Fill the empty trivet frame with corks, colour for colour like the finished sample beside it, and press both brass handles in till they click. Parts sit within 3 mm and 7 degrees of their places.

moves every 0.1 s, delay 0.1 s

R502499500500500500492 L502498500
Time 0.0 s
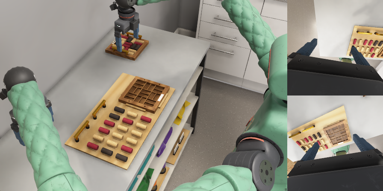C543 R482701544500600500556500583110e592663604 L412706425500600500555500583110e478673320

R502501498500505500500
R502505495500513500486
R502511489500518501500
R503518482500519501492
R504523478500519500500e488502494
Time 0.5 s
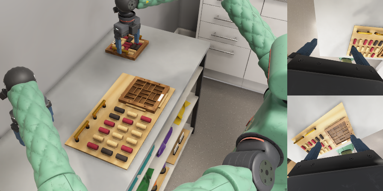C543 R482706540500600500573500568087e591663604 L412706425500600500555500583110e478673320

R504525476500519500493e487501493
R504525475500519500500e485503493
R503525475499518500492e484504493
R503526475499518500500
R504526475500519501492
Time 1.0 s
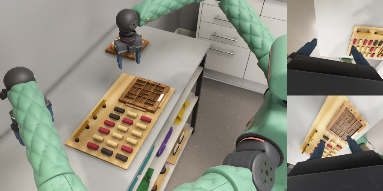C543 R483720526500600500592500539072e586662601 L412706425500600500555500583110e478673320

R504526475500519501500
R504525475499519500493
R504525475499519500500
R504526476500518500500e481501488
R504526475500519500500
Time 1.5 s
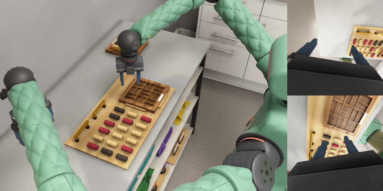C543 R485735513500600500600500504057e579663596 L412706425500600500555500583110e478673320

R503525475500519500500
R503523477500519501500
R503520481500518501500
R503514486500518500500
R503508491499519500500e490499491
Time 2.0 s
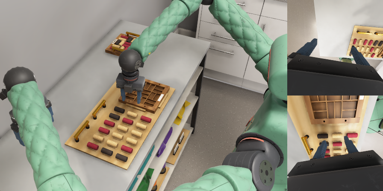C543 R486747501500600500595500469057e571662590 L412706425500600500555500583110e478672320

R502503496499514500500
R502501499500506501500
R501500500
R501499500500500500500
hold
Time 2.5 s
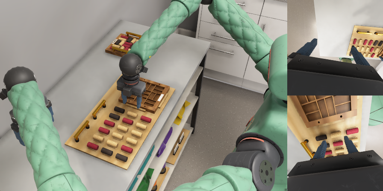C543 R486749500500600500590500457057e571661589 L412706425500600500555500583110e478672320

hold
hold
hold
R502498501
R503497501
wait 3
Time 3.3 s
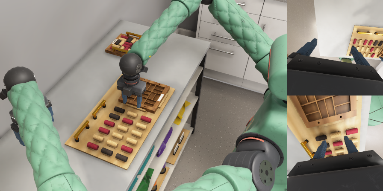C543 R486749500500600500590500457057e571661589 L412706425500600500555500583110e478672320

R501504499
R501509498
R502514498
R502517498
R502518498
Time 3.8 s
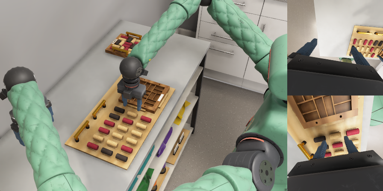C543 R486755499500600500590500457057e569664589 L412706425500600500555500583110e478672320

R501517499
R501514500
R501510500
R502505500
hold
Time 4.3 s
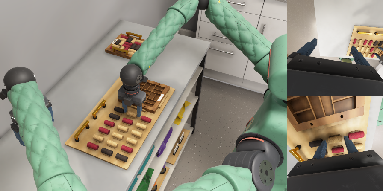C543 R486762499500600500590500457057e567667589 L412706425500600500555500583110e478672320

hold
R501499500500501500480
Re496502497
hold
R501498501
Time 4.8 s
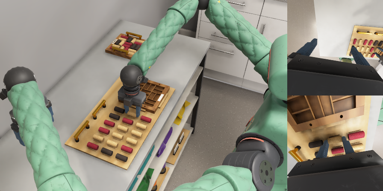C543 R486762499500600500590500457044e567667589 L412706425500600500555500583110e478673320

R501497501500499500500
R501492500500496500500
R502486500500492500490
R503483502500487500500
R505483505500483500500
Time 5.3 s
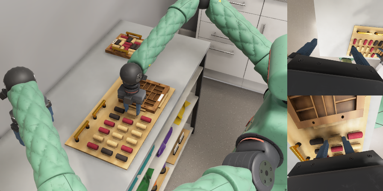C543 R487758499500600500595500467044e568666589 L412706425500600500555500583110e478673320

R508484509500482500500
R510486512500482500500e510502510
R511489514500482500500
R512493514500482500500
R512497515500482500500
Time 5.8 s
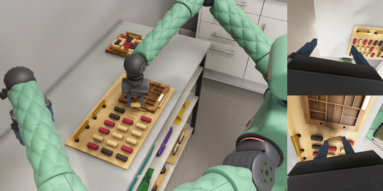C543 R491752506500600500600500501044e575667596 L412706425500600500555500583110e478673320

R512498516500482500500
R512499516500482500500
R513499515500482500500e510509511
R513499515500482500500e511508511
R513498515500482500500e512508511
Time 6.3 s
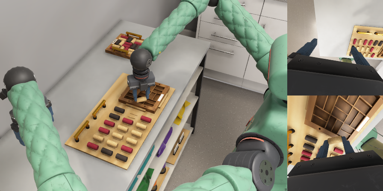C543 R497752514500600500594500534044e584670603 L412706425500600500555500583110e478672320

R512499515500482500500
R512499515500482500500
R512499515500482499500
R512499515500483500500
R512499515500482500500
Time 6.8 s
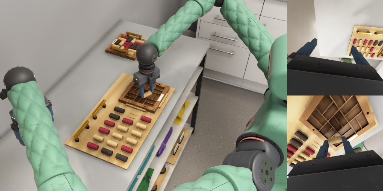C543 R503752522500600500577500563044e592675609 L412706425500600500555500583110e478673320

R513499515500482500500
R512500513500482500500e510508507
R509502511500482500500e508507506
R506504507500482500500
R504504504500483500500
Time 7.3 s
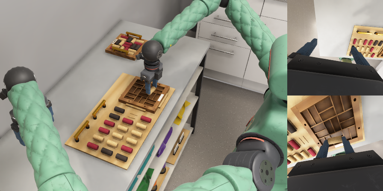C543 R508753528500600499551500586044e599679614 L412706425500600500555500583110e478673320

R503503502501489500500
R502503501
hold
hold
hold
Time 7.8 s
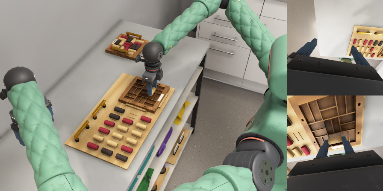C543 R508755529500600500543500590044e599680614 L412706425500600500555500583110e478673320

R501502500
R501506501
R501510501499500500500
R501510500
R501508500500500501500
R501505500
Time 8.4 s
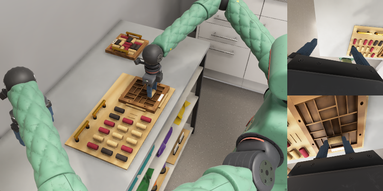C543 R508759529500600500543500590044e598683615 L412706425500600500555500583110e478673320

R501503500
hold
hold
hold
R501498500500500500510
R501498500500500500506
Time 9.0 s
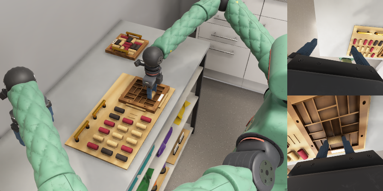C543 R508761529500600500543500590044e598684615 L412706425500600500555500583110e478673320

hold
hold
R502496500500502500500e497497498
R502490500500506500500
R500484500500510500505
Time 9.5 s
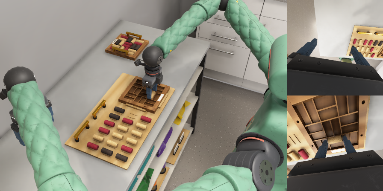C543 R508759529500600500547500588050e598682615 L412706425500600500555500583110e478673320

R497483499500514500500
R493486495500518500500
R488491492500519500500
R484495490500518501500e480494489
R483497489500518501500e478494487
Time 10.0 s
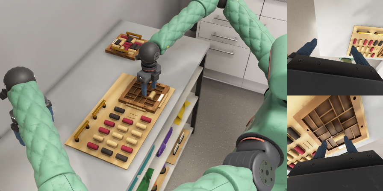C543 R503754526500600500571500570055e594677611 L412706425500600500555500583110e478673320

R483498489500518500500e477496487
R484499489500518500500
R483499489500518500500
R483499489500518500500
R483499489500518501500
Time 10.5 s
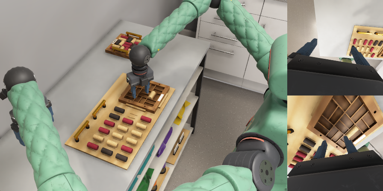C543 R493753519501600500591499542055e583674604 L412706425500600500555500583110e478672320

R483498489500518501500e479497485
R483498489500517501500e479498485
R483498488500518500500e479499485
R482499489499518500500e479498484
R482498489500518501500e479499484
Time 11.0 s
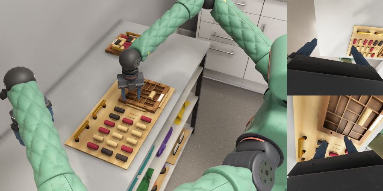C543 R483753513501600500600500509055e574671597 L412706425500600500555500583110e478673320

R483498489500518501500e479500484
R483499488500518500500
R484500490500518500500
R486502491500518501500
R490503494500518501500
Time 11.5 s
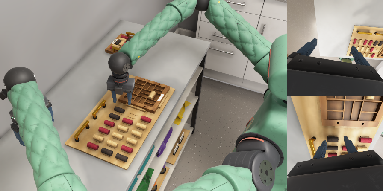C543 R474754508500600500597500476055e566669589 L412706425500600500555500583110e478672320

R494504496500518500500
R498503498500514500500
hold
hold
hold
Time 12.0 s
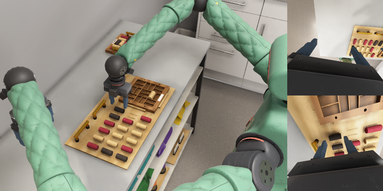C543 R472756506500600500590500457055e564669587 L412706425500600500555500583110e478672320

R501505500
R501512500e492509497
R501513500e492509497
R501510500e493508497
R502505500e494508498
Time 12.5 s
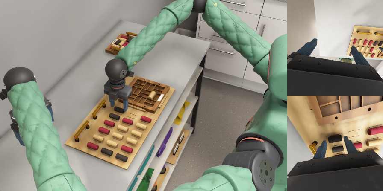C543 R471761506500600500591500458055e563670587 L412706425500600500555500583110e478672320

R502501500
hold
R501499500500500501482
hold
hold
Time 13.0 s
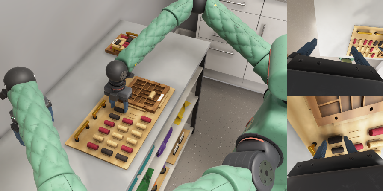C543 R471762506499600500591501457044e563671587 L412706425500600500555500583110e478673320

hold
hold
R501492500500497500500
R502486501500492500490
R505483502500487500500
R508483503500484500500
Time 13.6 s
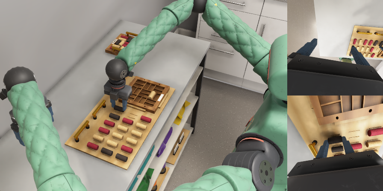C543 R472759507500600500594500465044e564670588 L412706425500600500555500583110e478673320

R513483506500482500500
R518485509500482500500
R521489510500482500500e512503512
R522494510500482500500e512504512
R523497510500482499500e512506512
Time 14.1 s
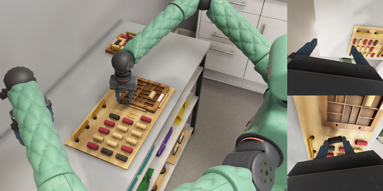C543 R480752510499600500600501498044e573669595 L412706425500600500555500583110e478672320

R523498510500482499500
R523499510500482500500
R523499510500482500500
R523499511500482500500
R523498510500482500500
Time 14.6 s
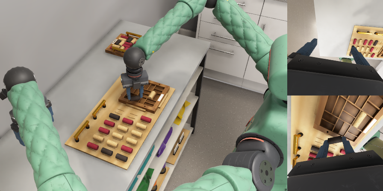C543 R490752515500600500596500528044e580672601 L412706425500600500555500583110e478673320

R523499510500482500500e514506511
R522499510500482500500
R522499510500482500500
R523499511500482499500
R523499511500482499500
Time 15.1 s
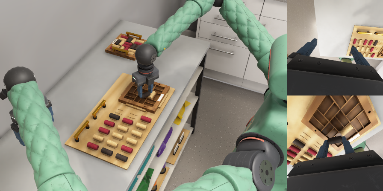C543 R503752521499600500579501561044e593675610 L412706425500600500555500583110e478673320

R522499510500482500500
R520501509500482500500e514507509
R517502507500482500500
R512503505500482500500
R507505503500483500500
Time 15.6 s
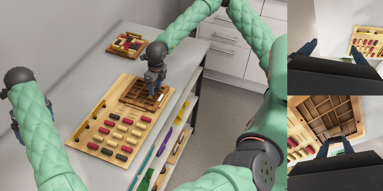C543 R513753526500600500554501584044e601679615 L412706425500600500555500583110e478673320

R503508502500490500500
R502510501
R502511500
R502511500500500500500e494505499
R501509500
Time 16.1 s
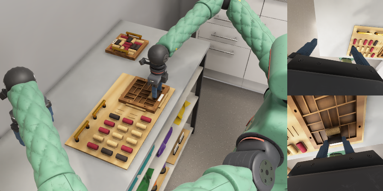C543 R514757526500600500543500590044e601682616 L412706425500600500555500583110e478673320

R501505500
hold
R501500500
R501499500
hold
R501499500500500500510
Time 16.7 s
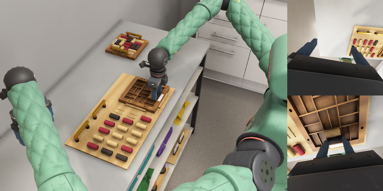C543 R514761526500600500543500590044e600683616 L412706425500600500555500583110e478673320

R501499500500500500506
hold
hold
R502498500
R502492500500504501500
R501486500500508501505
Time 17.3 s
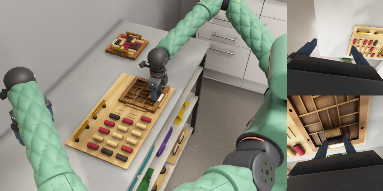C543 R514760526500600500544500590050e601682616 L412706425500600500555500583110e478673320

R498483498500512500500
R493484496500516500500
R487488492500518500500
R482494488500518500500e477492487
R479497486500518500500
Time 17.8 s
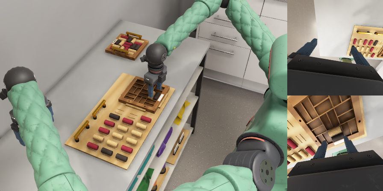C543 R510754524500600500566500575055e596677612 L412706425500600500555500583110e478673320

R478498485500518500500
R478498485500518500500
R478499485500518501500
R477499485500518501500e472497482
R478499485500518500500e472497481
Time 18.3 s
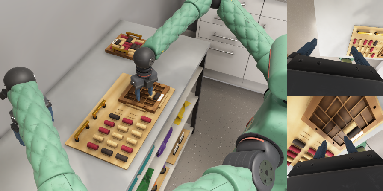C543 R497754515500600500588500548055e582674604 L412706425500600500555500583110e478673320

R478498485500518500500e473498481
R478498485500518501500e474499481
R477498485500518501500e475499481
R478499485500518501500e475500481
R477499485500518501500e475500480
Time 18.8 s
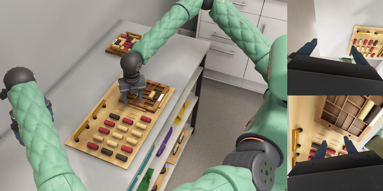C543 R484753507500600500599500516055e570671594 L412706425500600500555500583110e478673320

R477498485500518500500e475500479
R477498484499518500500e475501478
R478499485500518501500
R481501488500518501500
R485503490500518501500
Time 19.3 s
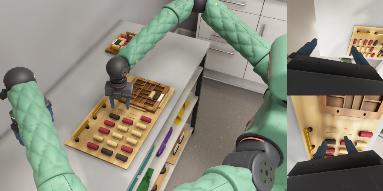C543 R471754499500600500598500482055e560669583 L412706425500600500555500583110e478672320

R490504493500517500500
R495503496500516500500
R498501498500510501500
R500499500500504501500
hold
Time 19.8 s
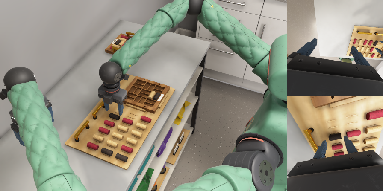C543 R467756496500600500590500457055e557669580 L412706425500600500555500583110e478672320

hold
R502506500
R502512500
R501513500
R501510500
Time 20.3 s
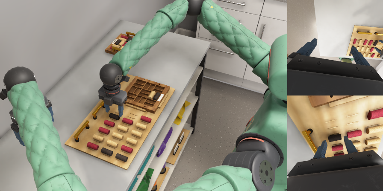C543 R467759496500600500590500457055e556671580 L412706425500600500555500583110e478672320

R501505500
R502501500
hold
R501499501500500500482
hold
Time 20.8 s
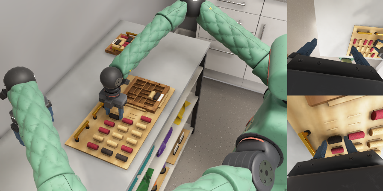C543 R467762496500600500590500457055e555672580 L412706425500600500555500583110e478672320

hold
hold
hold
hold
R502495500500498500500
R502489500500494500490e498500497
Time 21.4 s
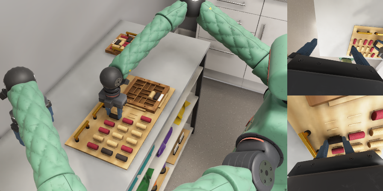C543 R467762496500600500590500457044e555672580 L412706425500600500555500583110e478672320

R502484502500490500500e500499499
R504482505500485500500e502502503
R507483509500482500500e505504508
R510485514500482500500e508505511
R512488518500482500500e510507514
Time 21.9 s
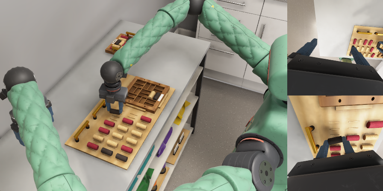C543 R468754499500600500598500481044e560670584 L412706425500600500555500583110e478672320

R513491521500482500500e512508516
R513495521500482500500e512509516
R514498520500482500500e511510515
R514499521500482500500e512511515
R514498521500482500500e512510514
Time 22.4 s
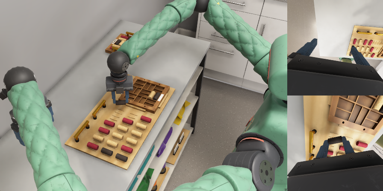C543 R475752510500600500599500515044e569672594 L412706425500600500555500583110e478672320

R514499521500482500500
R513498521500482500500
R514499521500482499500
R514499520500482499500
R514499520500482500500
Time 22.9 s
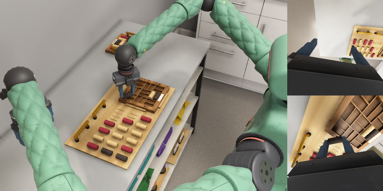C543 R482752521500600500588500547044e579677602 L412706425500600500555500583110e478673320

R513498521500482500500e514508512
R514498522500482500500e514507511
R514499520500482500500
R513500519500482500500
R511502517500482500500
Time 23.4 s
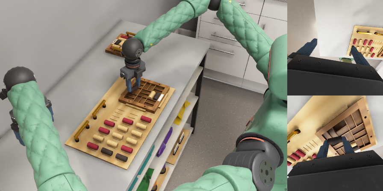C543 R488752532500600499568500574044e589680610 L412706425500600500555500583110e479673320

R509503513501482500500
R506504508501482500500
R503506504500486500500
R502509502500493500500e496507500
R501510501
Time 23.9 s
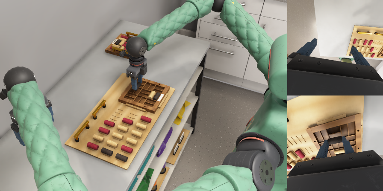C543 R491755537500600500543500590044e592684612 L412706425500600500555500583110e478673320

R501510500
R501510500
R501508500
R501505500
hold
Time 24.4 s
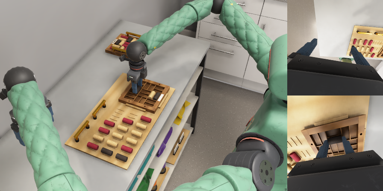C543 R491761537500600500543500590044e591686612 L412706425500600500555500583110e478673320

hold
hold
R502498500499500500510
R502498500499500500506
hold
hold
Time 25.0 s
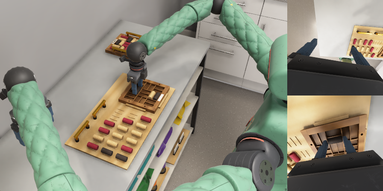C543 R491761537500600499543500590050e591686613 L412706425500600500555500583110e478673320

R501496500500502501500
R501490500500506501500
R500484497500510500505
R498482491500515500500
R495485481500518500500e482488487
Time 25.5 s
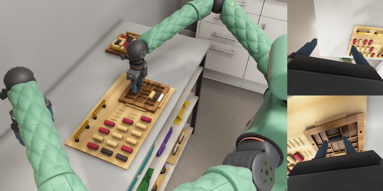C543 R491756536500600499552501585055e591683612 L412706425500600500555500583110e479673320

R491491469500518500500e472488481
R488495461500518500500
R487498458500518500500
R487498455500518500500
R487498454500518500500e462494470
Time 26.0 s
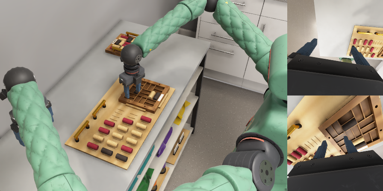C543 R485754517500600500578500563055e575677600 L412706425500600500555500583110e478673320

R487498455500518501500e464493469
R487498455500518501500e465495468
R487499456499518500500e466497468
R486499456499518500500
R486498455500518501500
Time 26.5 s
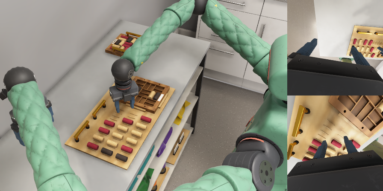C543 R477753493500600500594500533055e558672583 L412706425500600500555500583110e478672320

R487498456500518501500
R488498456500518500500e471497462
R487498456500518500500e471497460
R486498455500518501500e472499459
R487499456499518501500e474501460
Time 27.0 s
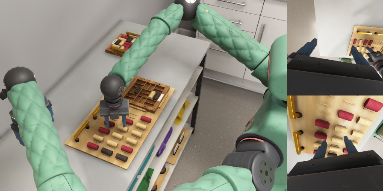C543 R469753469500600500600500499055e544668563 L412706425500600500555500583110e478672320

R488500459499518501500e476502460
R489501464500518501500
R493504472500518500500
R496504483499517500500
R498502493499513501500
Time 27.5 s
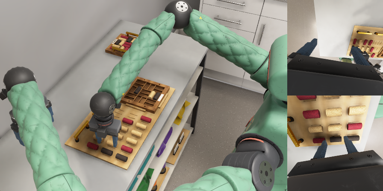C543 R463755450501600500594500466055e536667547 L412706425500600500555500583110e478672320

R501500498500507501500
R502499500
hold
hold
R501506500
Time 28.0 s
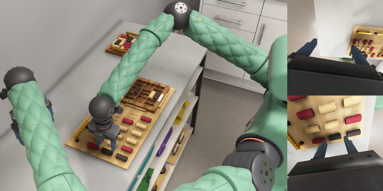C543 R462756448500600500590500457055e536666546 L412706425500600500555500583110e478672320

R501512501
R501513501
R501509500
R502505500
R502501500
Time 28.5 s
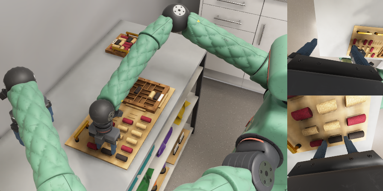C543 R462762448500600500590500457055e534669546 L412706425500600500555500583110e478672320

hold
R501498500500500500482
hold
hold
hold
R502498500500499500500
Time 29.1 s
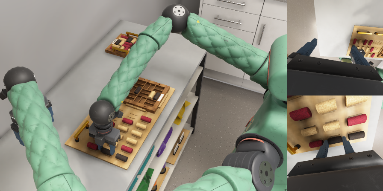C543 R462762448500600500590500457044e534670546 L412706425500600500555500583110e478672320

R502493500500496500500
R501486501500492500500
R503483507500487500490
R505483515500484500500
R508484527500483500500e510501521
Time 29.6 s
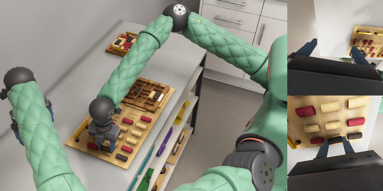C543 R463757450500600500596500471044e536669550 L412706425500600500555500583110e478672320

R510485537500482500500
R512489544500482500500
R513493546500482500500
R513496545500482500500
R513498545500482500500e519511533
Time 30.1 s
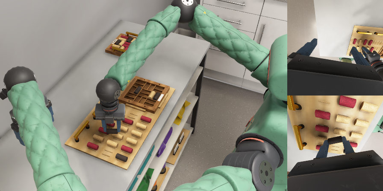C543 R468751471499600500600501504044e548670570 L412706426500600500555500583110e478672320

R513499547500482500500e521510532
R513499546500482500500
R513499547501482499500
R513498546501482499500
R513498547500482500500
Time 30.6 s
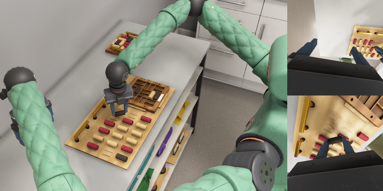C543 R474752496500600500593500537044e562674588 L412706425500600500555500583110e478672320

R514499547500482500500e526512528
R513499545500482500500e525510524
R513498546501482500500e526511524
R513499546501482500500e526512523
R513498546500482500500e525512521
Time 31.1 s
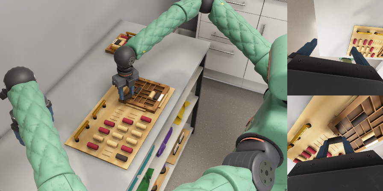C543 R481752521500600500575500566044e579679603 L412706425500600500555500583110e479673320

R512500541500482500500
R510502534500482500500
R507504523500482500500
R504505513501483500500
R502507505501489500500
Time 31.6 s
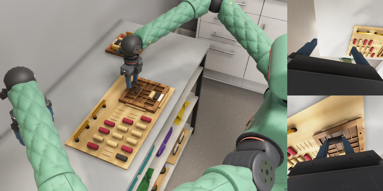C543 R486753539500600499548501588044e589684611 L412706425500600500555500583110e479673320

R501509501
R501511500
R502511501e495507499
R502509501e494506498
R501506500e494505498
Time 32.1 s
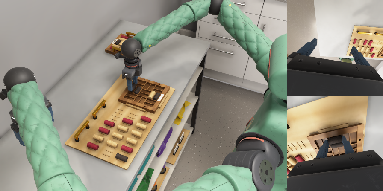C543 R486759540500600500543500590044e589687612 L412706425500600500555500583110e478673320

hold
hold
hold
R502499500500500500510
R501499500500500500506
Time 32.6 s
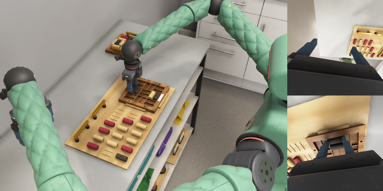C543 R486761539500600500543500590052e588687611 L412706425500600500555500583110e479673320

hold
hold
R502495500500502500500
R502489501500506500500
R502484498500511501505
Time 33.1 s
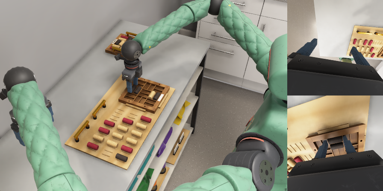C543 R486759540500600500546500589050e589686611 L412706425500600500555500583110e479673320

R502483494500515501500
R503486488500517500500
R505491480500518500500
R506495474500518500500
R506498472499517500500e485493489
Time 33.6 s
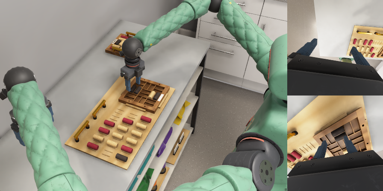C543 R487753533500600500569500572055e587682609 L412706425500600500555500583110e479673320

R507499472499518500500
R507498472500518500500
R507498471500518500500
R507499471500518500500
R507499471500518500500
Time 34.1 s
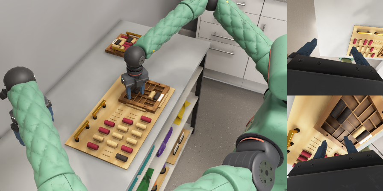C543 R490753516500600500591500542055e580676603 L412706425500600500555500583110e478673320

R506498471499518500500
R507498470499518500500e482492484
R507498471500518500500
R507498471500518500500
R507499471500518500500
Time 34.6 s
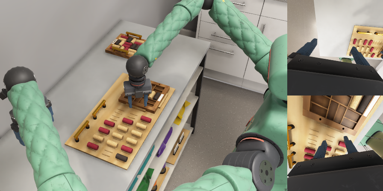C543 R493753500500600500600500509055e572670595 L412706425500600500555500583110e478673320

R506499472500518501500
R506499472500518501500
R507500473499518500500
R506502476499518500500e485494483
R505504483500518500500
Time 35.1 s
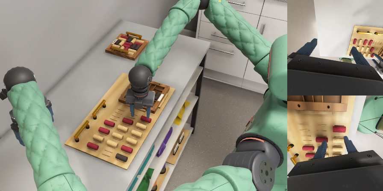C543 R496754485500600500597500475055e565665586 L412706425500600500555500583110e478673320

R503504489500517500500
R502503495499514500500
hold
hold
hold
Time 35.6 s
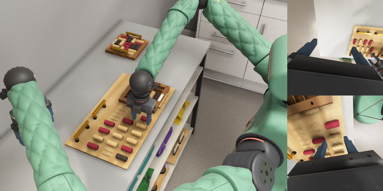C543 R496756482500600499590500457055e563663583 L412706425500600500555500583110e478672320

hold
R501506499
R501512499
R502513500
R501509501
R501505500
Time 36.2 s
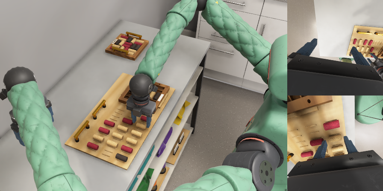C543 R496761482500600499590500457055e561666583 L412706425500600500555500583110e478672320

R502501500
hold
hold
R501499500500500500482
hold
hold
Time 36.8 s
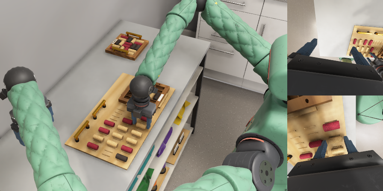C543 R496762482500600500590500457055e561666583 L412706425500600500555500583110e478672320

hold
R501497500
R501492500
R501487502
R501484508500500501490e505494501
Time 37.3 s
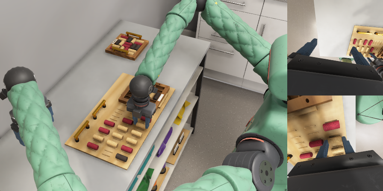C543 R496760482500600500590500457044e562665583 L412706425500600500555500583110e478672320

R501483516e510495507
R501483530500500500500
R501486543
R501490550
R500493553e528508525
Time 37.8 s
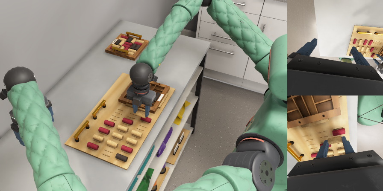C543 R496752497500600499591500457044e575664594 L412706425500600500555500583110e478672320

R500496553e527508523
R500497554e527510522
R500499554
R501499553
R501498553
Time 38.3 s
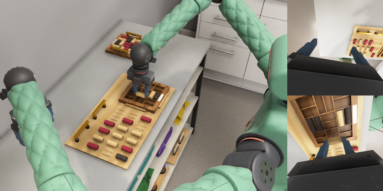C543 R496752525500600499591500457044e592669607 L412706425500600500555500583110e478673320

R500499553e521511515
R500501547
R500502538
R501504526
R501505516
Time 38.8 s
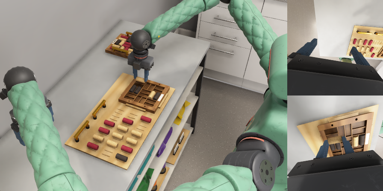C543 R495753550500600499590500457044e603673614 L412706425500600500555500583110e478673320

R501507506
R501509501
R501511500
R501511500
R502509500e492504498
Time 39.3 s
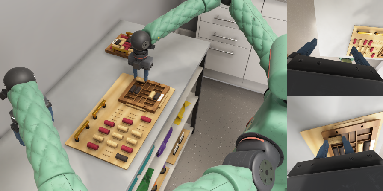C543 R495758552500600500590500457044e602677615 L412706425500600500555500583110e478673320

R502506500
R501502500
hold
hold
hold
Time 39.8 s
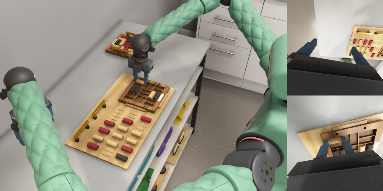C543 R495761552500600500590500457044e602676614 L412706425500600500555500583110e478673320

R501499500500500500510
R501499500500500500506
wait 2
R502495500
R502489500
R502484496500500500505
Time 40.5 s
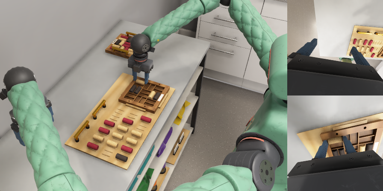C543 R495760552500600500590500457050e602676614 L412706425500600500555500583110e478673320

R502483489
R503486477
R505491463
R506495453e475491485
R506498449
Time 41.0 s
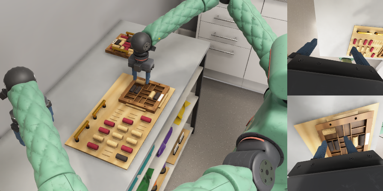C543 R496753540500600500590500457055e597671610 L412706425500600500555500583110e479673320

R507498446
R507499445
R507499445e466493477
R507499446e465492475
R507500449e467494476
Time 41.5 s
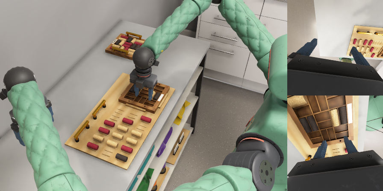C543 R499753511500600500590500457055e581665599 L412706425500600500555500583110e478673320

R506502457
R505504467
R503505479
R502503490
R502501497
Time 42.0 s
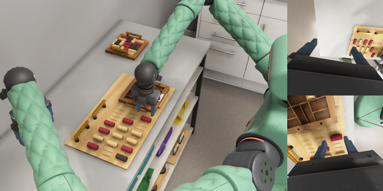C543 R501756493500600500590500457055e571664591 L412706425500600500555500583110e478672320

hold
hold
hold
R501505500
R501512500
R501513500
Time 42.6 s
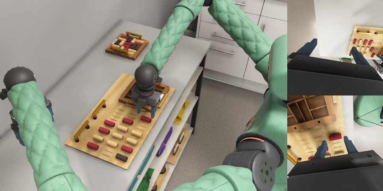C543 R501757492500600500590500457055e571664591 L412706425500600500555500583110e478672320

R501510500
R502504500
R502501500
hold
hold
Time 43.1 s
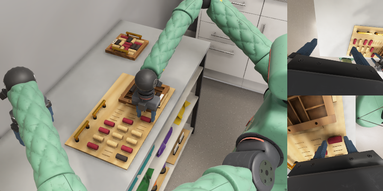C543 R501762492500600500591500457055e569667591 L412706425500600500555500583110e478672320

R501499501500500501482
hold
R501498500
hold
R501497500
R501493500
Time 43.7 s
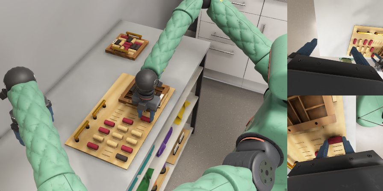C543 R501762492500600500591500457044e570667591 L412706425500600500555500583110e478672320

R502487501500500500490
R503483507e506494501
R506482514
R510484525
R513486536
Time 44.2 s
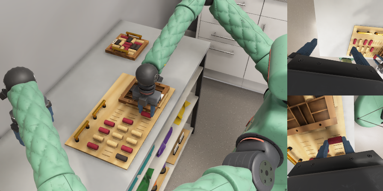C543 R503755496500600500591500458044e577663595 L412706425500600500555500583110e478672320

R515490542
R516494543e533506523
R516496544e534506522
R516497545e535509522
R517499545e535512521
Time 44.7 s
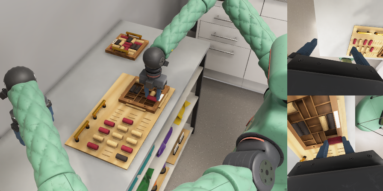C543 R510751519500600500591500458044e598666609 L412706425500600500555500583110e478672320

R516500543e533512518
R514501540e529512515
R512503533e523511512
R508504521
R505504512
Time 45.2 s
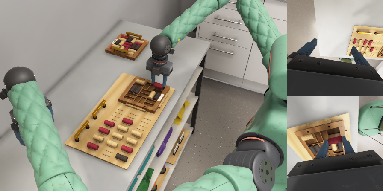C543 R517753540500600499590500457044e615671617 L412706425500600500555500583110e478673320

R503507505
R502510502
R501512500
R501511500
R501508500
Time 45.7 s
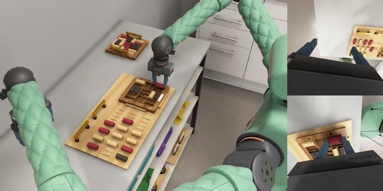C543 R518758542500600500590500457044e615674618 L412706425500600500555500583110e478673320

R502506500
R502503500
hold
hold
R501499500500500500510
R501499500500500500506
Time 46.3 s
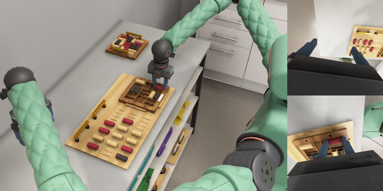C543 R518761542500600500591500457044e614675618 L412706425500600500555500583110e478673320

hold
hold
R501495500
R501489500
R499485497500500500505e495493496
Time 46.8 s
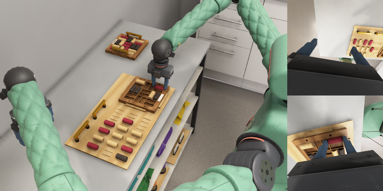C543 R518759542500600500591500457050e614674618 L412706425500600500555500583110e478673320

R496483492
R490485483
R483491473
R477496465e456493481
R475498461e452493477
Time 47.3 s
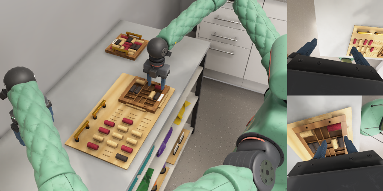C543 R510753530500600500591500458055e602669612 L412706425500600500555500583110e478673320

R475498460e453496476
R476499460e454499475
R476498460e455499474
R475498459e455500472
R475499460e456502470
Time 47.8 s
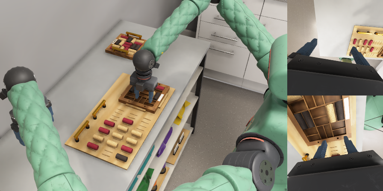C543 R496753508500600500591500457055e579665598 L412706425500600500555500583110e478672320

R475499460e459503470
R475498460e459504468
R474498459e460504466
R477500463
R480503467
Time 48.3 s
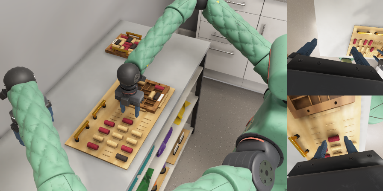C543 R482754487500600500591500458055e560665581 L412706425500600500555500583110e478672320

R485504476
R491504485
R497503492
hold
R501499500
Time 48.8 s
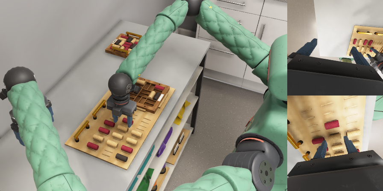C543 R477756479500600500591500457055e553667575 L412706425500600500555500583110e478672320

hold
hold
R501505500
R501511500
R501513500
R501510500
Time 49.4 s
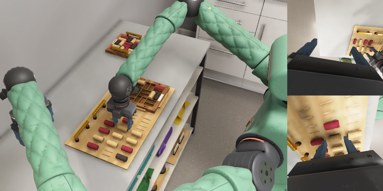C543 R477760479500600500591500458055e552669575 L412706425500600500555500583110e478672320

R501505500
hold
R502499501
R502499501500500500482
hold
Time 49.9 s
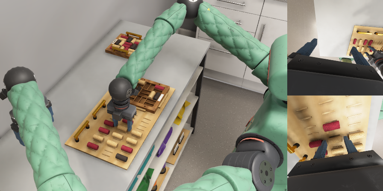C543 R477762479500600500591500457055e552670575 L412706425500600500555500583110e478672320

R501499500
hold
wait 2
R501495500500500501490
R501489500
R502484504e502495499
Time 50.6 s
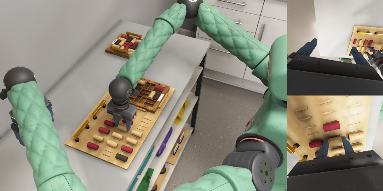C543 R477761479500600500591500457044e552669575 L412706425500600500555500583110e478672320

R504482511
R507483522
R510485535
R512488545500500499500
R512491550e527504529
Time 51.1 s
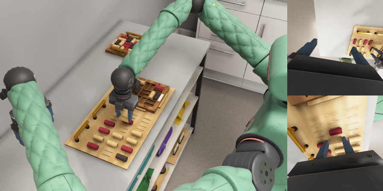C543 R480753491499600500591501457044e563666585 L412706425500600500555500583110e478672320

R513495551e528504528
R514497550e529506527
R513499552e530509527
R513498551e529510525
R513498552e530511525
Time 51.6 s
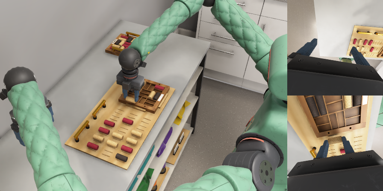C543 R486752518500600500591500458044e582668601 L412706425500600500555500583110e478673320

R513499551e529510522
R512500547e526510519
R511501542e522511516
R509503532e515510511
R506505520e507508506
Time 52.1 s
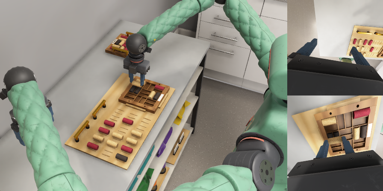C543 R492752543500600500590500457044e597672611 L412706425500600500555500583110e479673320

R503506509
R502508503 L501498500
R501510500
R501512500
R501511500
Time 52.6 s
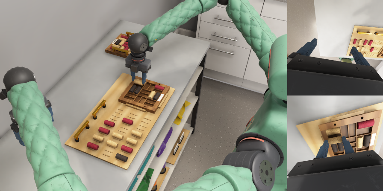C543 R493757547500600500590500457044e598675612 L412706425500600500555500583110e478673320

R502507500
R501504500
R501501500
hold
hold
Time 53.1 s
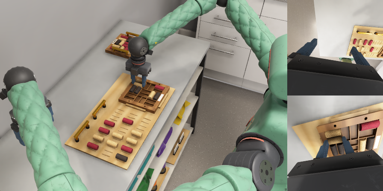C543 R493761547500600500591500457044e597676612 L412706425500600500555500583110e478673320

R501499500500500501510
R501499500500500501506
hold
hold
R501495500
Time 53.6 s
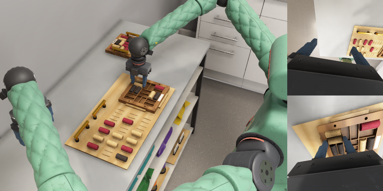C543 R493761547500600500591501458050e597676612 L412706425500600500555500583110e478673320

R502489500
R502484497500501500505
R501482490
R500485479e486492491
R501491467e478491486
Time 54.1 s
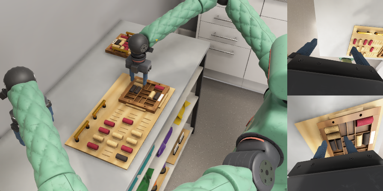C543 R493755544499600500590501457055e597674612 L412706425500600500555500583110e478673320

R501496458e473494484
R500498454e469497482
R500499452e468497481
R501498451e468496479
R501498451e468495477
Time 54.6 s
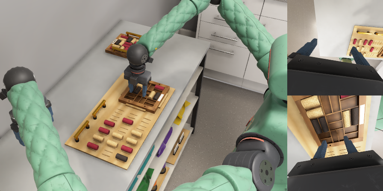C543 R492753518500600500590500457055e583668601 L412706425500600500555500583110e478673320

R501498451e467497476
R501499452e467499475
R501499451e467499473
R500499452e468499472
R501499451e468499470
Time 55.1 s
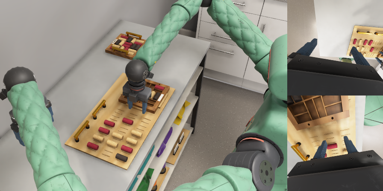C543 R492753491500600501590500457055e567664587 L412706425500600500555500583110e478673320

R501500455e470500471
R501502462e474503475
R501504471e479505481
R501505481e484507486
R501503492e490506493
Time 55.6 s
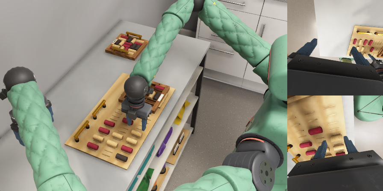C543 R492755473500600500590500457055e556663575 L412706425500600500555500583110e478672320

Re494506497
hold
hold
R501498500
R501502500
R501509500
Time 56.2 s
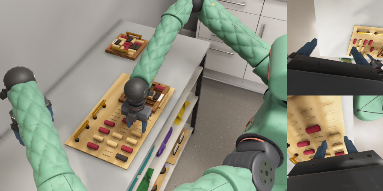C543 R492756472500600500590500457055e555663575 L412706425500600500555500583110e478672320

R501512500
R501511500
R502507500
R502503500
hold
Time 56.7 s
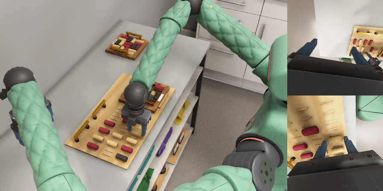C543 R492762472500600500590500457055e554666575 L412706425500600500555500583110e478672320

R501499500
R501499500500499500482
hold
hold
hold
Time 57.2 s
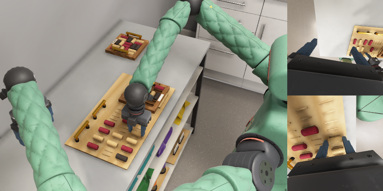C543 R491762472500600500591500458044e553666575 L412706425500600500555500583110e478672320

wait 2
R501495500
R501489500500500500490
R503484504
R505483510
R509484521e515496515
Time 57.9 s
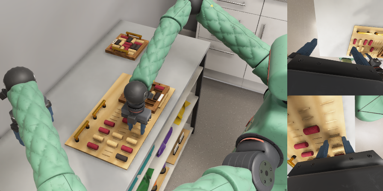C543 R492758473500600500591500458044e556664576 L412706425500600500555500583110e478672320

R514485534e524496524
R517487543e531500531
R518492547e533505533
R518495548e534507533
R519497548e535508532
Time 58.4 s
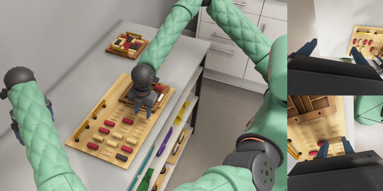C543 R499752493500600500591500458044e574663593 L412706426500600500555500583110e478672320

R519498549e537509531
R519499549e537510528
R519499549e538510527
R519499549e539511525
R517500545e535511521
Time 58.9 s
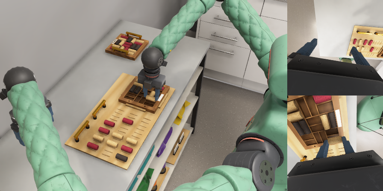C543 R509752520500600500591500458044e598667609 L412706425500600500555500583110e478673320

R515502538e530511518
R512503529
R508504519
R504506509
R502509503
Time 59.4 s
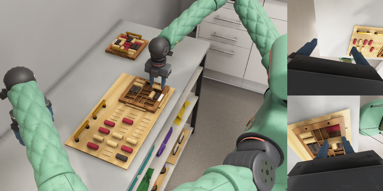C543 R515754536500600500591500458044e609671615 L412706425500600500555500583110e478673320

R502511501
R501511500
R501509500
R501507500
R502504500
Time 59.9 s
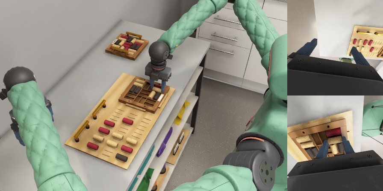C543 R515760536500600500591500458044e608674616 L412706425500600500555500583110e478673320

R502502500
hold
hold
hold
R501498501500501500510
R501498501500500500506
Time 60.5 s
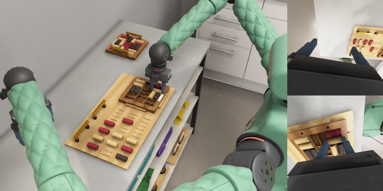C543 R515761536500600500590500457044e608674616 L412706425500600500555500583110e478673320

hold
R501499500
R501496500
R501490500e498496498
R499484497500501500505e496493496
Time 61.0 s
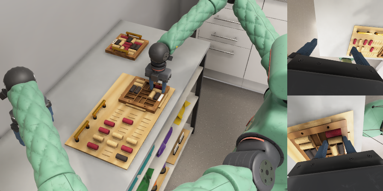C543 R515760536500600500591500458050e608673616 L412706425500600500555500583110e478673320

R495482491e490492494
R488485481e478493490
R480491471e463494483
R475496463e455496479
R472498459e451497475
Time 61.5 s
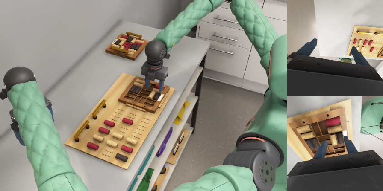C543 R508753526500600500590500457055e595668608 L412706425500600500555500583110e478673320

R471498458e452498473
R472498459e453500471
R472499459e454502470
R471499457e454502468
R473500460e459503469
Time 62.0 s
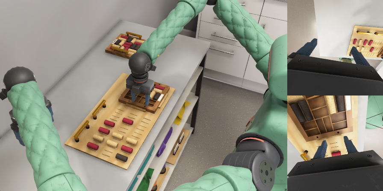C543 R492753504501600501590500457055e572666592 L412706425500600500555500583110e478672320

R477503466e465506473
R483504474e472508478
R490504485e482508487
R495503492499500501500e488508493
hold
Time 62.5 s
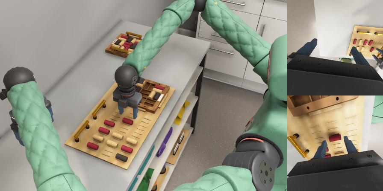C543 R482756489501600500590500457055e560667583 L412706425500600500555500583110e478672320

hold
hold
hold
R501506500
R501512501
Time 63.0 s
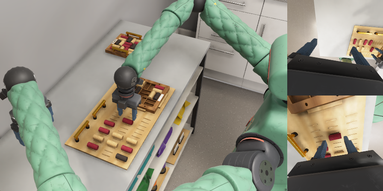C543 R481756489500600500590500457055e560668583 L412706425500600500555500583110e478672320

R502513501
R501509500
R501505500
hold
hold
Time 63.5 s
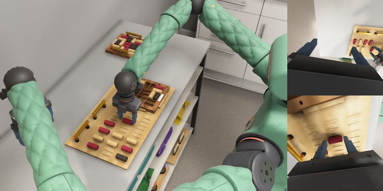C543 R481762489500600500590500457055e559670583 L412706425500600500555500583110e478672320

R501498500500500500482
hold
hold
R502499500
R502498500
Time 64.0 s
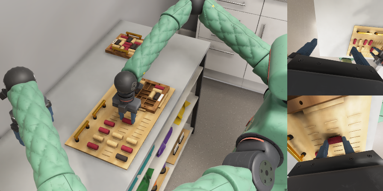C543 R481762489500600500590500457044e559670583 L412706425500600500555500583110e478672320

R501492500
R501486501500500501490
R502483507
R503483515
R503484526
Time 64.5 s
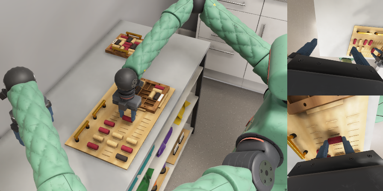C543 R482757491499600500590501457044e562668585 L412706425500600500555500583110e478672320

R504486536e518500516
R504490542e521502519
R504494544e520506519
R504496546
R505498544
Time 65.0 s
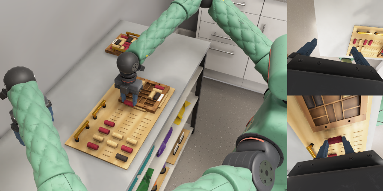C543 R483752512499600499590500457044e576668597 L412706425500600500555500583110e478673320

R505500540
R504503534
R503504522
R502505513
R501507505e495505499
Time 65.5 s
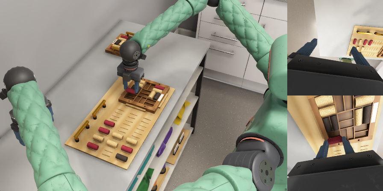C543 R484753529499600499590500457044e584672604 L412706425500600500555500583110e478673320

R501510502
R501511500
R502511500
R502508500
R501506500
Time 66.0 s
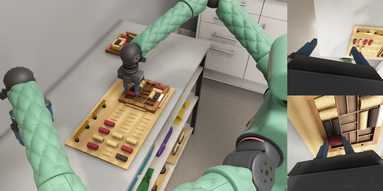C543 R485759530500600500590500457044e583674604 L412706425500600500555500583110e478673320

hold
R501500500
hold
hold
R501499500500500500510
R501499500500500500506
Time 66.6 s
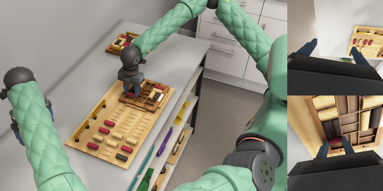C543 R484761530499600500590500457044e583675604 L412706425500600500555500583110e478673320

hold
hold
R502495500
R502489500
R502484497500500500505
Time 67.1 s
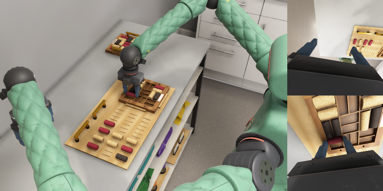C543 R484760530500600500590500457050e583674604 L412706425500600500555500583110e478673320

R501482490
R501485478e486492488
R502490464
R503495455
R503498451
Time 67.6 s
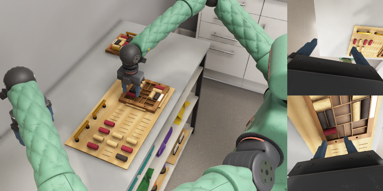C543 R485753518500600500590500457055e577669598 L412706425500600500555500583110e478673320

R503499449e468496473
R503499448
R503498448
R503498450
R503498449e469498468
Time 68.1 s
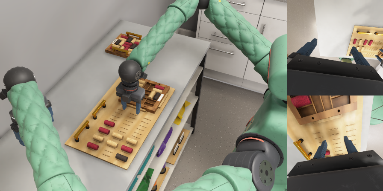C543 R486753490500600500590500457055e562665583 L412706425500600500555500583110e478672320

R503498448e469498465
R503500452e472500467
R503503460
R503504469
R502504481
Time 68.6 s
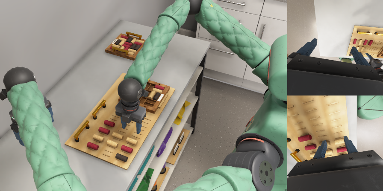C543 R486755465500600500590500457055e550663568 L412706425500600500555500583110e478672320

R502503491
hold
R501499499
hold
hold
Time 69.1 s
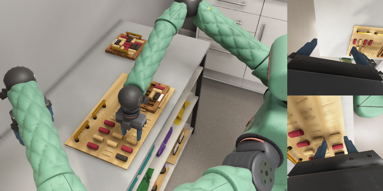C543 R487756461500600500590500457055e548664566 L412706425500600500555500583110e478672320

hold
R502505501
R502511501
R501513501
R501510500
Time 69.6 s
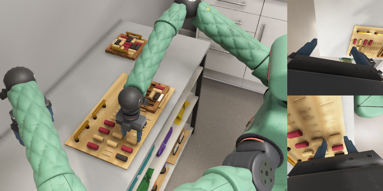C543 R487759462500600500590500457055e547666566 L412706425500600500555500583110e478672320

R502506500
hold
hold
R501498500500500500482
hold
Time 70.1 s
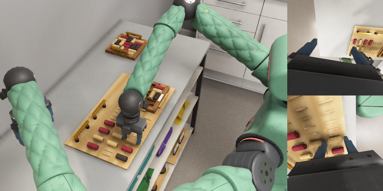C543 R487762462500600500590500457055e547667566 L412706425500600500555500583110e478672320

R501499500
hold
R501498501
R501492501
R502486501500500500490
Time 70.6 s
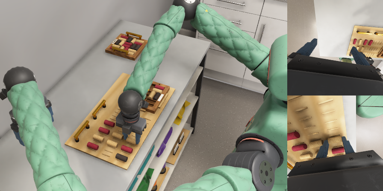C543 R487761462500600500590500457044e547667566 L412706425500600500555500583110e478672320

R504483507
R507483516e510495511
R512484530e519495522
R516485541e526498531
R519489549e531502536
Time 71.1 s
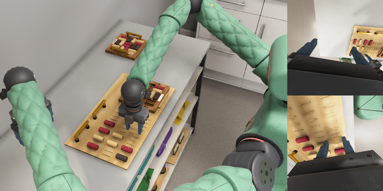C543 R491753474500600500590500457044e557662576 L412706425500600500555500583110e478672320

R519494551e532504535
R519497551
R519498552
R519498551
R519499551e537508530
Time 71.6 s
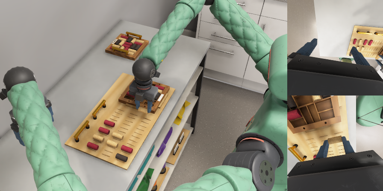C543 R501752501500600500590500457044e578664597 L412706425500600500555500583110e478672320

R517501545e532507524
R515502538
R510503524
R506505515
R503508506
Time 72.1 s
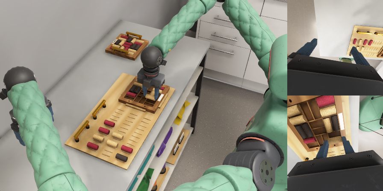C543 R507754519500600500590500457044e592667606 L412706425500600500555500583110e478673320

R502510502
R501511500
R501511500
R501508500
R501506500
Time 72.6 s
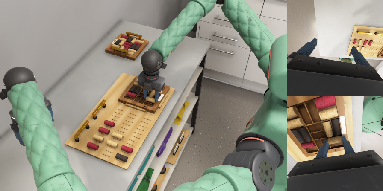C543 R507760519500600500590500457044e591671607 L412706425500600500555500583110e478673320

hold
R502500500
hold
hold
R501499500500500500510
R501499500500500500506
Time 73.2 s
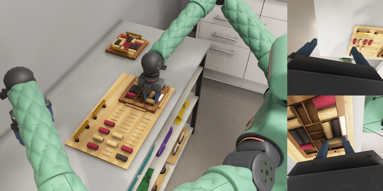C543 R507761519500600500590500457044e591671607 L412706425500600500555500583110e478673320

hold
hold
R501497501
R501492501e498497498
R501487499500500501505
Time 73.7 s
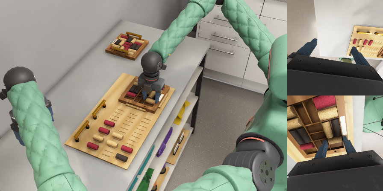C543 R507760519500600500590500457050e591670607 L412706425500600500555500583110e478673320

R497483493
R491484486500500500500
R483488475
R476494464e459497473
R472497458e454498468
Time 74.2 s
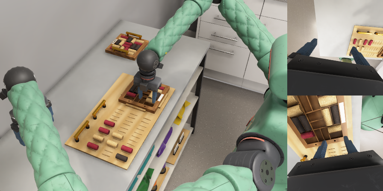C543 R500754509500600500590500457055e581666600 L412706425500600500555500583110e478673320

R470498455e452500464
R470498455e454503464
R470498455e455505462
R469498454e456506460
R470499456e459507460
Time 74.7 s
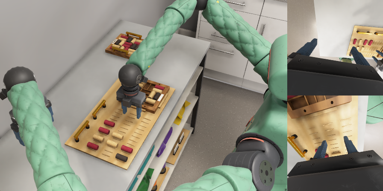C543 R483753484500600500590500457055e559665580 L412706425500600500555500583110e478672320

R474501462e465510465
R479504468e471511470
R486505478e479510478
R493504488
R498501496
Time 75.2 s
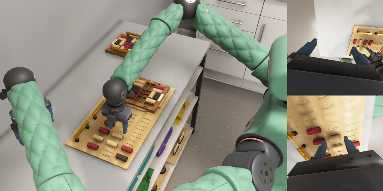C543 R472756469500600500590500457055e547667566 L412706425500600500555500583110e478672320

R500499499
hold
hold
R501505500
R501512500
R502513501
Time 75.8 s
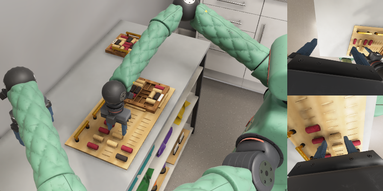C543 R472758469500600500590500457055e545669566 L412706425500600500555500583110e478672320

R502510501
R501505500
hold
R501499500
R501499500500500500482
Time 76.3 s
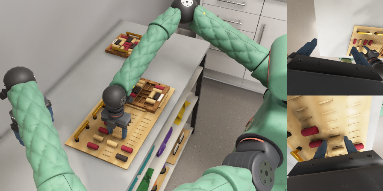C543 R472762469500600500590500457055e545671566 L412706425500600500555500583110e478672320

hold
hold
hold
R502497500
R502492500
R502486502500500500490
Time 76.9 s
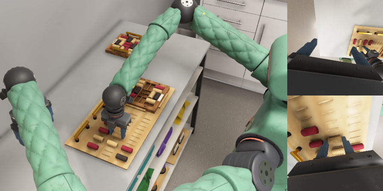C543 R472762469500600500590500457044e545671566 L412706425500600500555500583110e478672320

R502483508
R504482516
R507484529
R509486539e520498524
R510489546e523500528
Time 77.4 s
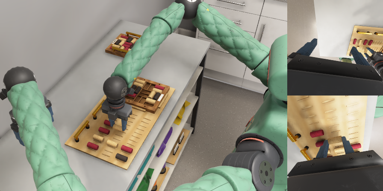C543 R474754478500600500590500457044e553667575 L412706425500600500555500583110e478672320

R510493549e524503529
R510497550
R510498551
R510499550
R510499549
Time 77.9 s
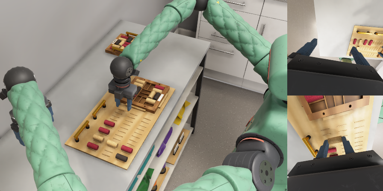C543 R478752504500600500590500457044e569668592 L412706425500600500555500583110e478672320

R509501544e522508521
R508502536e517507516
R506503524e509507510
R504505514
R502508506
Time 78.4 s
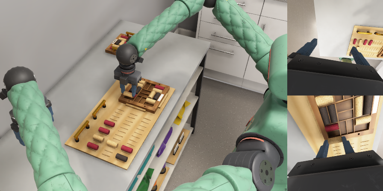C543 R482753523500600500590500457044e579671600 L412706425500600500555500583110e478673320

R501510502
R501510501
R501510501
R501508500
R501506499
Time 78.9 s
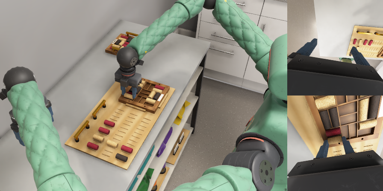C543 R482759524500600500590500457044e578674601 L412706425500600500555500583110e478672320

R501503500
hold
hold
R502498500
R502498500500500501510
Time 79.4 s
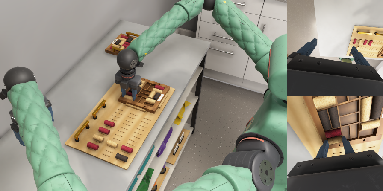C543 R482761524500600500590500457044e578674601 L412706425500600500555500583110e478672320

R501498500500500501506
hold
R501499500
R501498500
R501492500
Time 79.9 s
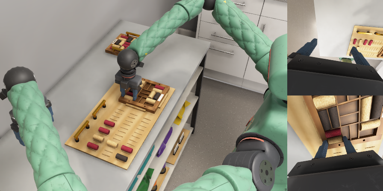C543 R482761524500600500590500457050e578674601 L412706425500600500555500583110e478673320

R501486499500500500505
R499483494
R495484487e486495488
R488488476e477495481
R483493467e468499475
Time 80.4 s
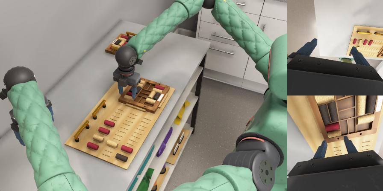C543 R479754519500600500590500457055e575670597 L412706425500600500555500583110e478673320

R480497460e463502471
R479498458e462504469
R479498457e463504467
R480499458
R482501462
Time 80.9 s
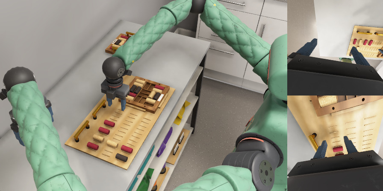C543 R467753496500600500590500457055e557670581 L412706425500600500555500583110e478672320

R485504469
R491504480
R495503489
R499501495
R501500499
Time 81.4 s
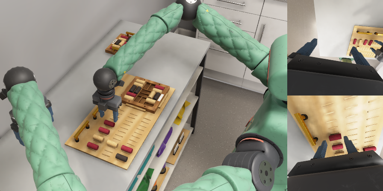C543 R462756486500600500590500457055e550672573 L412706426500600500555500583110e478672320

hold
hold
R501505501
R501511501
R501513500
R501510500
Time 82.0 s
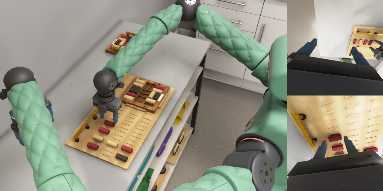C543 R462759486500600500590500457055e549673573 L412706425500600500555500583110e478672320

R502505500
R502501500e495504496
Re496502496
hold
hold
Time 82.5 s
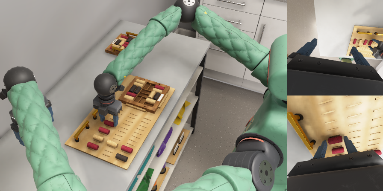C543 R462762486500600500590500457055e549674573 L412706425500600500555500583110e478672320

R501499500500500500482
hold
hold
hold
R501497500
R501492500
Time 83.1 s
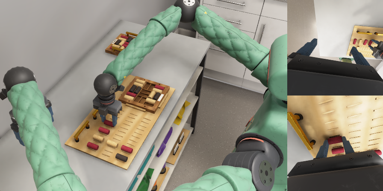C543 R462762486500600500590500457044e548674573 L412706425500600500555500583110e478672320

R502486501500500500490
R507483504
R513482508
R523483515
R531486520
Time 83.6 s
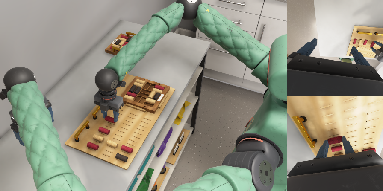C543 R465755488500600500590500457044e554670577 L412706425500600500555500583110e478672320

R537490523
R539493524e526496524
R539496525e528496524
R539498525
R539499525
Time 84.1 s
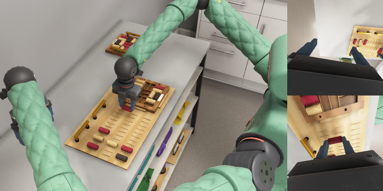C543 R485752501499600500590501457044e571666592 L412706425500600500555500583110e478672320

R539499524
R535501522e527503520
R529503518e521503515
R520504512
R512504507
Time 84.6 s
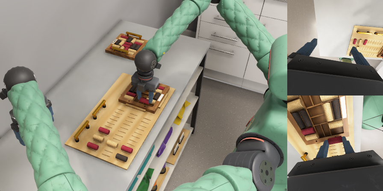C543 R502753512500600500590500457044e585666602 L412706425500600500555500583110e478673320

R505507503
R502510501
R502512500
R502511500
R501508500
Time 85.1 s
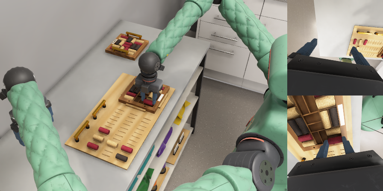C543 R505758513500600500590500457044e586669604 L412706425500600500555500583110e478673320

R501505500
R501502500
hold
hold
R501499500500500500510
R501499500500500500506
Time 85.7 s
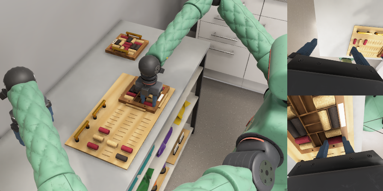C543 R504761513500600500590500457044e585670604 L412706425500600500555500583110e478673320

hold
hold
R502497500
R502492500
R500487500500500500505
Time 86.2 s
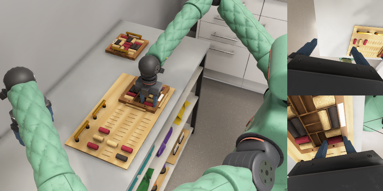C543 R504760513500600500590500457050e586670604 L412706425500600500555500583110e478673320

R495484496e494494494
R488483490e486494489
R477488481e473497482
R468494473e462502475
R460497468e456504470
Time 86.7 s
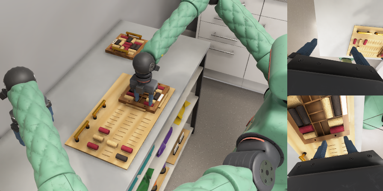C543 R495754506500600500590500457055e577666596 L412706425500600500555500583110e478673320

R458498466e455506467
R458498466e456507465
R460499467e458509464
R460499467e460510464
R460499467e462512463
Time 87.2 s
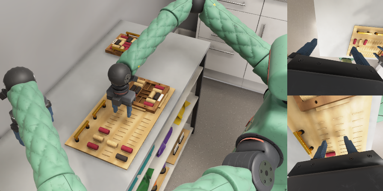C543 R472754488501600500590499457055e555668578 L412706425500600500555500583110e478672320

R464500471e466513465
R470503476e472514470
R480504484e479512478
R489505491
R496501497
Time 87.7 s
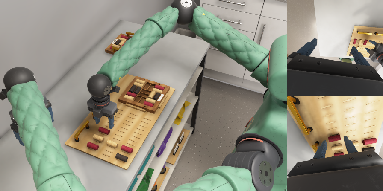C543 R457756476501600500590499457055e544672565 L412706425500600500555500583110e478672320

hold
R501498500
hold
R501500500
R502506500
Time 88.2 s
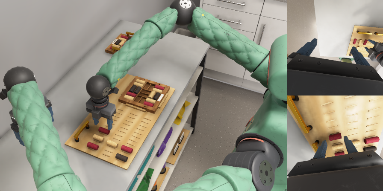C543 R457756476500600500590500457055e543672564 L412706425500600500555500583110e478672320

R502511500
R501512500
R501509501
R502505501
hold
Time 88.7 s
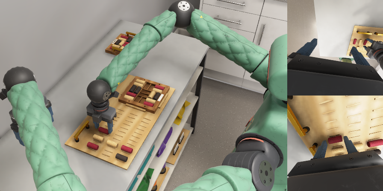C543 R457762476500600500590500457055e542675565 L412706425500600500555500583110e478672320

R501499500
R501498500500500501482
hold
hold
hold
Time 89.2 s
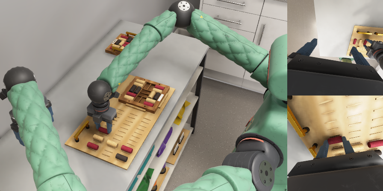C543 R457762476500600500590501457044e542675565 L412706425500600500555500583110e478672320

R501498500499499500500
R501492500500496500500
R502486501500492500490
R505482505500487500500
R509483511500484500500
R514484520500482500500
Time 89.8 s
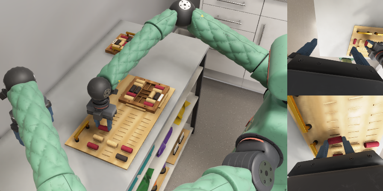C543 R458757477500600500596500471044e545674568 L412706425500600500555500583110e478672320

R519486528500482500500e516501522
R523489534500482500500e520503527
R524493535500482499500e521506528
R524497535500482499500
R524498535500482500500
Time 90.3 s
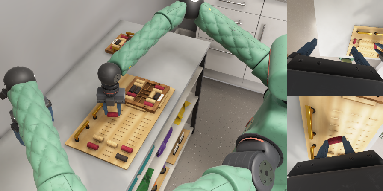C543 R468752493500600500600500505044e558674584 L412706425500600500555500583110e478672320

R524499535500482500500
R524499535500482500500
R524498535500482499500e525508524
R523498535501482500500e526507523
R524498535501482500500e527509523
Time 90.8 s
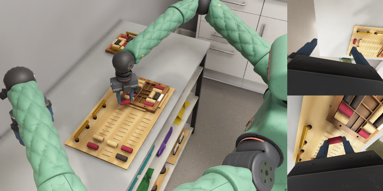C543 R481752512500600500592500538044e574677599 L412706425500600500555500583110e478673320

R524499536500483500500e528511523
R524498535500483499500e527512521
R524498535500482499500e528512520
R524499536500482500500e530511519
R524499534500482500500e530511518
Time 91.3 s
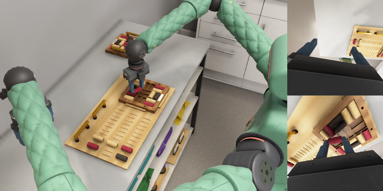C543 R493751532500600500575500567044e593682612 L412706425500600500555500583110e478673320

R521500530500482500500e526511515
R517502525500482500500e520510511
R512504518501482500500
R508506511501483500500
R504508504500490500500
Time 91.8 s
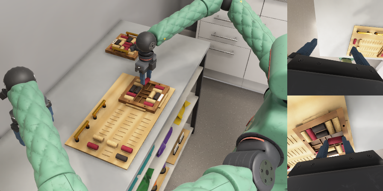C543 R502753545500600500548500588044e605686618 L412706425500600500555500583110e478673320

R502510501500497500500
R501511500
R501510500
R501508500
R502506500
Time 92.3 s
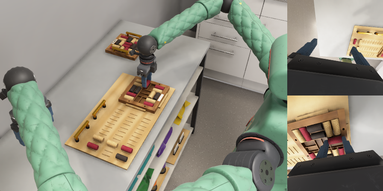C543 R502759546500600500543500590044e604689619 L412706425500600500555500583110e478673320

R501503500
hold
hold
hold
R502498500500500500510
R502498500500500500506
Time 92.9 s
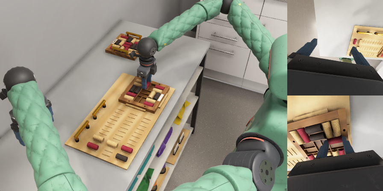C543 R502761545500600500543500590044e604690619 L412706425500600500555500583110e478673320

hold
hold
R501496501500502500500
R501490501500506500500
R500484497500510500505
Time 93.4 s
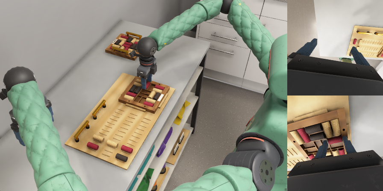C543 R502759546500600500546500589050e604689619 L412706425500600500555500583110e478673320

R498482490500515500500e490489494
R493486480500517500500e481488490
R488491470500518501500e471490485
R485496462500518500500e464492482
R484498458500518500500
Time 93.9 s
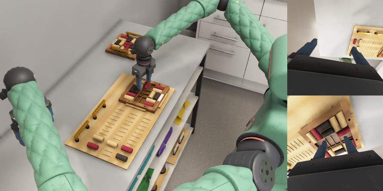C543 R497753533500600500571500570055e594682613 L412706425500600500555500583110e478673320

R484498456500518500500
R484499456499518501500
R484498456499518501500e461493473
R484498457500518500500
R483498456500518500500
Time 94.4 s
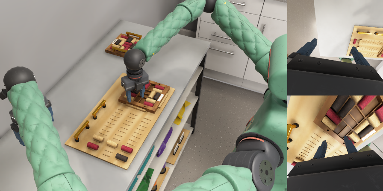C543 R488753509500600500591500542055e574677599 L412706425500600500555500583110e478673320

R483499457500518501500
R484499457500518501500
R484499455499518501500e465495465
R484498457499518501500
R484498457500518500500
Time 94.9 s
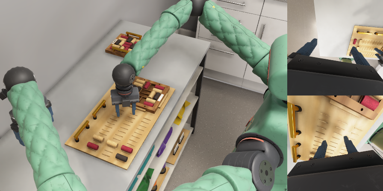C543 R478753485500600500600500509055e556673582 L412706425500600500555500583110e478672320

R484499457500517500500
R483499457500517501500
R485499460500518501500e473499462
R488502465499518501500e477499465
R491504474499518501500
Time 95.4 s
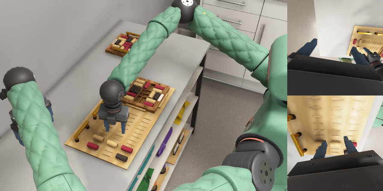C543 R470754465500600500598500479055e545671566 L412706425500600500555500583110e478672320

R495504484500518500500
R498503492500514500500
hold
hold
hold
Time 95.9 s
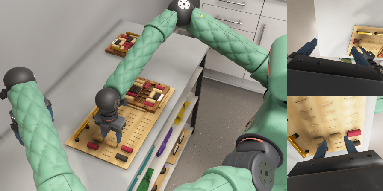C543 R467756459500600500590500457055e540669557 L412706425500600500555500583110e478672320

R501505500
R501512500
R502513500
R502509500
R501504500
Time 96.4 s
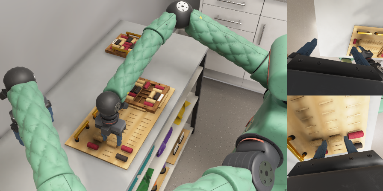C543 R467761459500600500590500457055e539672557 L412706425500600500555500583110e478672320

R501501500
hold
R501499501500500500482
hold
hold
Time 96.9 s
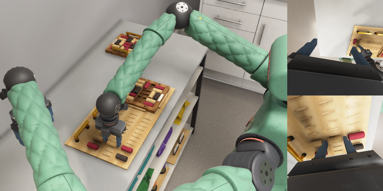C543 R467762459500600500590500457044e539672557 L412706425500600500555500583110e478672320

hold
R502497500
R502492500500496500500
R502486501500492500490
R504483506500488501500
R507482513500484501500
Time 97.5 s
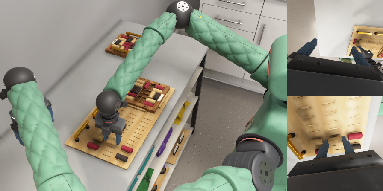C543 R468758460500600500595500467044e540671559 L412706425500600500555500583110e478672320

R513483525500482500500
R518486535500481499500e518503529
R520490540500482500500e521504532
R521493541500482500500e523507534
R522496542500482499500e524510535
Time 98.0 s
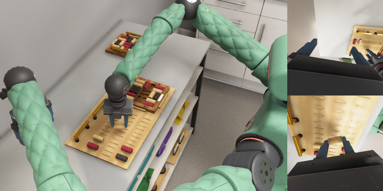C543 R476752477499600500600501501044e552671576 L412706426500600500555500583110e478672320

R522498543500482499500e525512534
R522499543500482500500e527511533
R522499543500482500500
R522498543501482500500
R522499542501482500500
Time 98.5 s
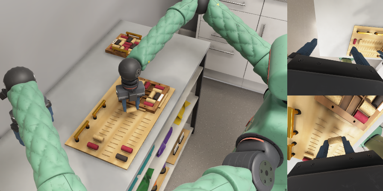C543 R486752498499600499595501531044e566674592 L412706425500600500555500583110e478672320

R522499543500482499500
R522499543500482499500e533512527
R522499543500482500500e534509524
R522498542501482500500
R522498542501482500500
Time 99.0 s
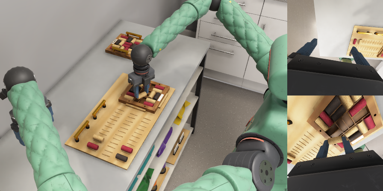C543 R499752524500600500577500564044e590680610 L412706425500600500555500583110e478673320

R521499542500482500500
R519501538500482500500e531512517
R516503532500482500500
R511503521500482500500
R507505512500483499500
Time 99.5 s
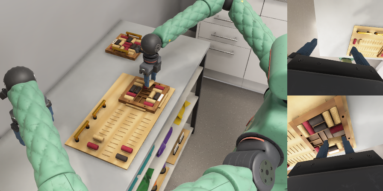C543 R507753542499600499551501586044e607686619 L412706425500600500555500583110e478673320

R504508505501490500500
R502510502
R501510501
R501510500500500500500
R501509500
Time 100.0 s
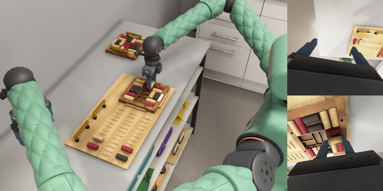C543 R508758543500600500543500590044e607689620 L412706425500600500555500583110e478673320

R501507500e495503499
hold
hold
hold
R502499500500500500510
R502499500500500500506
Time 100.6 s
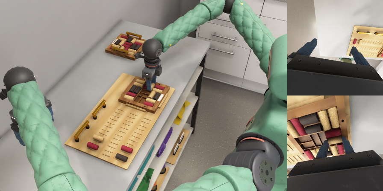C543 R508761543500600500543500590044e607690620 L412706425500600500555500583110e478673320

hold
hold
R501495500500502500500
R501489500500506500500
R499484497500510500505
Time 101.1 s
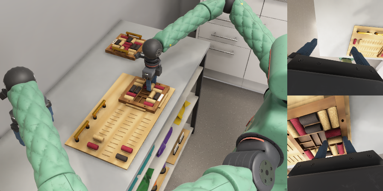C543 R508760543500600500545500589050e607689620 L412706425500600500555500583110e478673320

R495483492500515500500
R489486483500517500500
R481491473500518501500e467491485
R476496467500518501500e460492481
R474498463500518500500e455493477
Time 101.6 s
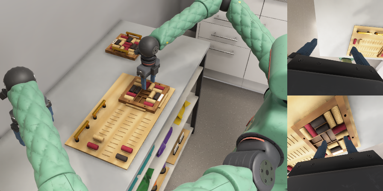C543 R501753534500600500569500573055e595683614 L412706425500600500555500583110e478673320

R474499461499518500500e454495474
R473498460499518500500e456494473
R474498462500518501500e457497472
R473498461500518501500e457498470
R474499462500518501500e459499469
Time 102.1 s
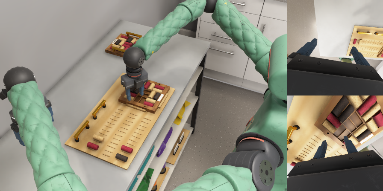C543 R486753513500600500589500546055e573678599 L412706425500600500555500583110e478672320

R473499461500518500500e459499466
R473498461500518500500e461499465
R473498461500518501500e463500464
R473498460500518501500e464501463
R473498461499518501500e465501461
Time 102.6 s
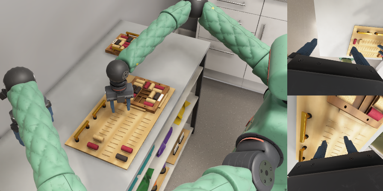C543 R471753492500600500599499513055e554676581 L412706425500600500555500583110e478673320

R473498461499518501500
R473499461500519501500
R475500463500518501500
R479502470500517501500
R484504477500518501500
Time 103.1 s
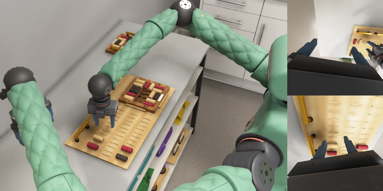C543 R456754471500600500598500479055e540675562 L412706425500600500555500583110e478672320

R490504486500518501500
R496502493500514501500e492502487
Re494503491
R501499500500502500500
hold
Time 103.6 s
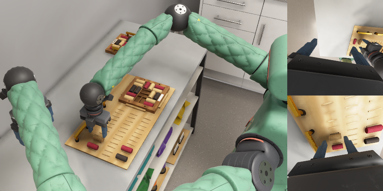C543 R452756466500600500590500457055e537674556 L412706425500600500555500583110e478672320

hold
R502505500
R502511500
R501512501
R501509501
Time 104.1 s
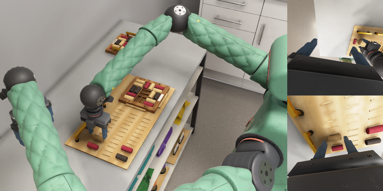C543 R452760466500600500590500457055e537677556 L412706425500600500555500583110e478672320

R501505500
R501501500
hold
R502499500500500500482
hold
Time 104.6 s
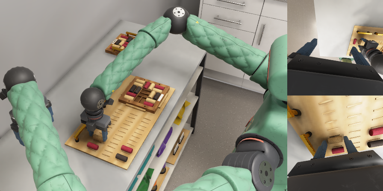C543 R452762466500600500590500457055e536678556 L412706425500600500555500583110e478672320

hold
hold
R501497501499499500500
R501492501499496500500
R502486501500492501490
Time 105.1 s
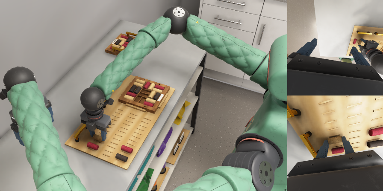C543 R452761466500600499591499459044e537678557 L412706425500600500555500583110e478672320

R504483504500487501500
R507482509500484500500
R513484517500483500500e507499512
R517486522500482500500
R520489527500482500500
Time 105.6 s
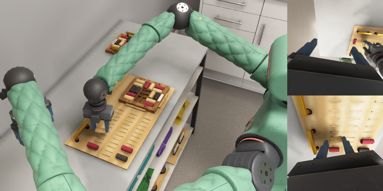C543 R457753472499600500599501487044e542675564 L412706425500600500555500583110e478672320

R521493529500482500500
R521496529500482499500
R521498529501482499500
R521499529501482500500
R521499529500482500500e518507524
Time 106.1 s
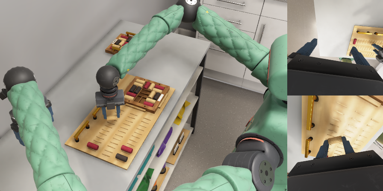C543 R467752488499600500598500521044e553677580 L412706425500600500555500583110e478672320

R521498529500482500500
R522498529500482500500
R522499529500482499500
R521499529500482499500
R521499529500482500500
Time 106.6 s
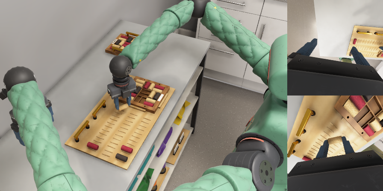C543 R478752503500600500585500553044e566680594 L412706425500600500555500583110e478672320

R521498529500482500500e523507521
R521498529500482500500
R521498529500482500500
R519501526500482500500
R515503522501482500500
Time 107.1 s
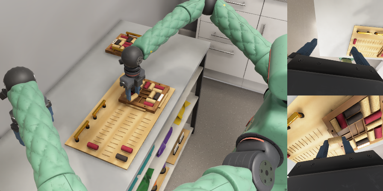C543 R488752517499600499565501576044e578682604 L412706425500600500555500583110e478673320

R511504515501482500500
R507505508500483500500e503508504
R503507503500489500500
R501509501
R501511500
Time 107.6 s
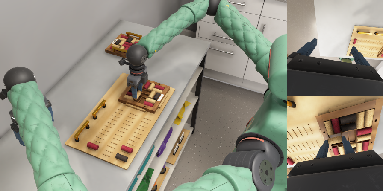C543 R491756523500600500543500590044e584687609 L412706425500600500555500583110e478673320

R502511500
R502509500
R501506500
R501502500
hold
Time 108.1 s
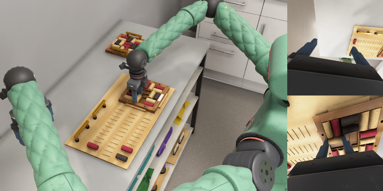C543 R492761523500600500543500590044e583689609 L412706425500600500555500583110e478673320

hold
R501499500500500500510
R501499500500500500506
hold
hold
hold
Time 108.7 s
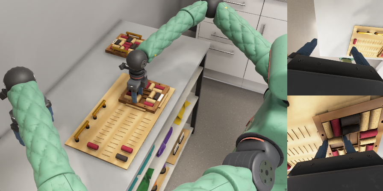C543 R491761523500600500543500590050e583689609 L412706425500600500555500583110e478673320

hold
R501495500500502500500
R501489501500506500500
R501484497500510500505
R501483492500514500500
R498486482500517500500e486490489
R496491472500519500500e478489483
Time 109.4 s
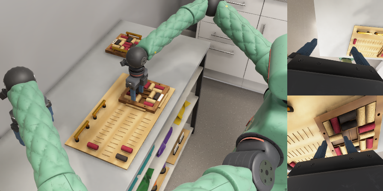C543 R491755521500600500558500582055e581684607 L412706425500600500555500583110e478673320

R495495464500519500500
R494498460500518500500
R494498459500518500500
R494498459500518501500e469494473
R494498459499518501500e470494472
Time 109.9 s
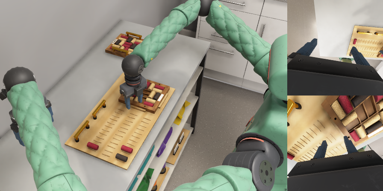C543 R487753500500600500582499557055e567679594 L412706425500600500555500583110e478673320

R495499459499518500500e470496471
R494499459500518500500e470497470
R494499459500518500500e471496468
R494498460500517501500
R494498460500517501500
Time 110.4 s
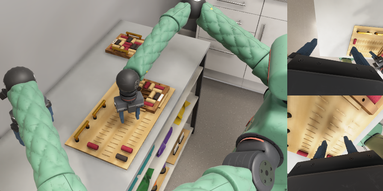C543 R484754478500600500597499526055e553674578 L412706425500600500555500583110e478673320

R494498459499518500500
R495499459499518500500
R494499460500518501500e477496464
R494499458500518501500e477495461
R494499461500518500500e479497463
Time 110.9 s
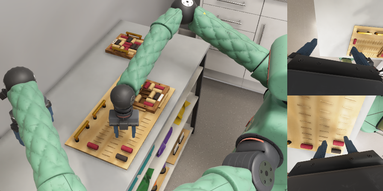C543 R480754456500600500600500492055e541670560 L412706425500600500555500583110e478672320

R496502467499518500500
R497504475499518501500
R499504486500518501500
R500502493500514500500
hold
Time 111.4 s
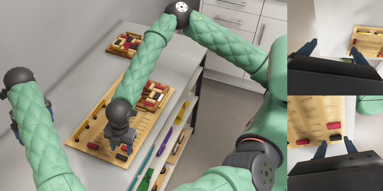C543 R477756442500600500592500460055e536668549 L412706425500600500555500583110e478672320

hold
R501499500500500501500
R501499500
hold
R501502501
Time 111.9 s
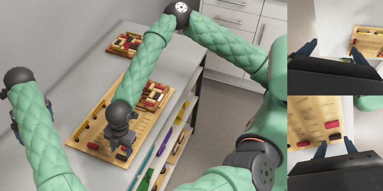C543 R477756441500600500590500457055e536668548 L412706425500600500555500583110e478672320

R501509501
R502513500
R502511500
R501507500
R501503500
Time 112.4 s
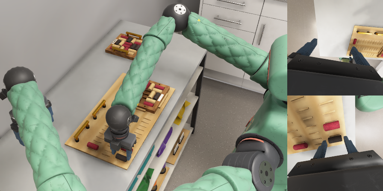C543 R477761442500600500590500457055e535670548 L412706425500600500555500583110e478672320

hold
R501498500500500500482
hold
hold
hold
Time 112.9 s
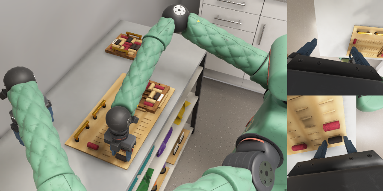C543 R477762441500600500590500457044e535671548 L412706425500600500555500583110e478672320

hold
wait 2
R502493501500496500490
R502486502500492500500
R503482506500488500500
R504483512500484500500
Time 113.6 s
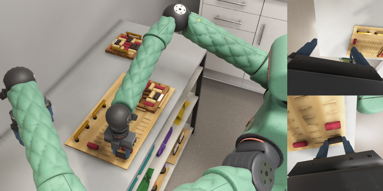C543 R477758442500600500595500467044e536670550 L412706425500600500555500583110e478672320

R507484522500482500500e509503520
R509485532500481500500e513503527
R511489537500482500500e515506531
R511494540500482500500e516511533
R512497540500482500500e517512532
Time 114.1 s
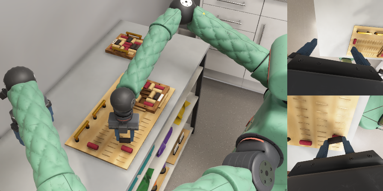C543 R482752459499600500600501501044e545670566 L412706425500600500555500583110e478672320

R512498540500482499500e518512531
R511498540500482500500
R511499539500482500500
R511499540501482500500
R512499540501482500500
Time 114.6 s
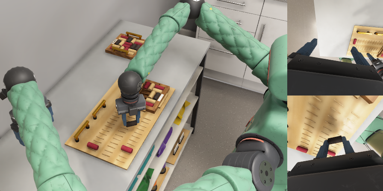C543 R487752480500600500594500535044e557675584 L412706425500600500555500583110e478672320

R511498541500482500500e523510527
R511498539500482500500
R511498540500482500500
R512499540501482500500
R512499541501482500500
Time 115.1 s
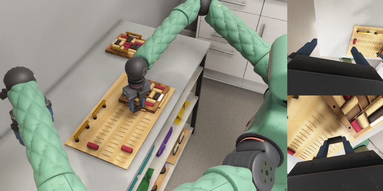C543 R493752502500600500577501564044e573680599 L412706425500600500555500583110e478672320

R511499539500482500500e525511521
R510500534500483499500
R508502528501483500500
R506504519501482500500
R504505511500483500500
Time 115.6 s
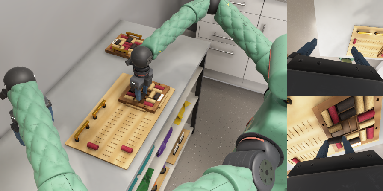C543 R497753518500600500554500584044e584684608 L412706425500600500555500583110e478672320

R502507506500489500500
R501510502
R501511500
R502510499
R502508500e496505499
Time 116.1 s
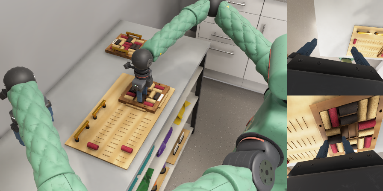C543 R497759520500600500543500590044e585689610 L412706425500600500555500583110e478673320

R501506500
R501503500
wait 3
R501498501500500500510
R501498501500500500506
hold
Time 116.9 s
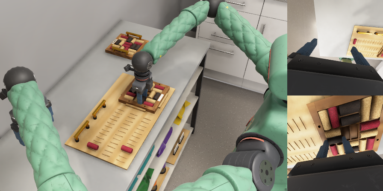C543 R497761520500600500543500590044e585689610 L412706425500600500555500583110e478673320

hold
R501495500500502500500
R501489500500506500500
R501485497500510500505
R500483493500515500500
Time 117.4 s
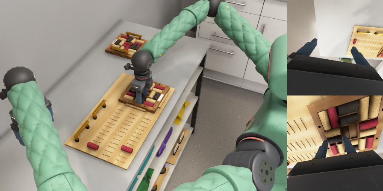C543 R497758520500600500548500588050e585687610 L412706425500600500555500583110e478673320

R498485485500518500500
R496491476500518501500e480491485
R495496469500518501500e475492482
R494498467500518500500e472495480
R494498466499518500500e472494478
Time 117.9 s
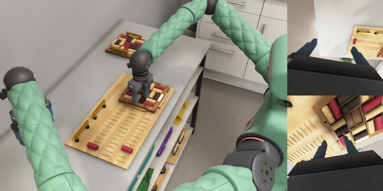C543 R495753509500600500574500567055e576681602 L412706425500600500555500583110e478672320

R494499465499518500500e472495477
R494498466500518500500
R493499466500518500500
R493499466500517501500
R494499466500517501500
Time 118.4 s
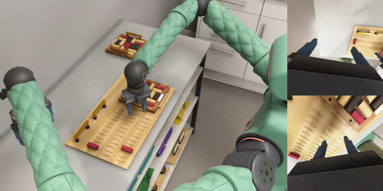C543 R490753490500600500592500539055e562677590 L412706425500600500555500583110e478673320

R494498465499518500500
R494498465499519500500e475495471
R494498466500518501500
R494498465500518501500
R493499465500518500500
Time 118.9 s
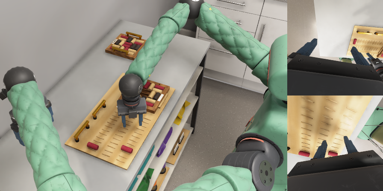C543 R486753471500600500600500506055e551672575 L412706425500600500555500583110e478672320

R493499465500518500500
R494500468500518500500
R495502472499518501500e483497473
R496504479499518501500
R499504487500518500500
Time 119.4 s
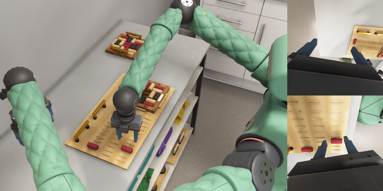C543 R482755454500600500596500472055e542669561 L412706425500600500555500583110e478672320

R501503494500514500500
hold
R501499500
hold
hold
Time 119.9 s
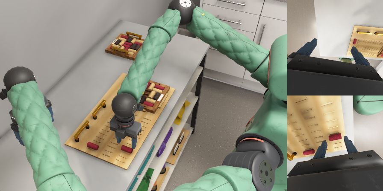C543 R482756452500600500590500457055e541668559 L412706425500600500555500583110e478672320

R501504500
R501510500
R501512501
R501509500
R502505500
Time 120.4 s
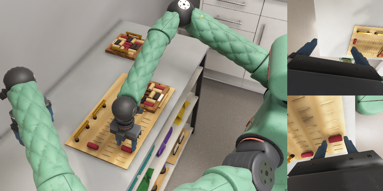C543 R482761452500600500590500457055e540671558 L412706425500600500555500583110e478672320

hold
hold
R501499500500500500482
hold
hold
hold
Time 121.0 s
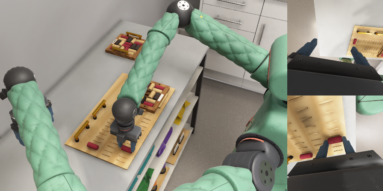C543 R482762452500600500590500457044e540671558 L412706425500600500555500583110e478672320

R501497500
R501492500
R502486502500500501490
R503483507
R505482515
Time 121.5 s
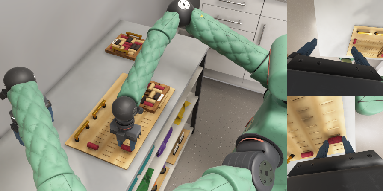C543 R482758452499600500590501457044e542669560 L412706425500600500555500583110e478672320

R508484527
R510486538e520498528
R511490546e524500532
R512494548e525504534
R512497548e525507534
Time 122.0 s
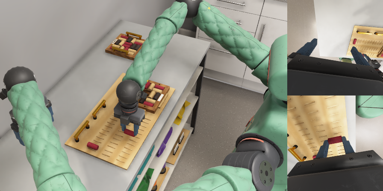C543 R486752470499600500590501457044e554666576 L412706426500600500555500583110e478672320

R512499548e526507533
R512499547e526508531
R512499548e528508530
R512499548e528509528
R512498548e529509527
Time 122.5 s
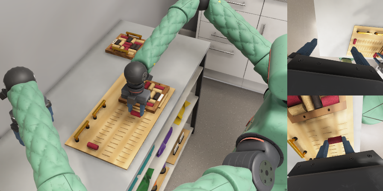C543 R492752496499600500590500457044e572669594 L412706425500600500555500583110e478672320

R512498548e530509526
R512499548e531509525
R512499547e530510523
R512498546e529509520
R511500542
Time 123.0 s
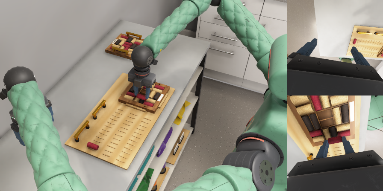C543 R498752522499600500590500457044e591672608 L412706425500600500555500583110e478672320

R509503536
R506504524
R504505513
R502507505
R502509502
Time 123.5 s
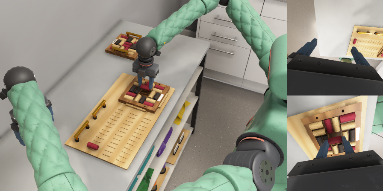C543 R501754536500600500590500457044e599676613 L412706425500600500555500583110e478673320

R501509500
R501508500
R501506500
R502504500
hold
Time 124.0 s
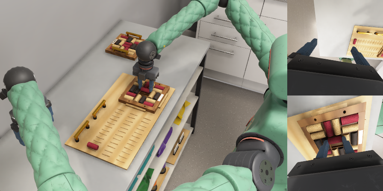C543 R501759536500600500590500457044e598678613 L412706425500600500555500583110e478673320

hold
hold
R501499501500500500510
R501499501500500500506
hold
hold
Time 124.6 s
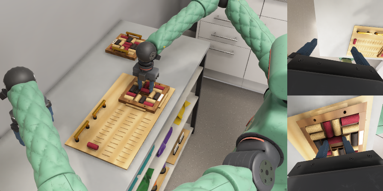C543 R501759536500600500590500457050e598678613 L412706425500600500555500583110e478673320

R501495500
R501489500e497496497
R499485497500500500505e494493495
R495485490
R488489480
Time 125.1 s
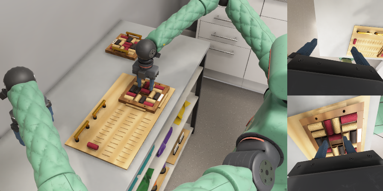C543 R500754534500600500590500457055e597675612 L412706425500600500555500583110e478673320

R480494469
R474498461e455497474
R472499456
R472498454
R472498455
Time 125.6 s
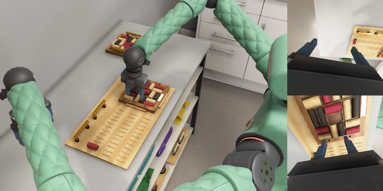C543 R486753513500600500590500457055e576672598 L411706425500600500555500583110e478673320

R471499456e455502465
R471499455e456502462
R471498455e458505462
R471499455e459507460
R471498455e461507459
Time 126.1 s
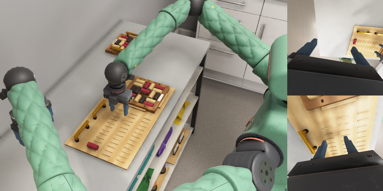C543 R469753489500600500590500457055e554672579 L412706425500600500555500583110e478672320

R471498454e462509457
R471498455e464510456
R471499456e466511454
R473500458
R477503463
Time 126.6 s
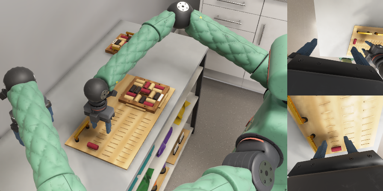C543 R453754464501600500590500457055e537675556 L412706425500600500555500583110e478672320

R483504472
R490504484
R496502492
R499500498
hold
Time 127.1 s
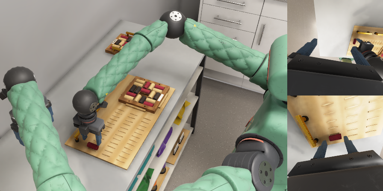C543 R447756456500600500590500457055e532677548 L412706425500600500555500583110e478672320

hold
R502505500
R502510500
R501511500
R501509500
R501505500
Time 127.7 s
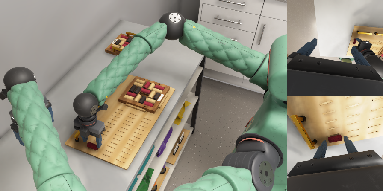C543 R447760455500600500590500457055e531680548 L412706425500600500555500583110e478672320

hold
hold
R502499500500500500482
hold
hold
R501498501
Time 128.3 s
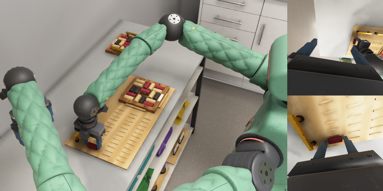C543 R447762455500600500590500457045e531680548 L412706425500600500555500583110e478672320

R501497501
R501492500
R502486501
R506483506500500500490
R511482513
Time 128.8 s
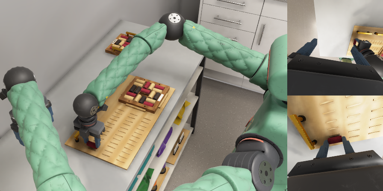C543 R447759456500600500590500457044e531679548 L412706425500600500555500583110e478672320

R517483525e513492520
R524486534
R528490540
R529495541
R530497543
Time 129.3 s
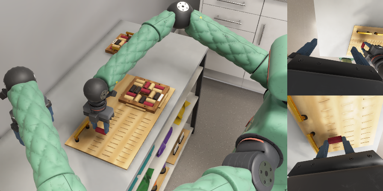C543 R459752472500600500590500457044e544673567 L412706426500600500555500583110e478672320

R530498542e526500535
R530498543e527501534
R531498543e530502535
R531499543e531504534
R531499543e532503532
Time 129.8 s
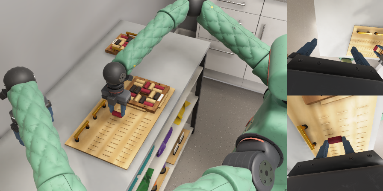C543 R474752495500600500591500458044e563671587 L412706425500600500555500583110e478672320

R530499542
R530498543
R530499542
R530499542e536506527
R527501538e533505522
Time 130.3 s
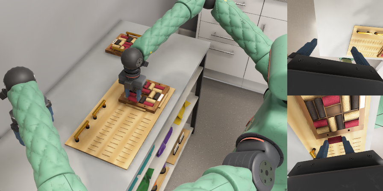C543 R490752518500600500591500457044e584672604 L412706425500600500555500583110e478672320

R522502531
R515504520
R509504512
R504507505
R502510502
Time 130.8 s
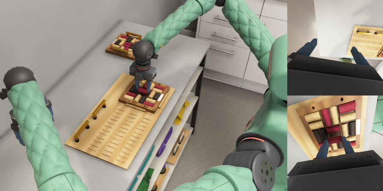C543 R498754530500600500590500457044e593675610 L412706425500600500555500583110e478673320

R501510500
R502508500
R502506500
R501503500
R501500500
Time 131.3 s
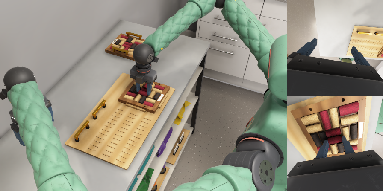C543 R499759530500600500590500457044e593677611 L412706425500600500555500583110e478673320

R501499500
hold
hold
R501499500500500500510
R501499500500500500506
hold
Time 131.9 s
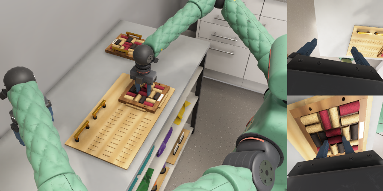C543 R498759530500600500590500457054e592677610 L412706425500600500555500583110e478673320

hold
R501495500
R502489500
R498484499500500501480e496494496
R492483496e490493493
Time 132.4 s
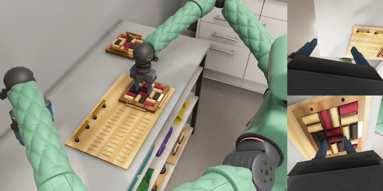C543 R498756530500600500590500457030e593675610 L412706425500600500555500583110e478673320

R482484490e480495488
R471487484e468498481
R462491480e460502477
R458495478e456504474
R458498478e457505472
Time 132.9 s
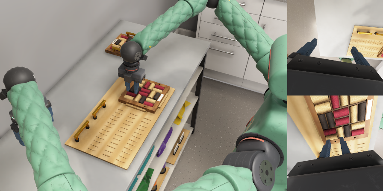C543 R481751521500600500590500457030e578673600 L411706425500600500555500583110e478673320

R458499478e457507470
R458498478e459509470
R457498478e458509467
R459499479
R466500482
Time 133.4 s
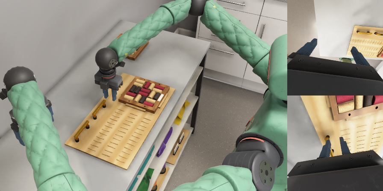C543 R458751510500600500590500457030e558675585 L412706425500600500555500583110e478672320

R475501486
R484502492
R493502497
hold
hold
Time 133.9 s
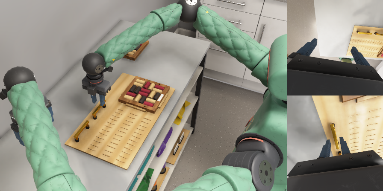C543 R449752505500600500590500457030e552677579 L412706425500600500555500583110e478672320

hold
R501506500
R501514499
R501515500
R501511501
R502505501
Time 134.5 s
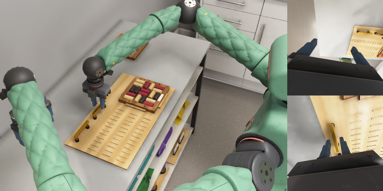C543 R449758505500600500590500457030e551680579 L412706425500600500555500583110e478672320

R502502500
hold
hold
R501498500500500500470
hold
hold
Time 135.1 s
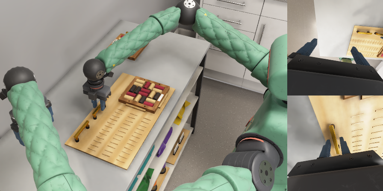C543 R449759505500600500590500457030e550681579 L412706425500600500555500583110e478672320

hold
hold
hold
R502497501
R502492501
R502486501500499500500
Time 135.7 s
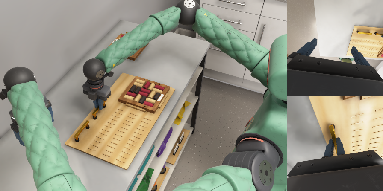C543 R449758505500600500590500457011e551680579 L412706425500600500555500583110e478672320

R505482503500492500500
R510480507500485500500e504496503
R518481514500482500500
R525485519500481500500
R529491522500481500500
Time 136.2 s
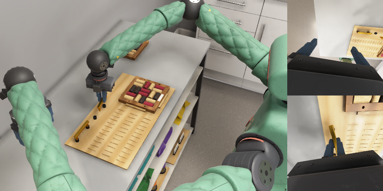C543 R456750511499600500598501482011e558677585 L412706425500600500555500583110e478672320

R530494523500481499500
R531496523500481499500
R532498524500481500500
R532499524500481500500e525507522
R531498524500482499500e524506520
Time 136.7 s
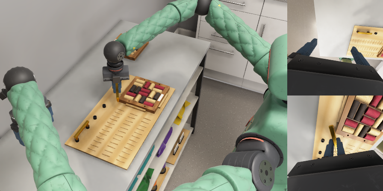C543 R472749523499600500598501517011e573679599 L412706425500600500555500583110e479673320

R532498524500481499500e525508520
R531498523500481500500e526509520
R531499523500482500500e526510519
R531498524500482500500e527509518
R531499524500481499500e528509517
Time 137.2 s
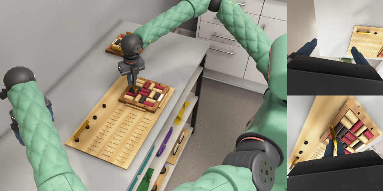C543 R489749536499600500586501550011e590681611 L412706425500600500555500583110e478672320

R531499524500481499500e528510516
R531500524500481500500e530511516
R531502523500481500500e530511515
R527504520500481500500
R523505517500481500500
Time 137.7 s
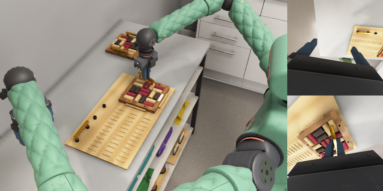C543 R504750548499600500563501578011e608686620 L412706425500600500555500583110e478673320

R516505512500481499500
R510505507500483500500
R505504503500489500500
R502502501
hold
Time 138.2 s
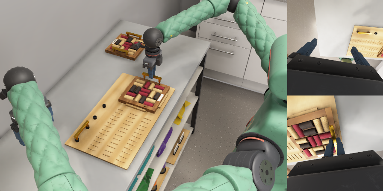C543 R509753552500600500543500590011e614690622 L412706425500600500555500583110e478673320

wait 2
R501500500
R501502500
R502503500
R502503500
R501503500
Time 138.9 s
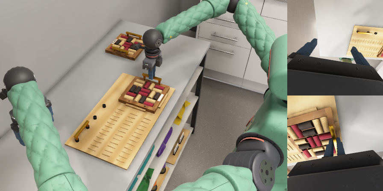C543 R509755552500600500543500590011e613691622 L412706425500600500555500583110e478673320

R501503500
hold
hold
hold
R501501500e495501499
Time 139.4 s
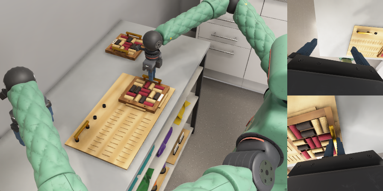C543 R509756552500600500543500590011e613691622 L412706425500600500555500583110e478673320

R501505500e495501499
R501507500
R501510500
R501511501
hold
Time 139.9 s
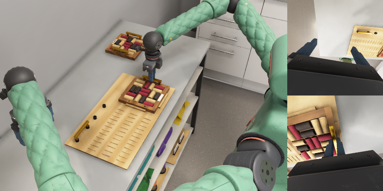C543 R509757551500600500543500590011e613691622 L412706425500600500555500583110e478673320

R501507501
R501502500
R501499500
R501497500
hold
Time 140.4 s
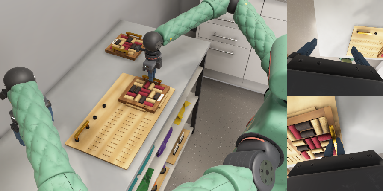C543 R508757552500600500543500590011e613691622 L411706426500600500555500583110e478673320

hold
hold
hold
R501499500500500500513
hold
hold
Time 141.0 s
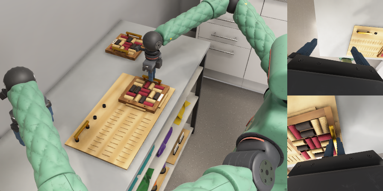C543 R508757551500600500543500590013e613691622 L412706425500600500555500583110e478673320

hold
R502498501
R502491501500504500500
R501484499500508500506
R496484494500513500500
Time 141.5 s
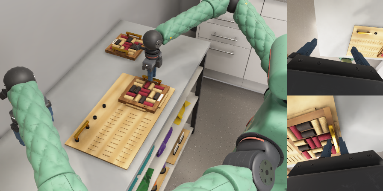C543 R509754552500600500547500588030e613690622 L412706425500600500555500583110e478673320

R489488488500516500500e480491492
R480493478500517500500e467491487
R471497469500518500500e456493482
R466499463500519500500e450494478
R464499462500518501500e449495475
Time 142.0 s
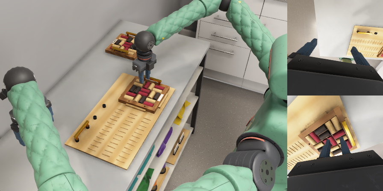C543 R496751538501600500574500567030e596684614 L411706425500600500555500583110e478673320

R465498461500518501500e450496473
R465499461500518501500e451497471
R464499461500518501500e451498468
R463499460500518500500e451498465
R464499460500518500500e453500464
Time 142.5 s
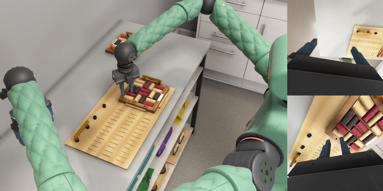C543 R476751517501600500592499539030e571680598 L412706425500600500555500583110e478673320

R464498461500518501500e456501463
R465498462500518501500e458503462
R464498460500518501500e458502458
R463499460500518501500e460502456
R463499460500518501500e462504455
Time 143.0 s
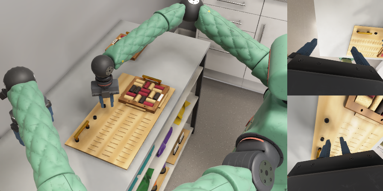C543 R455751496501600500600499506030e550678578 L412706425500600500555500583110e478672320

R464499461500518501500e463506453
R465498461500518501500e465507452
R469499467500518501500e471507456
R474499473500518501500
R483501482500517501500
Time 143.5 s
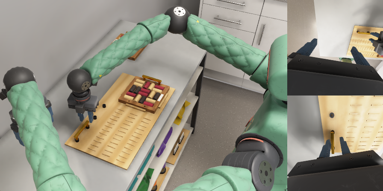C543 R437751477501600500596499472030e535679555 L412706425500600500555500583110e478672320

R491502489499516501500
R497501496499510501500
R500499500500504501500
hold
hold
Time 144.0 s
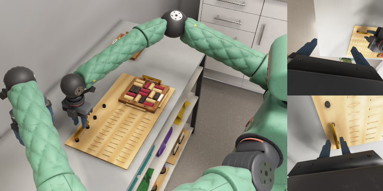C543 R434752474500600500590500457030e533679552 L412706425500600500555500583110e478672320

R502507500
R502514500
R502515500
R501510500
R501505500
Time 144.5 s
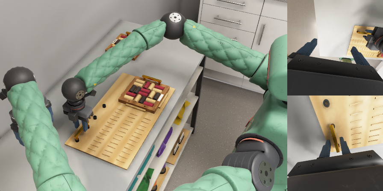C543 R434758473500600500590500457030e533682552 L412706425500600500555500583110e478672320

R502501500
R502499500
R501499500500500500470
hold
hold
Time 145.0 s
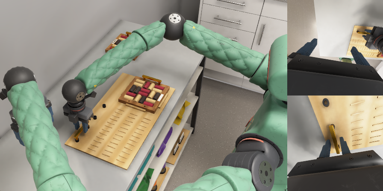C543 R434759473500600500590500457026e532682552 L412706425500600500555500583110e478672320

hold
hold
hold
R502495501
R502489501
R504483502500496500500
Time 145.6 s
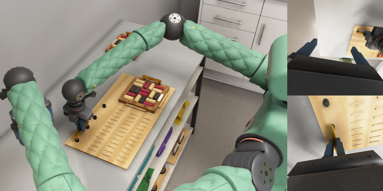C543 R434758474500600500590500457011e533682552 L412706425500600500555500583110e478672320

R507480504500488500500
R513482509500483500500
R521483515500481500500
R527486519500481500500
R529491521500481500500e514500524
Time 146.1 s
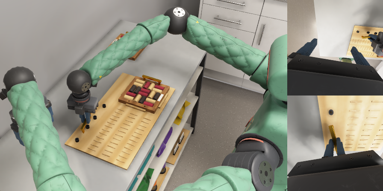C543 R442749479500600500599501485011e539678562 L412706425500600500555500583110e478672320

R529496520500481500500e515501524
R530498521500481499500
R530499521500481499500
R529499520500481500500
R530498521500481500500
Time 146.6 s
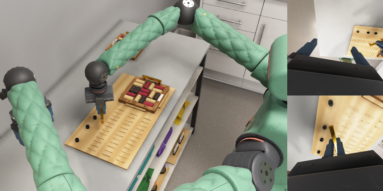C543 R458749490499600500598501521011e550678577 L412706425500600500555500583110e478672320

R530498521500482499500
R530498521500482499500
R530498521500481500500e519506522
R529498520500481500500e519506521
R530498521500481499500e520507521
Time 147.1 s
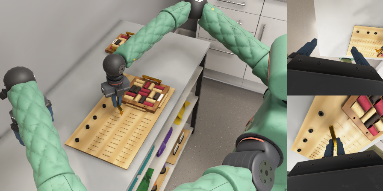C543 R473749501499600500584501554011e562679591 L412706425500600500555500583110e478672320

R531500521500481499500
R530501521500481500500
R527503519500481500500
R524504517500482500500
R519506513500482500500
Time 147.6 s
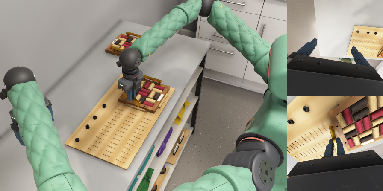C543 R488750512499600500560501580011e576684603 L412706425500600500555500583110e478672320

R512506508500481499500e505509506
R507505503500485499500
R503502501500493500500
hold
R501499501
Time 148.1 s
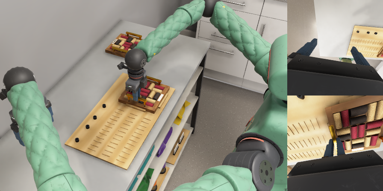C543 R491753514500600500543500590011e578686605 L412706425500600500555500583110e478673320

hold
hold
hold
R501500500
R501502499
R501503500
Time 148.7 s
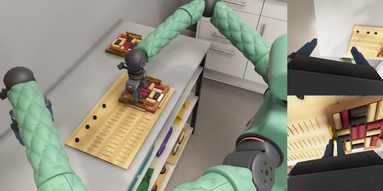C543 R491754514500600500543500590011e578686605 L412706425500600500555500583110e478673320

R501502500
R502502500
R502502500
R501501500
R501500500
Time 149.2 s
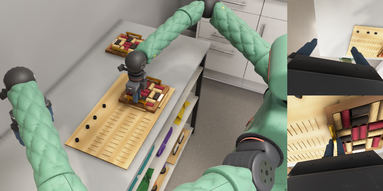C543 R491756514500600500543500590011e578687605 L412706425500600500555500583110e478673320

hold
hold
R501501500
R501505500
R502507500
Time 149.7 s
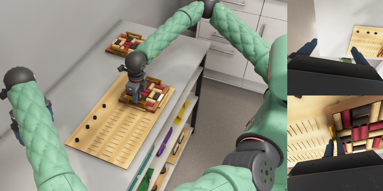C543 R491757514500600500543500590011e577688605 L412706425500600500555500583110e478673320

R502510500
R502511500
R501510500
R501506500
R501502500
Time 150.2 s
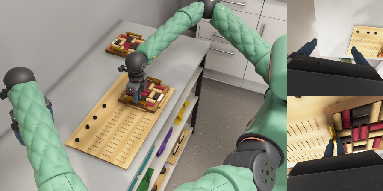C543 R491757514500600500543500590011e577688605 L412706425500600500555500583110e478673320

R501499500
R501497500
hold
R502497500
hold
hold
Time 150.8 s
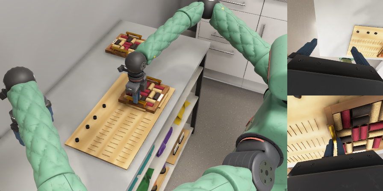C543 R491757514500600500543501590011e578688605 L412706425500600500555500583110e478673320

hold
R501499500501499500513
hold
R501498500500500500500
hold
R502498501
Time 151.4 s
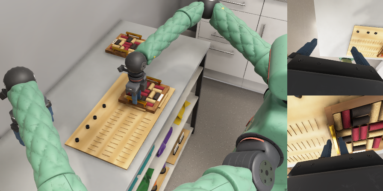C543 R491757514500600500543500590024e578688605 L412706425500600500555500583110e478673320

R502494501
R502488501500500500540
R502478503500500500540e501491498
R503470507500500500535e504488499
R505465512e509487502
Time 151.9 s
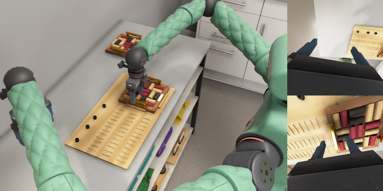C543 R491748516500600500543500590081e580684606 L412706425500600500555500583110e478673320

R507463517e513488504
R509462524e518489507
R511464528e520491508
R511466529e520493508
R510472526e518495507
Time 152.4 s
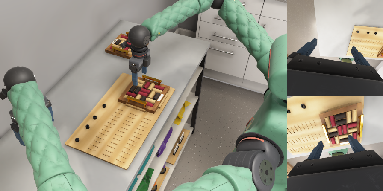C543 R495730528500600500543500590081e592677610 L412706425500600500555500583110e478673320

R508481520
R505488512
R503494505
R502498501
hold
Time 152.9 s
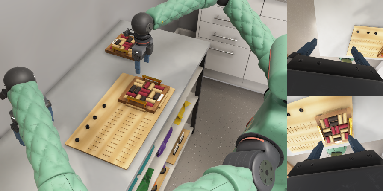C543 R497724534500600500543500590081e597675612 L412706425500600500555500583110e478673320

hold
hold
hold
hold
hold
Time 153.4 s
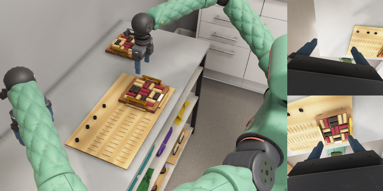C543 R498724534500600500543500590081e597675612 L412706425500600500555500583110e478673320

hold
hold
hold
hold
hold
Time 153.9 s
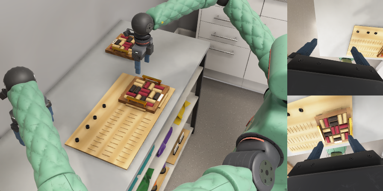C543 R497724534500600500543500590081e597675612 L412706425500600500555500583110e478673320

done
